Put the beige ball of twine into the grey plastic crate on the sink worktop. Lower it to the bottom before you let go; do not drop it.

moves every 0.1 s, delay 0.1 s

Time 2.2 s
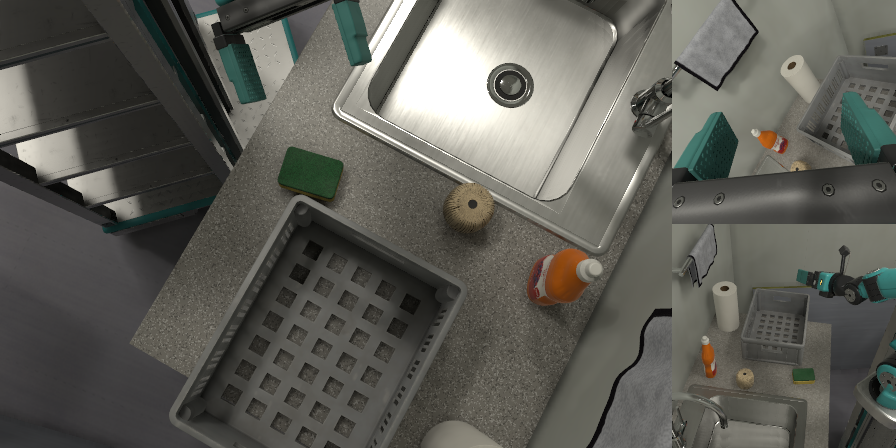C581 R492641304530529409409538482094e456581409

hold
R506507500501498502500
R515517501503495505500
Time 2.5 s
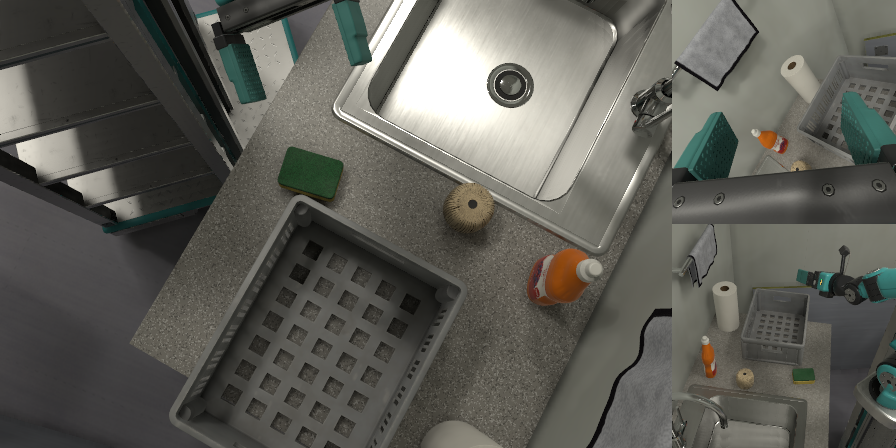C581 R492642304531530410409537481094e456581408

R524528501505493508500
R528536502505491510500
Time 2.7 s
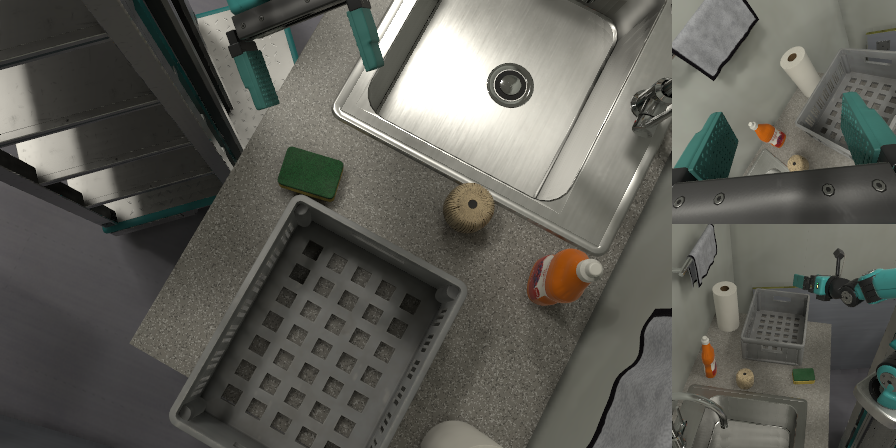C581 R496646304533533412408534479094e457580406

R530543502505490511500
R529546503505490511500
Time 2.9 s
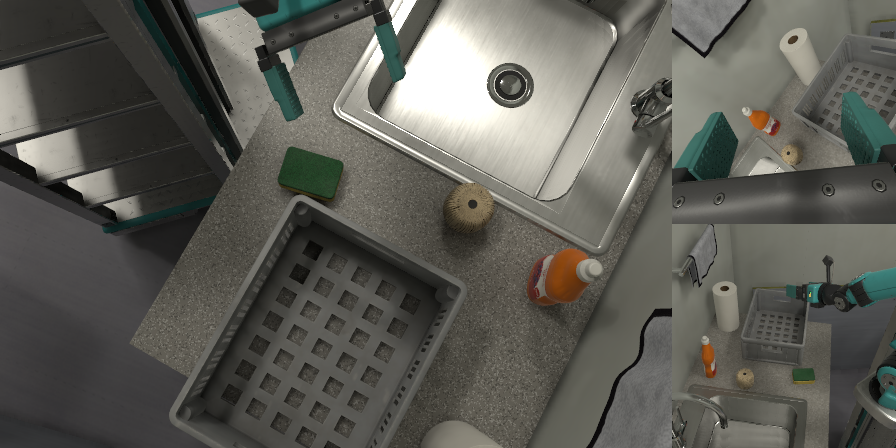C581 R502654304536539415408528473094e459580399

R528547503504490511500
R526546502504490511500
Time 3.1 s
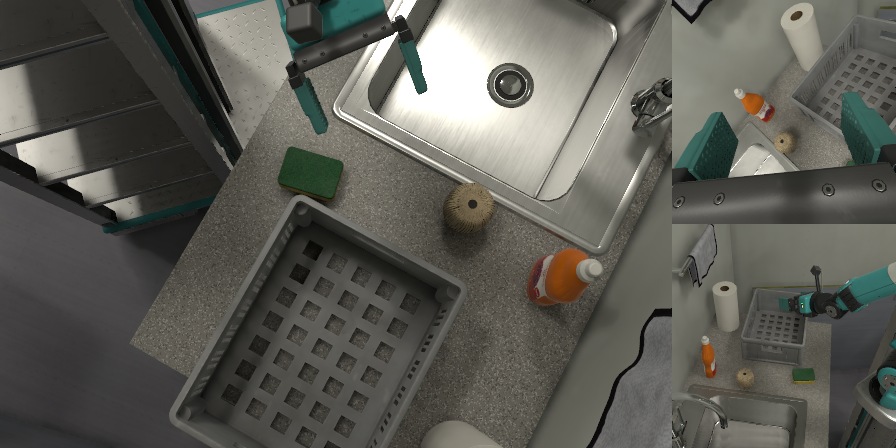C581 R510667305539546421408519466094e468581386

R525546502503490511500
R525547503502491510500
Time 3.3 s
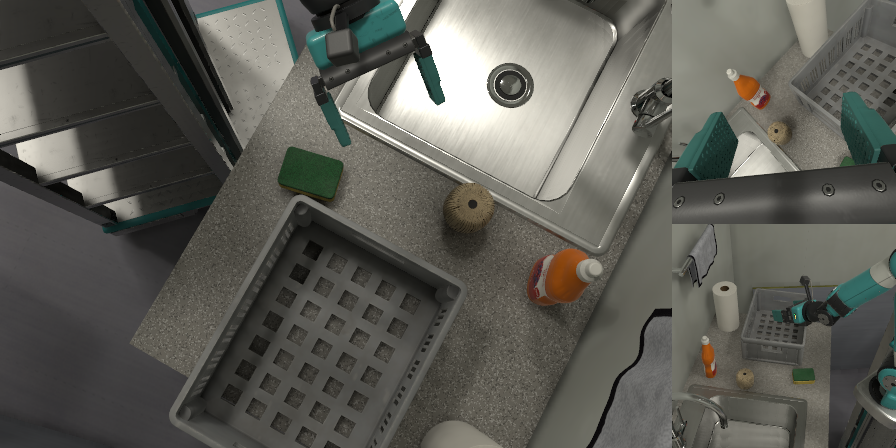C581 R514674305540551424409514461094e471582381

R525548502502491509500
R524547502502491508500
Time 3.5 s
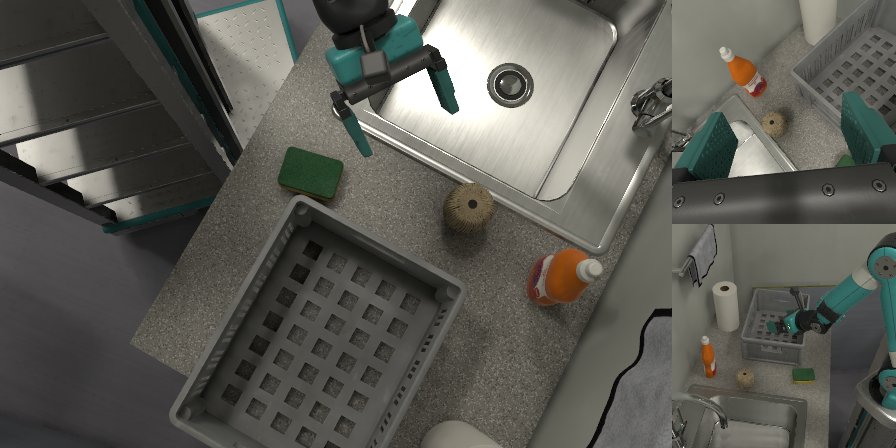C581 R520685306542555427411508455094e478586373

R523548502502492507500
R523548502502493506500
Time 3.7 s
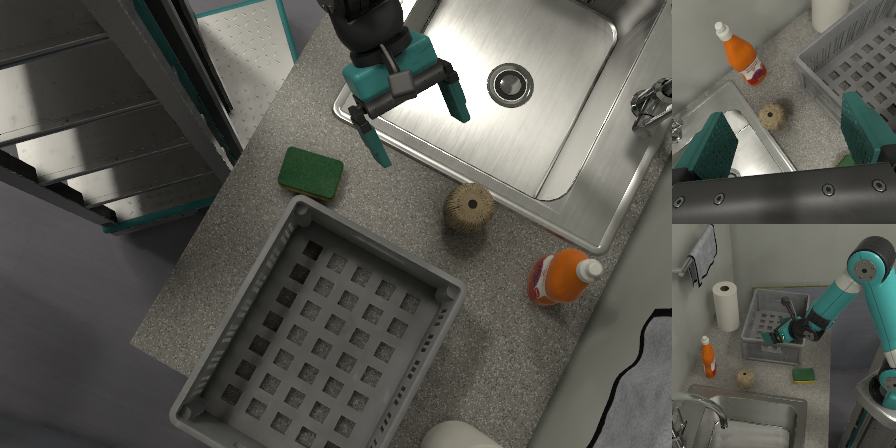C581 R525695306543558431414504450094e486591365

R523549501502494505500
R522548500502494504500
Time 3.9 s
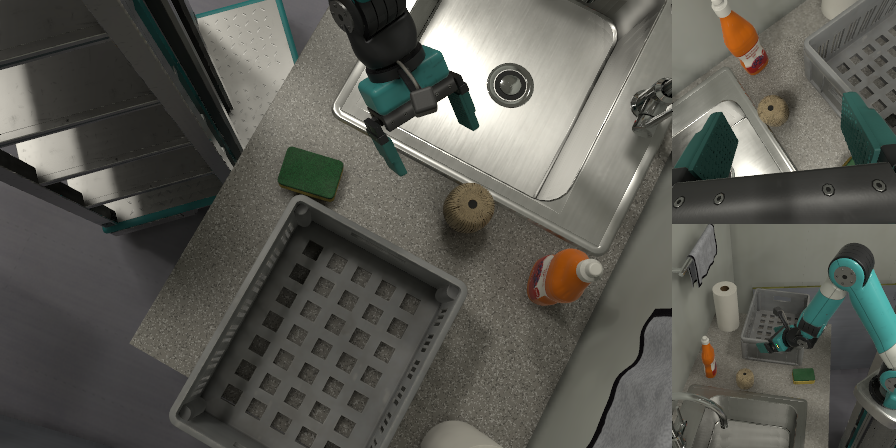C581 R531708306544562434417500445094e498602355

R521547500502495503500
R520547499501496501500
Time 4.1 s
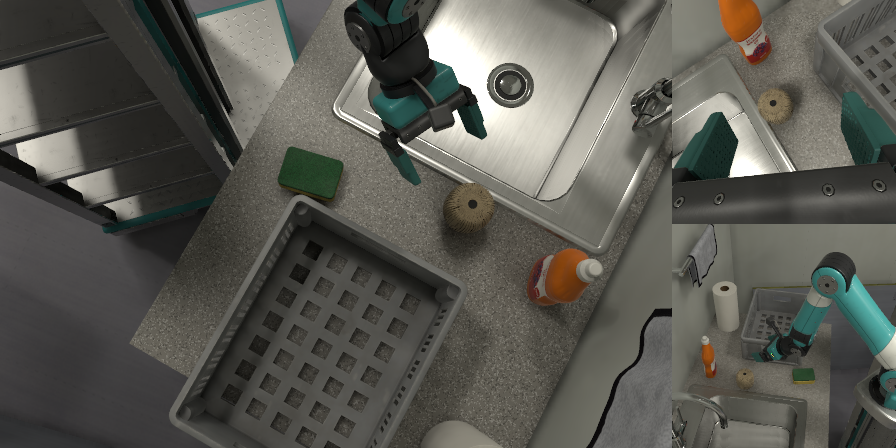C581 R534716306544563437419499442094e502606352

R520547499501497501500
R518545498501497500500
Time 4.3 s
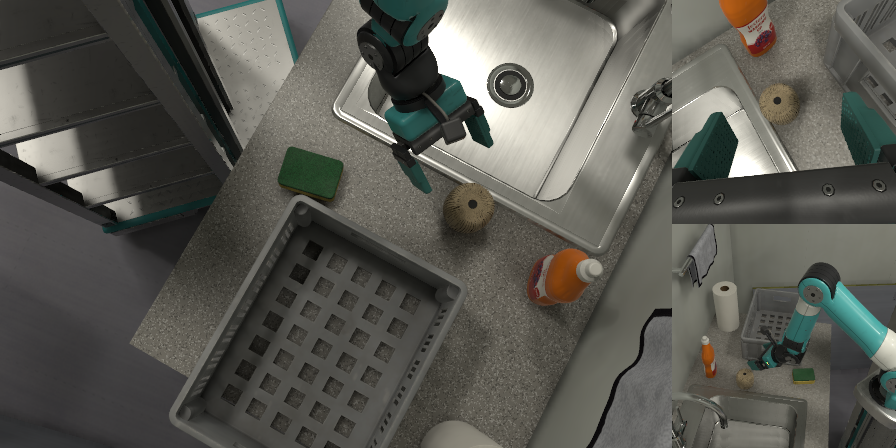C581 R539726305546564438420499440094e508615348

R517541498
R513535496501498500500
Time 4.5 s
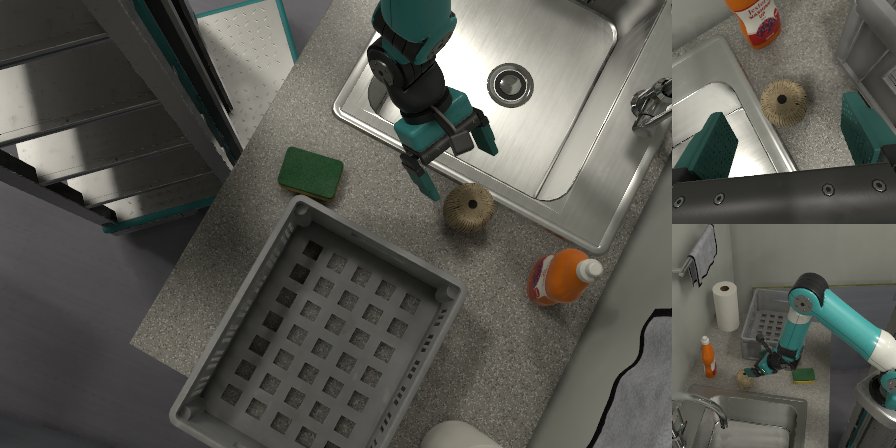C581 R543736305547565440421499438094e514624344

R510527497
R507521497
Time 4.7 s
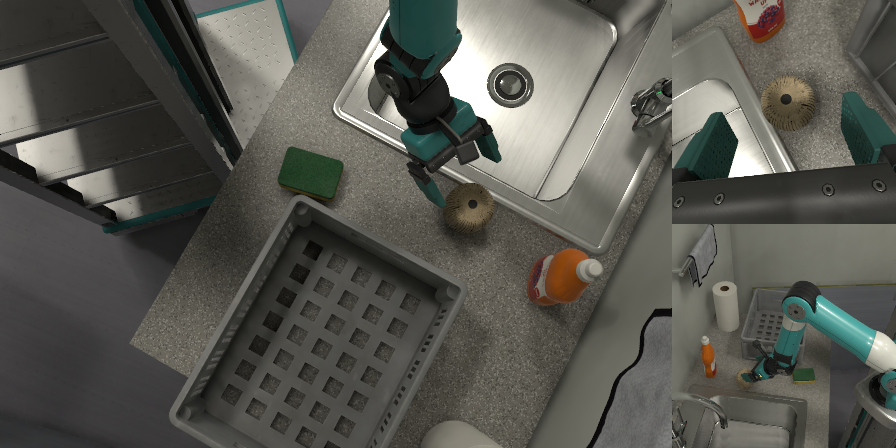C581 R545743304547565441422499437094e517631342

R504512499500500499500
hold
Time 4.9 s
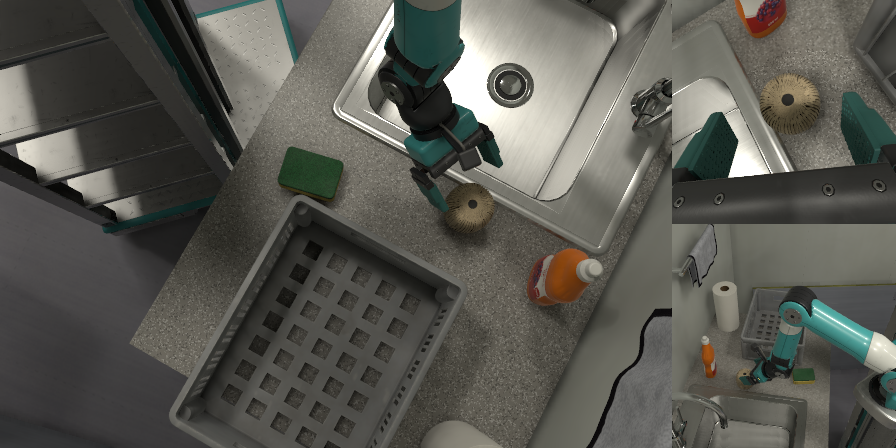C581 R547747304548565441422500437094e519636341

hold
hold
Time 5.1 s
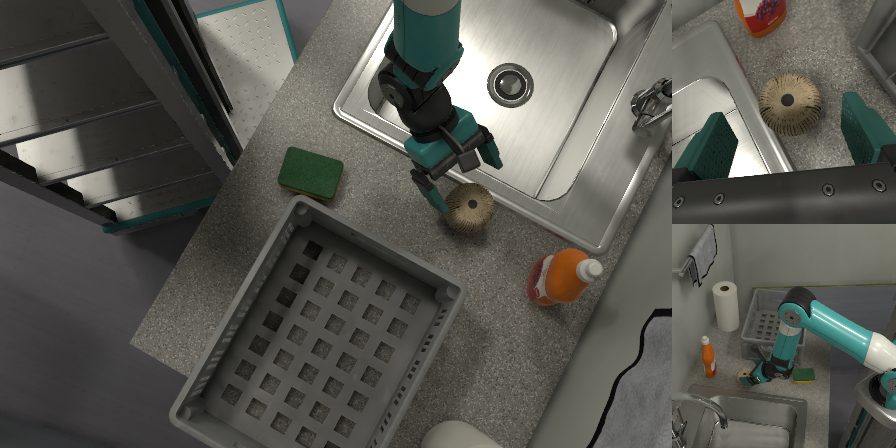C581 R547747303548565441422500437094e519638341

hold
R503510496
R506520492499501500500
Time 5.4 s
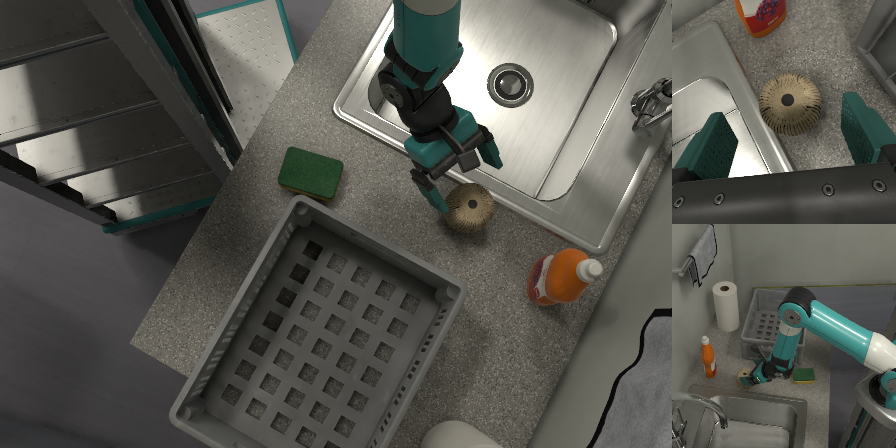C581 R547748303548565441422500437094e519639340

R508526489499501499500
R508525489499501499500
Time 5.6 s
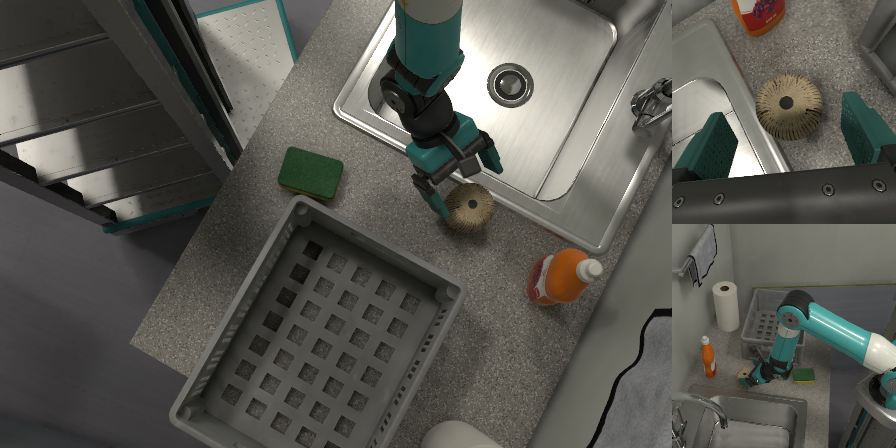C581 R548752302548564440422500438094e520642340

R506524489499501499500
R506521492
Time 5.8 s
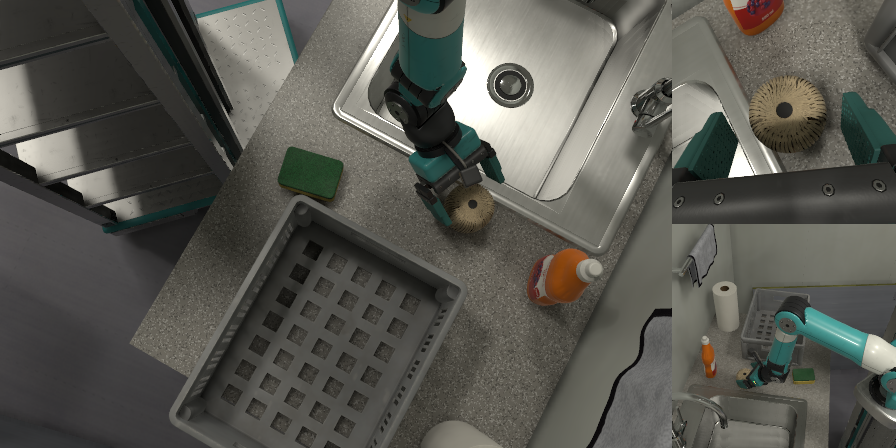C581 R550759298548563439421500438094e521651338

R503515494
R503510496
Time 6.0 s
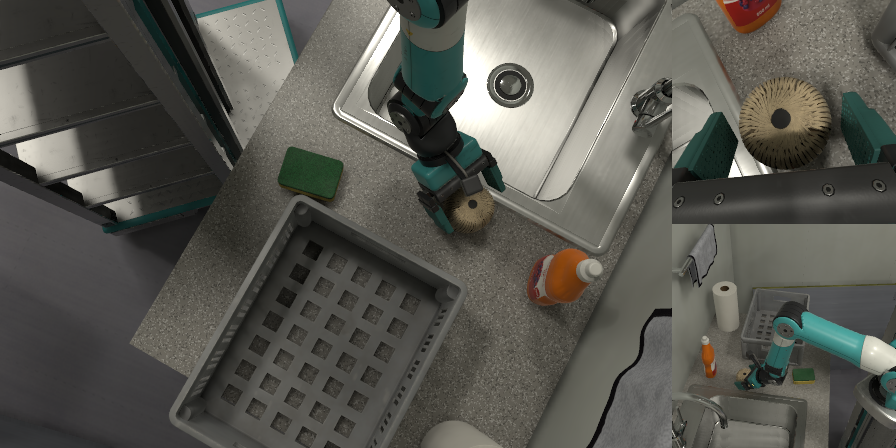C581 R551762297548563439421500439094e522653338

R501505498
hold
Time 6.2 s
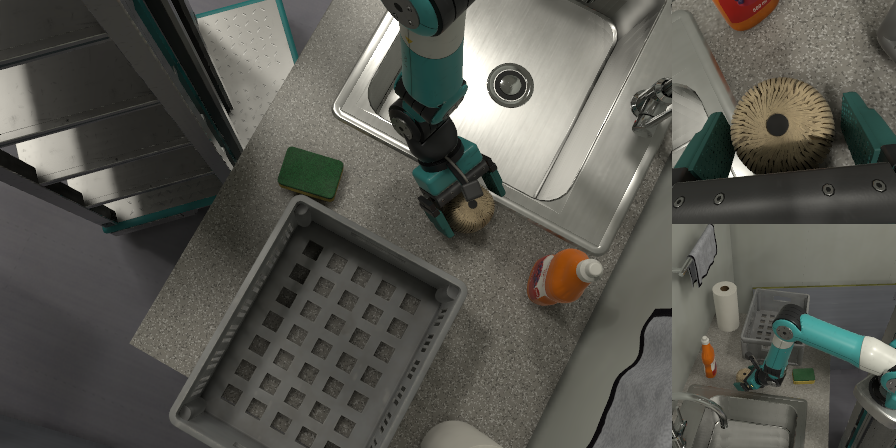C581 R552765296548563439421500439094e522656337

hold
R500500500500500500460
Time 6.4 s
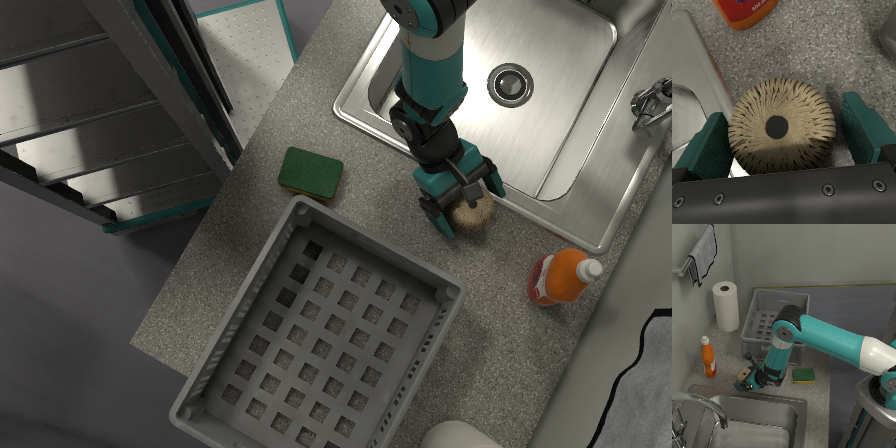C581 R552765296548563439421500439094e522656337

R500500500499500500460
R500500500500500500460
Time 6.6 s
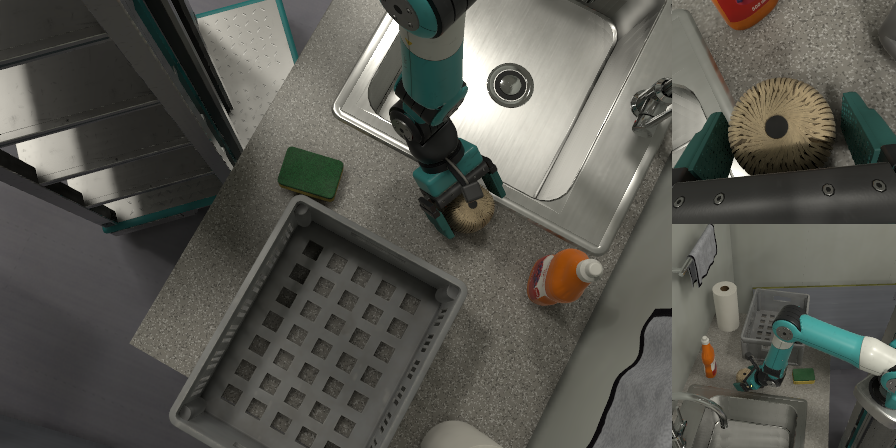C581 R552765296548563439421500439086e522656337

R500500501500500500490
R500500500500500500490
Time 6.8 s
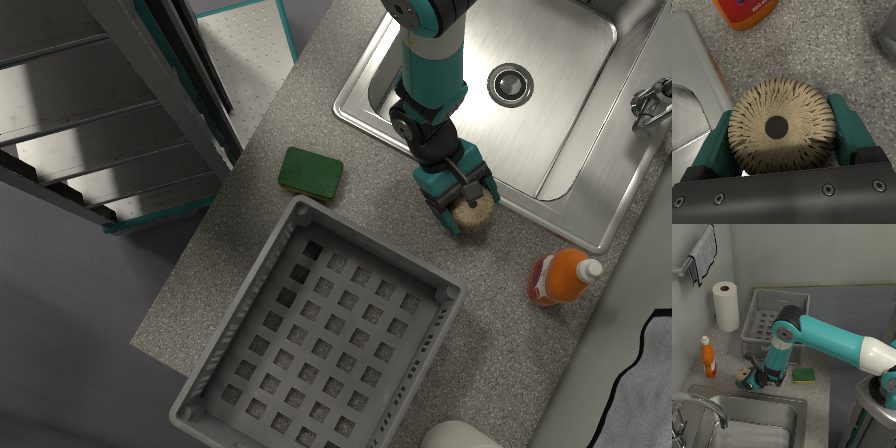C581 R552765296548563439421500438071e522656337

R500500501500500500490
hold
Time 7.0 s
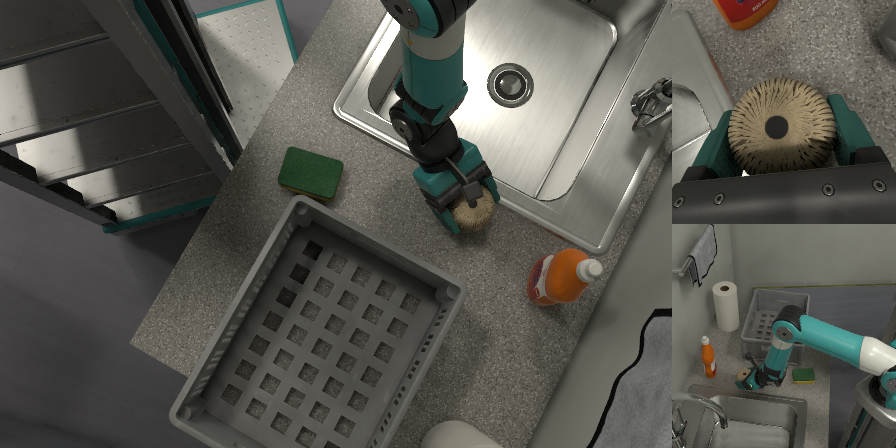C581 R552765296548563439421500438071e522656337

hold
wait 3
R500487500501501501500
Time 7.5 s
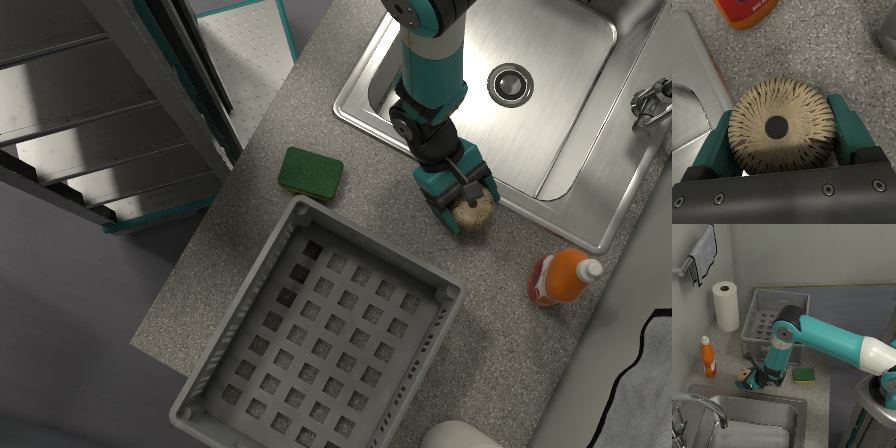C581 R552765296548563439421500439071e522656337

R500474499
R499461499501501501500
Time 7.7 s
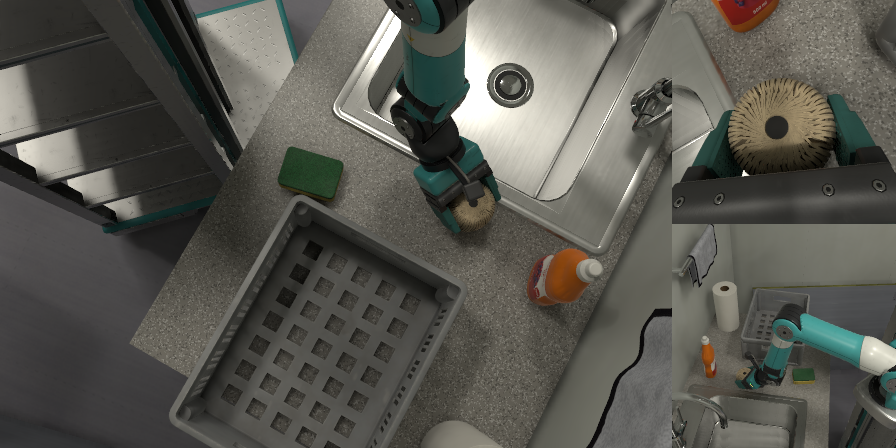C581 R552760296547564439421500439071e521651338

R498455498501502501500
R497450496501503500500
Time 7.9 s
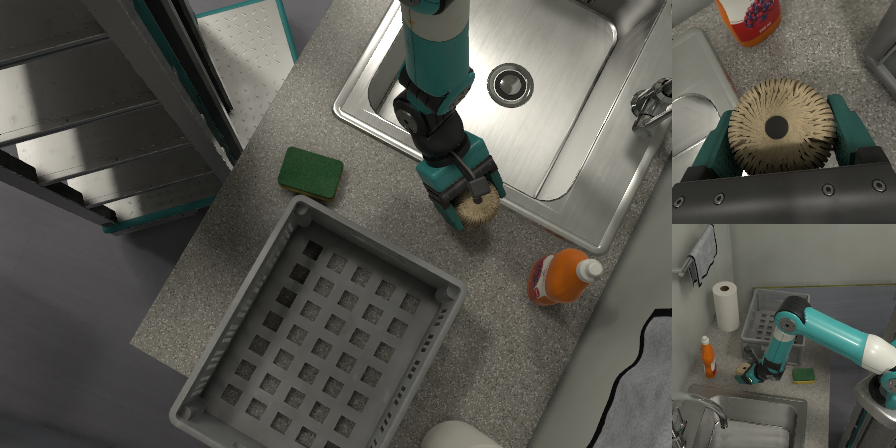C581 R551750296546565439420500440071e520642340

R494448493500504499500
R489449488500505499500
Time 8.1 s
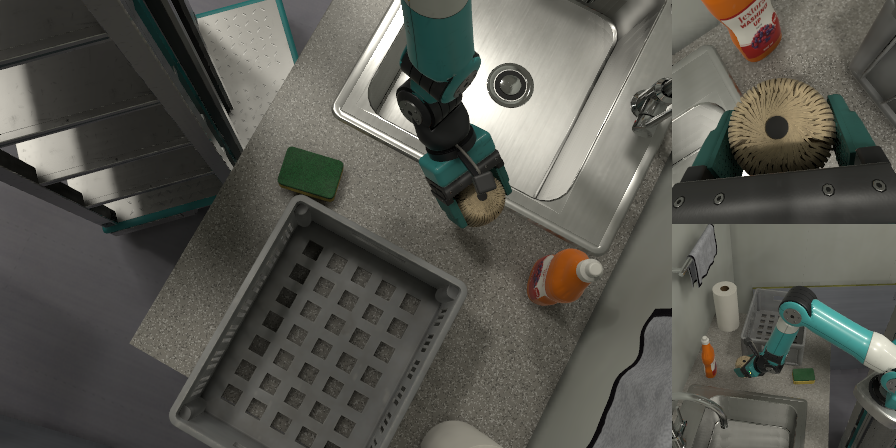C581 R550739295544564438418501442071e517632342

R485453483499506499500
R479458476499508499500
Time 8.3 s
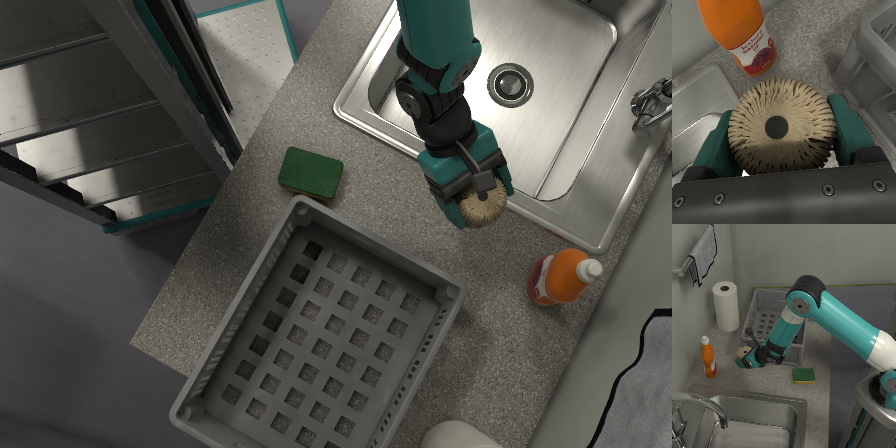C581 R547729291542564435416501446071e512623343

R473465471499510499500
R468473465499511499500
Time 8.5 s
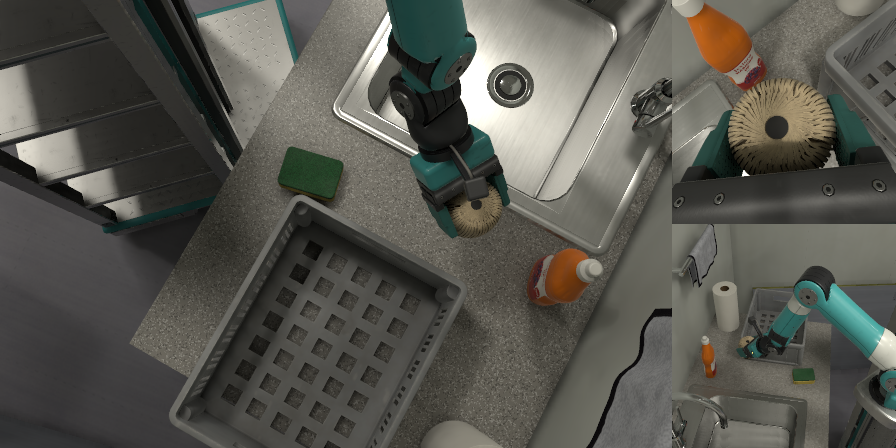C581 R543723287539563433413501450071e509620344

R466481463499511499500
R464488461499511500500
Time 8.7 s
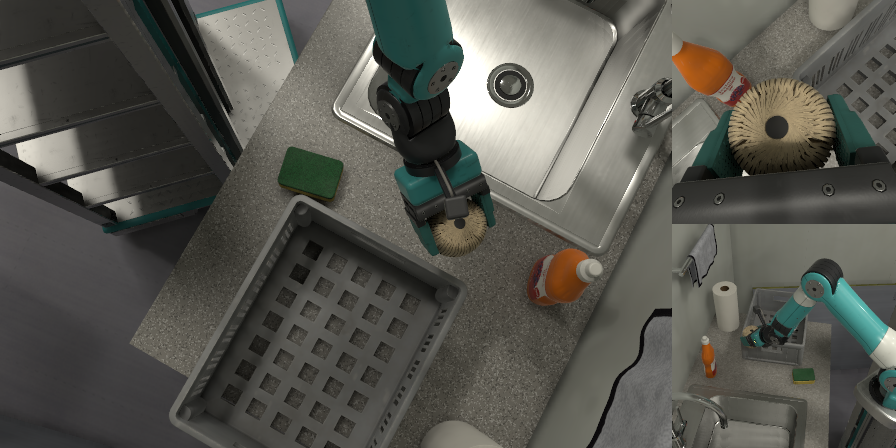C581 R534717277533563429409502459071e501615341

R463492460499512500500
R464498461500511500500
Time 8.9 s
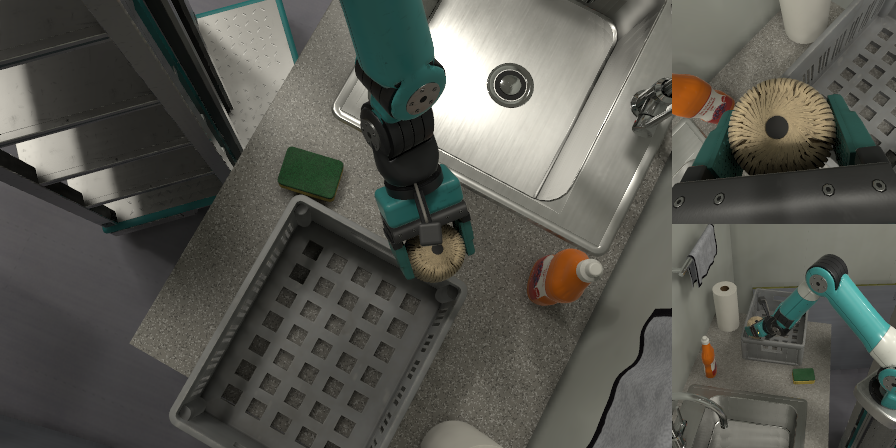C581 R526715269526562426405501467071e497616338

R463501461500511500500
R463504462500510500500
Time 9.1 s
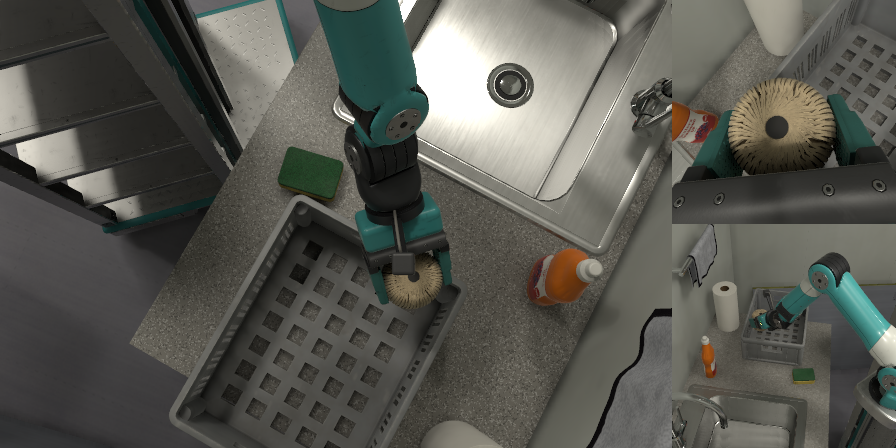C581 R520716262522562425404502473071e495616336

R463506461500510500500
R464509462500509500500
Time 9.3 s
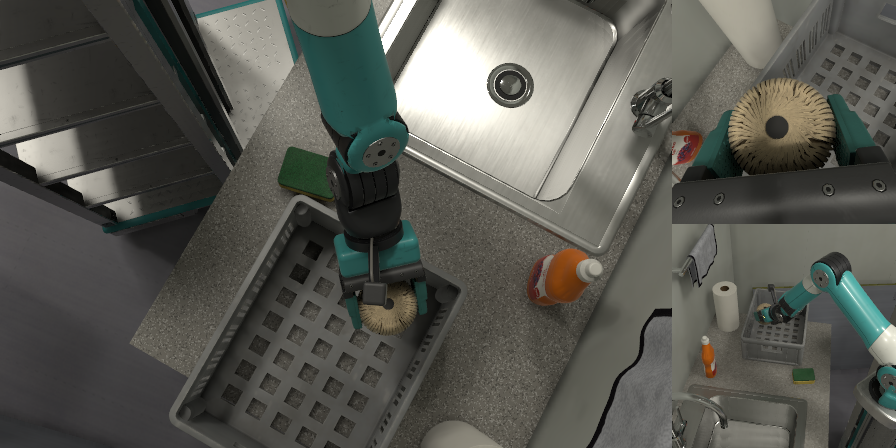C581 R512717254516563424402502480071e491619333

R467511465500508500500
R471511469500506500500
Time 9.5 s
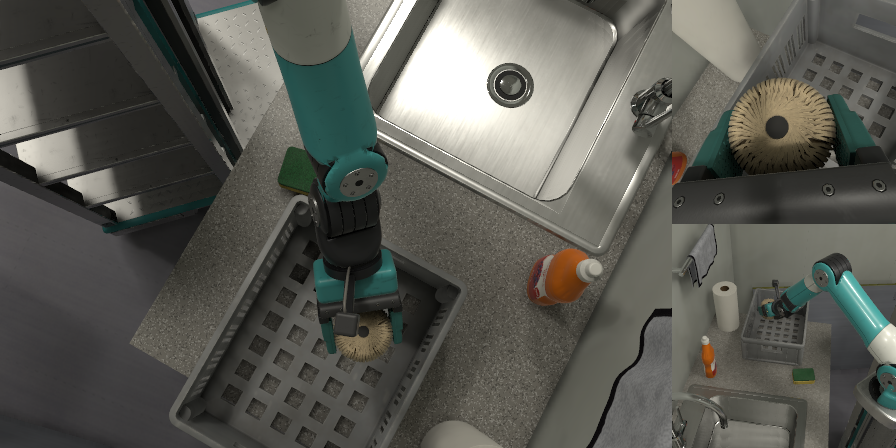C581 R505719246511563423401502487071e487623328

R477510475500504500500
R482509481500503500500
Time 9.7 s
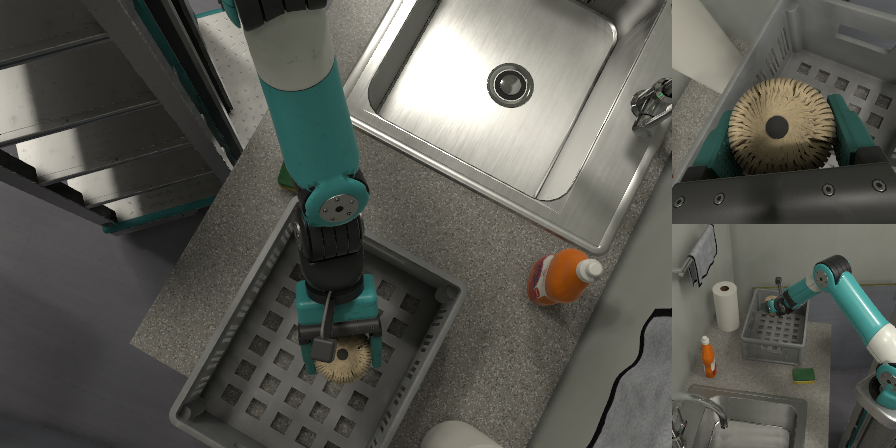C581 R499721239508563423400502491071e484627325

R487508487501502500500
R493505493
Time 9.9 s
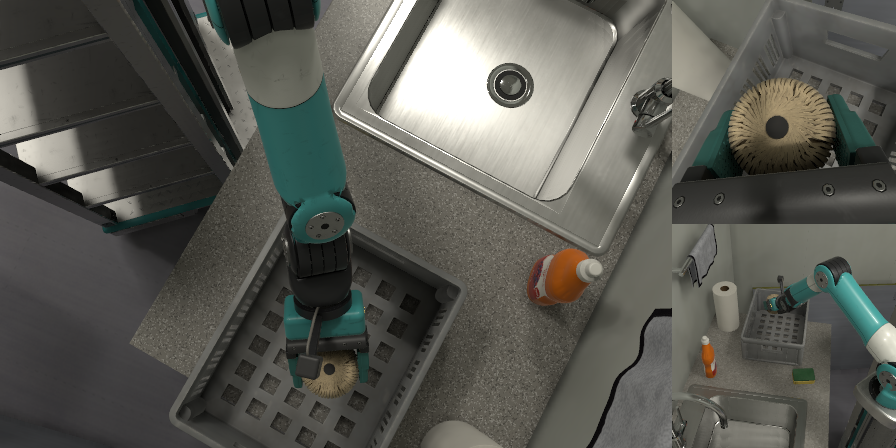C581 R495724235506563423400502493071e481631321

R498501498
hold
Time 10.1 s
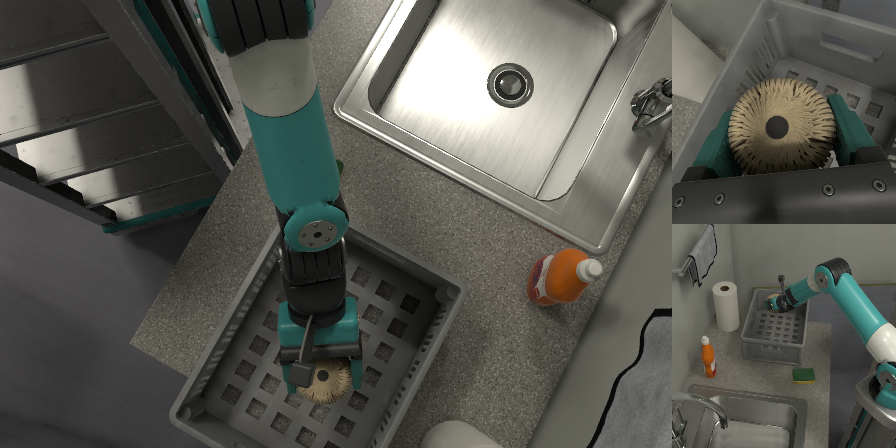C581 R494724234506564423400502493071e481632321

hold
R500512501
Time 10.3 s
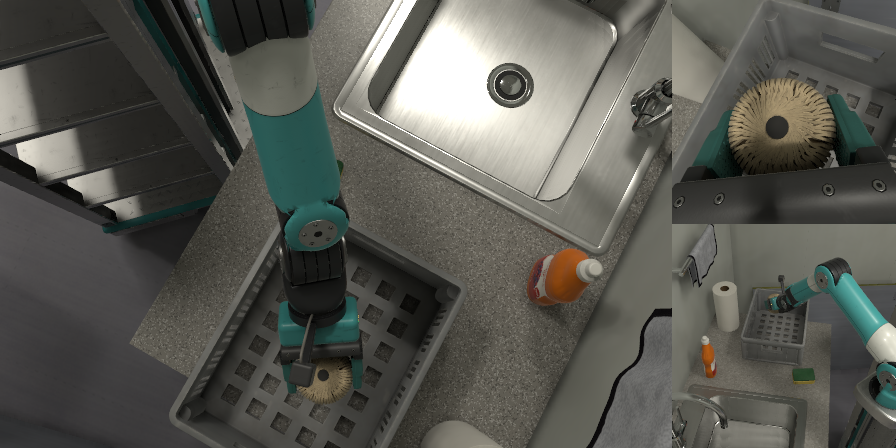C581 R494724235506564423400502493071e481632321

R500524501
R501535501
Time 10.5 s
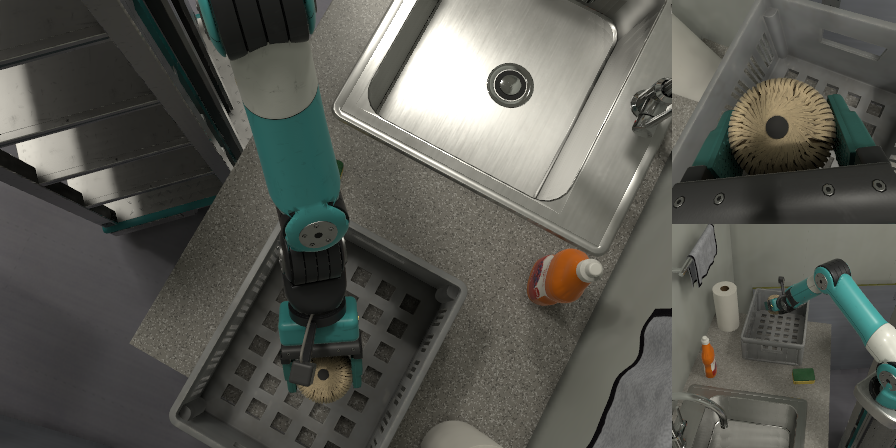C581 R494728235506564423400502493071e481633321

R501540501501500500500
R501544501
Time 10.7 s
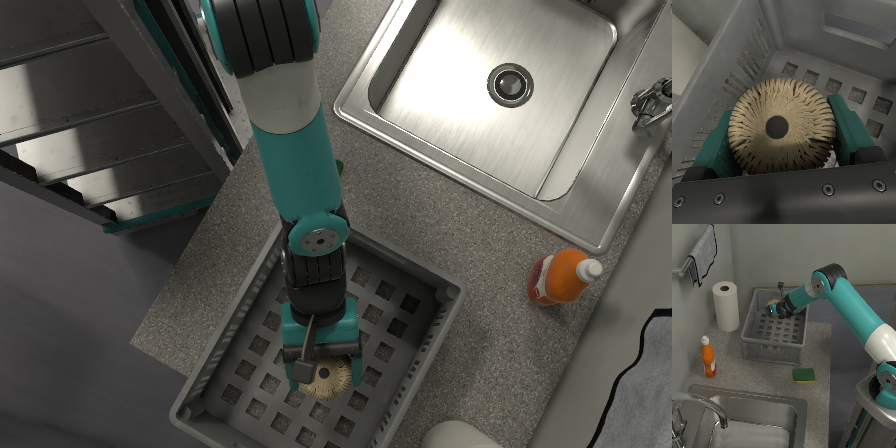C581 R494735235506564423400502493071e482638318

R500543501501500500500
R500539501
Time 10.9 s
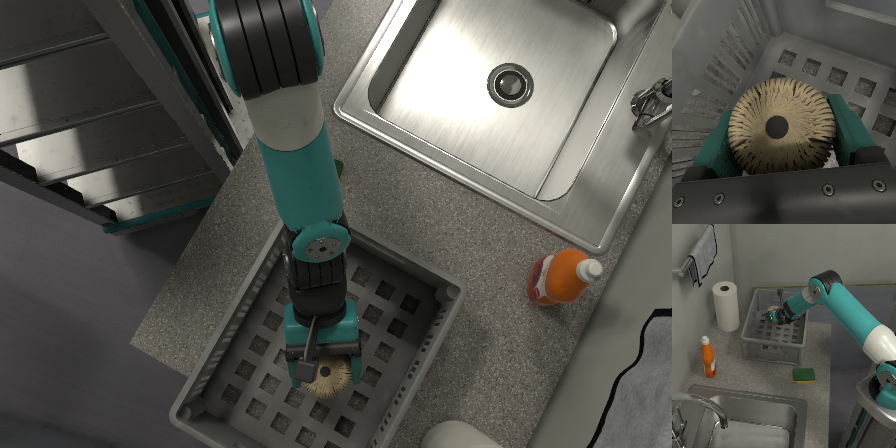C581 R494747235506565424400502493071e483650315

R500533501
R500526501
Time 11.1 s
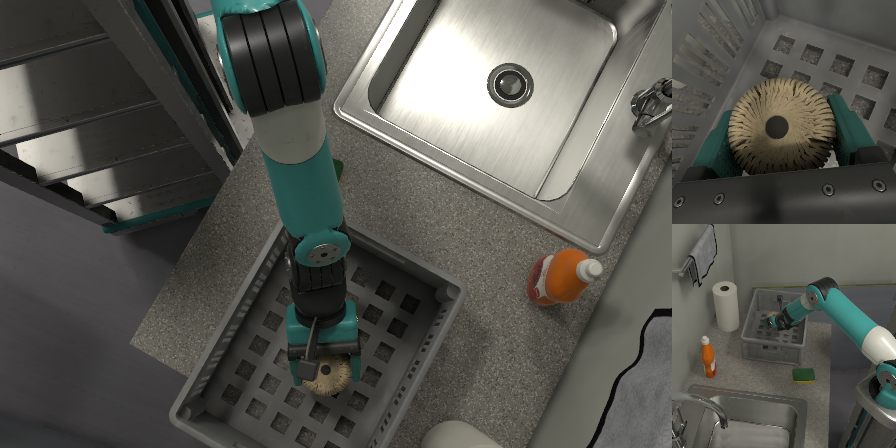C581 R494753235506565424400502493071e483654315

R500522501
R500516500
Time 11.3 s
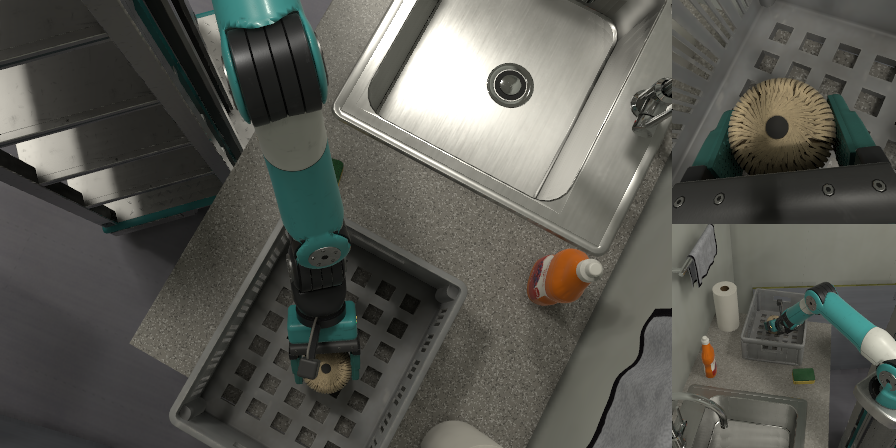C581 R495759235506565424400502493071e483659314

R501511500
R500505501
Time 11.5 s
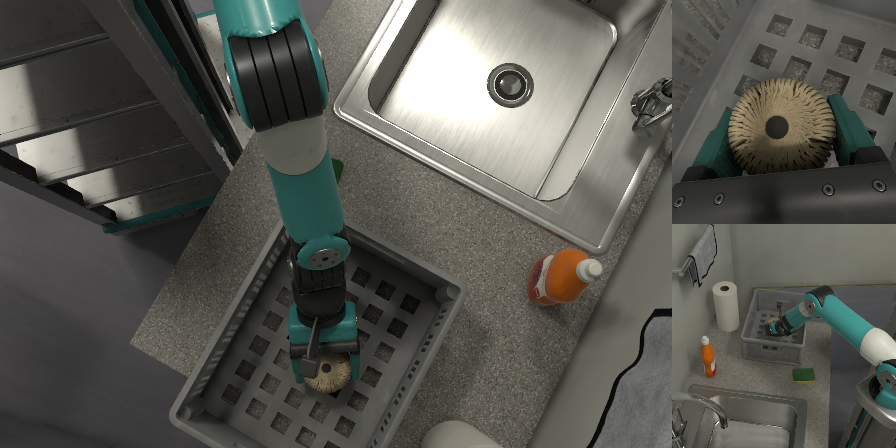C581 R495762235506565424400502493071e483663314

hold
R500503501
hold
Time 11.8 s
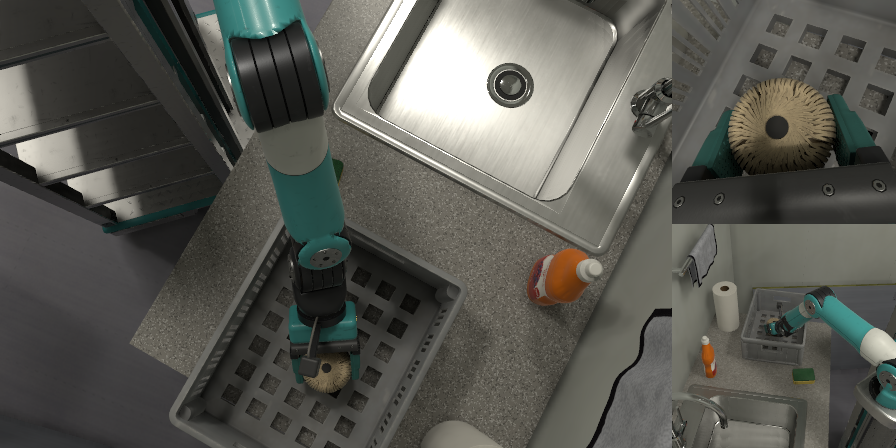C581 R495762235506564424400502494071e483664314

R500503501501500500523
hold
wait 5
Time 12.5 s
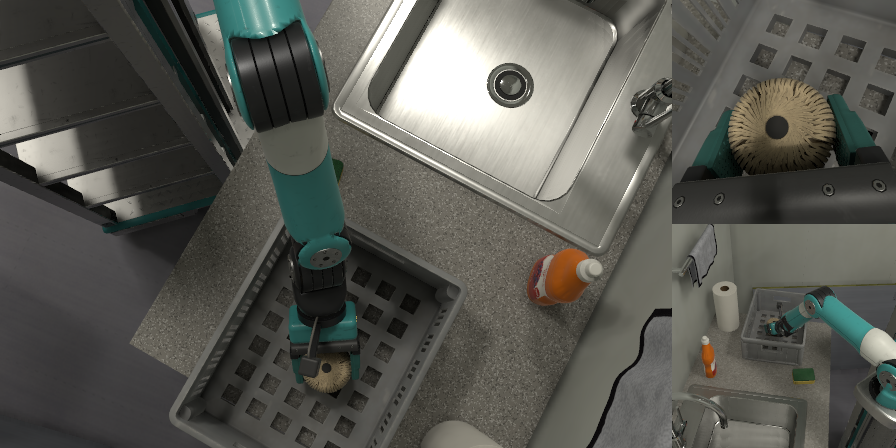C581 R495762235506564424400502494071e483664314

R500500500
R500498501
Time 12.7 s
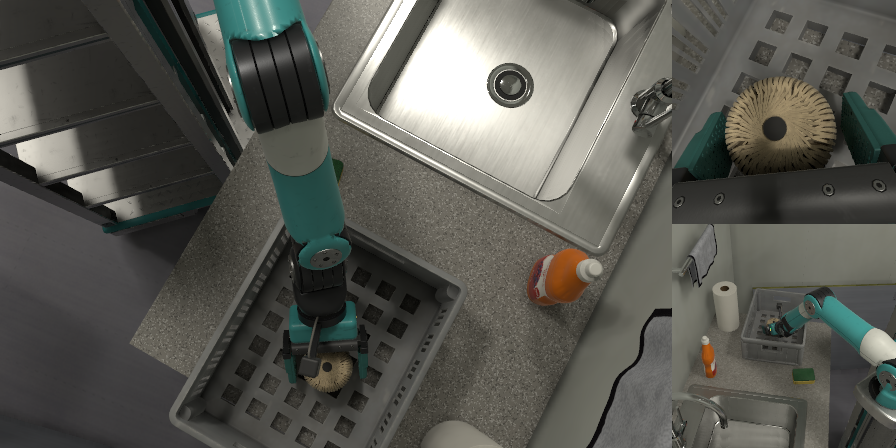C581 R495763235506565424400502493094e483664314

R500487504
R499472507
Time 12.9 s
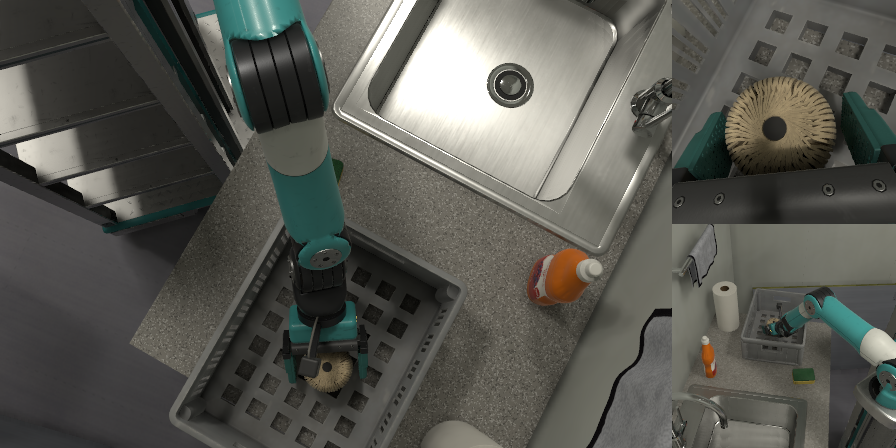C581 R495762235506565424400502494094e483662314

R499460510
R499453512
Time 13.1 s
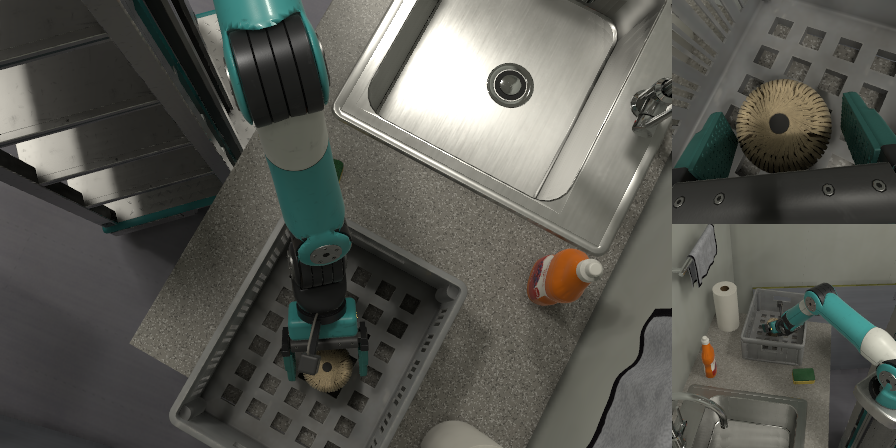C581 R494755237506565424400502494094e483653315

R499448514499500500500
R498448515
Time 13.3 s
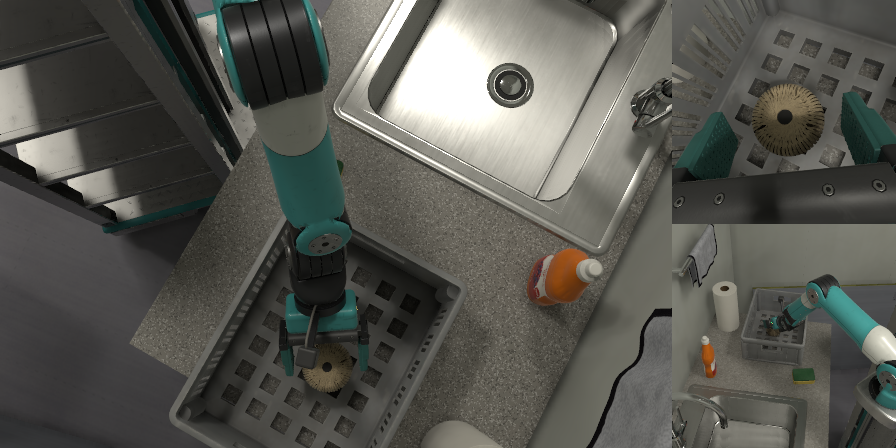C581 R494744240506564424400502493094e483642318

R498449517499500500500
R498450519498500500500
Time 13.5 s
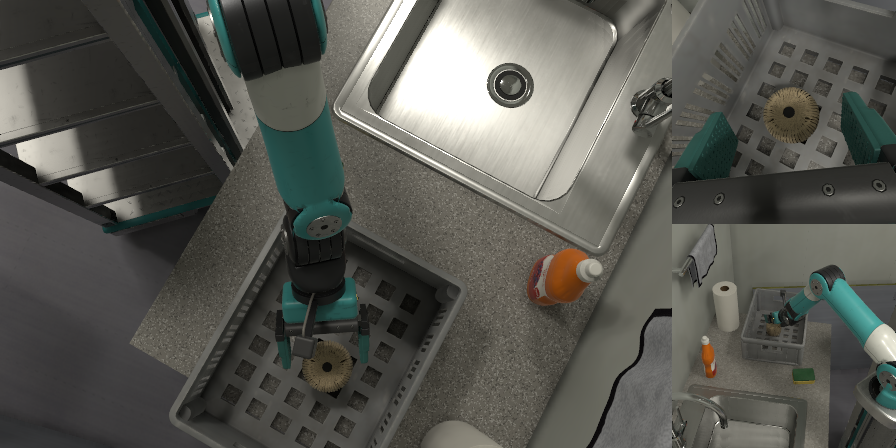C581 R494736242506564423400502493094e483637320

R499455519498500500500
R498462518
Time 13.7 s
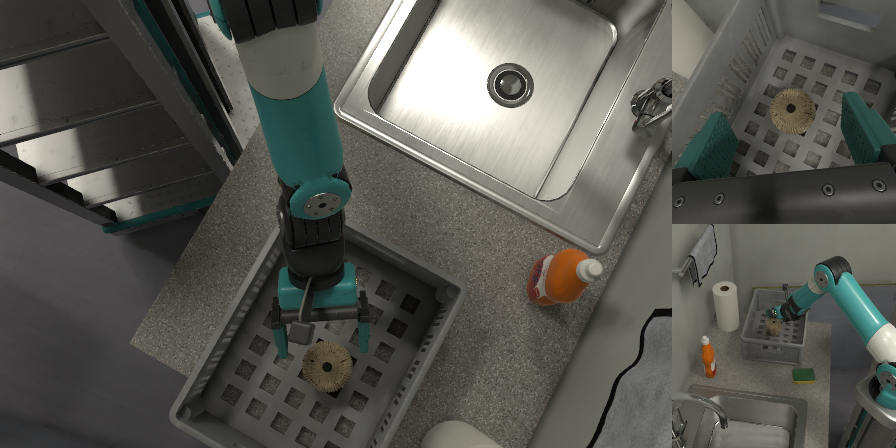C581 R494725247506563422400502493094e482627324

R498469515499500500500
R499477512
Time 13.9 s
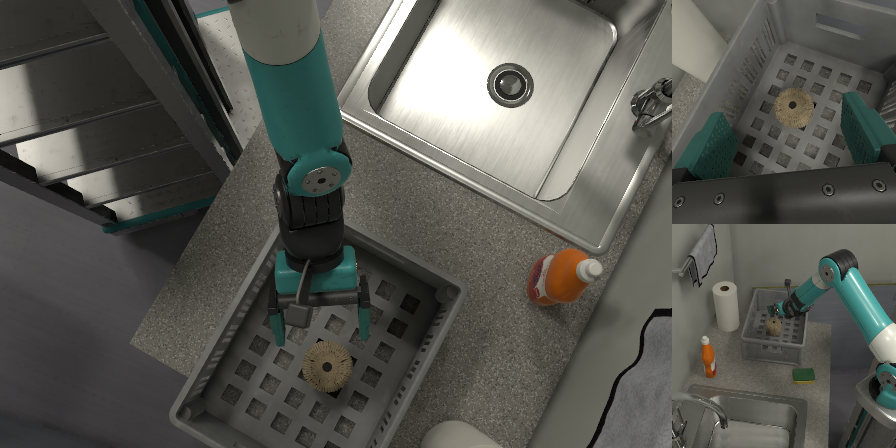C581 R493717250506562422400502493094e482619329

R500487507
hold
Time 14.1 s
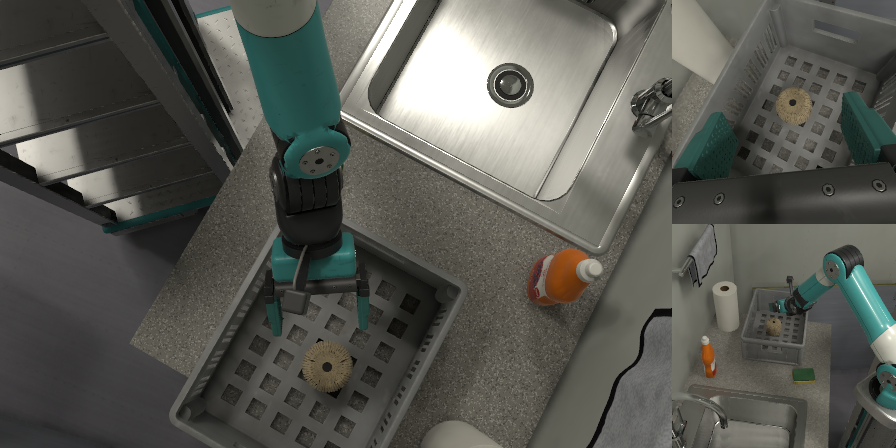C581 R493711254506561421400502493094e481613333

hold
hold
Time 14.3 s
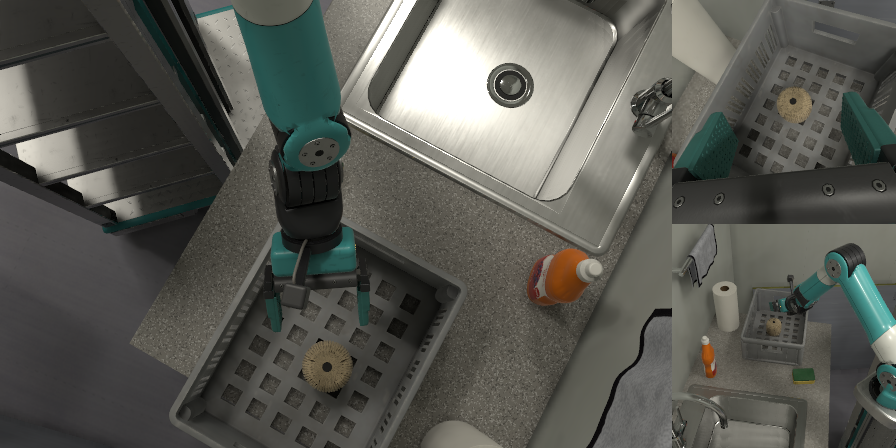C581 R493710254506562421400502493094e481613333

hold
hold
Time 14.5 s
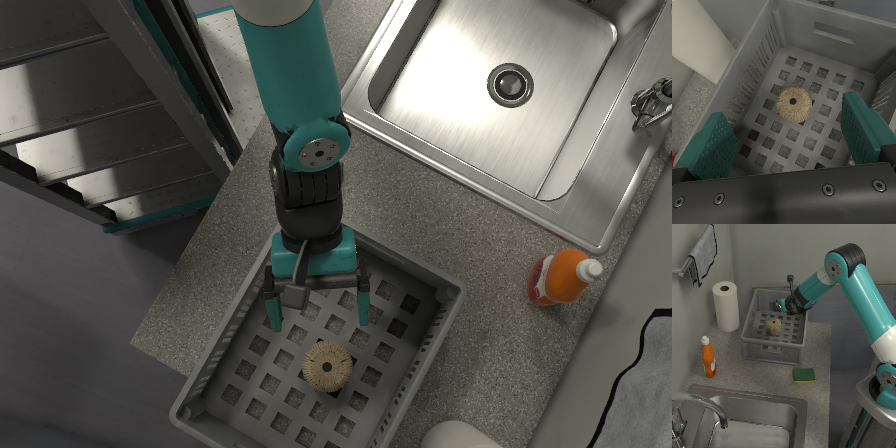C581 R493710254506562421400502493094e481613333

hold
hold
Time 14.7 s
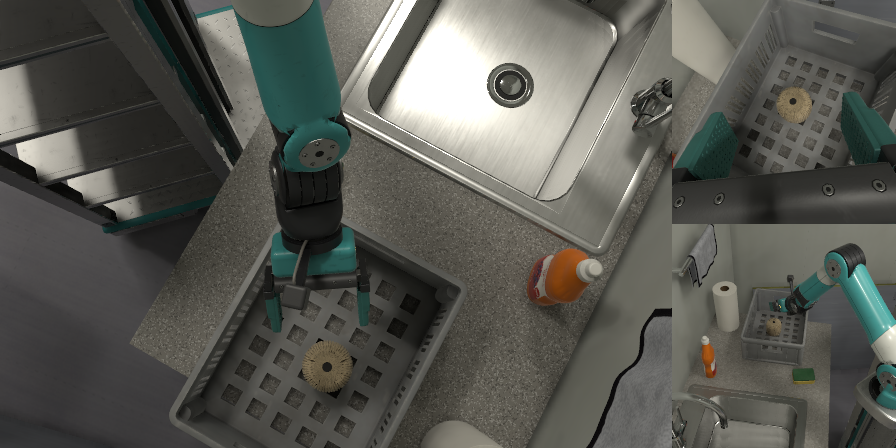C581 R493710254506562421400502493094e481613333

hold
hold
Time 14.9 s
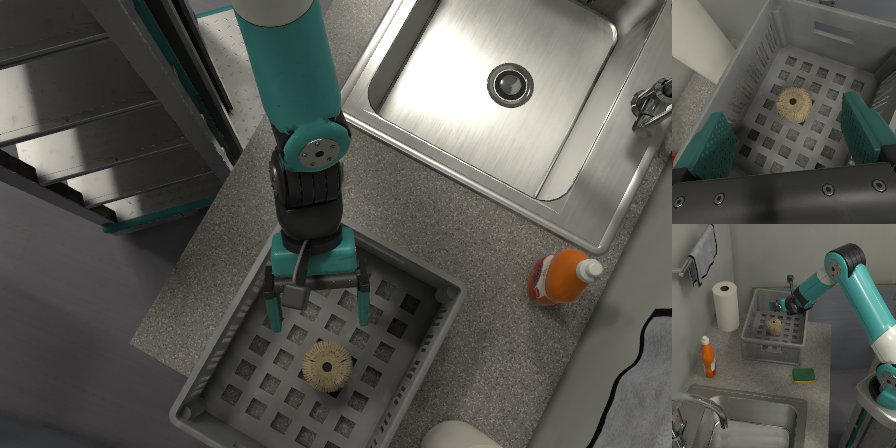C581 R493710254506562421400502493094e481613333

hold
hold
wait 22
done
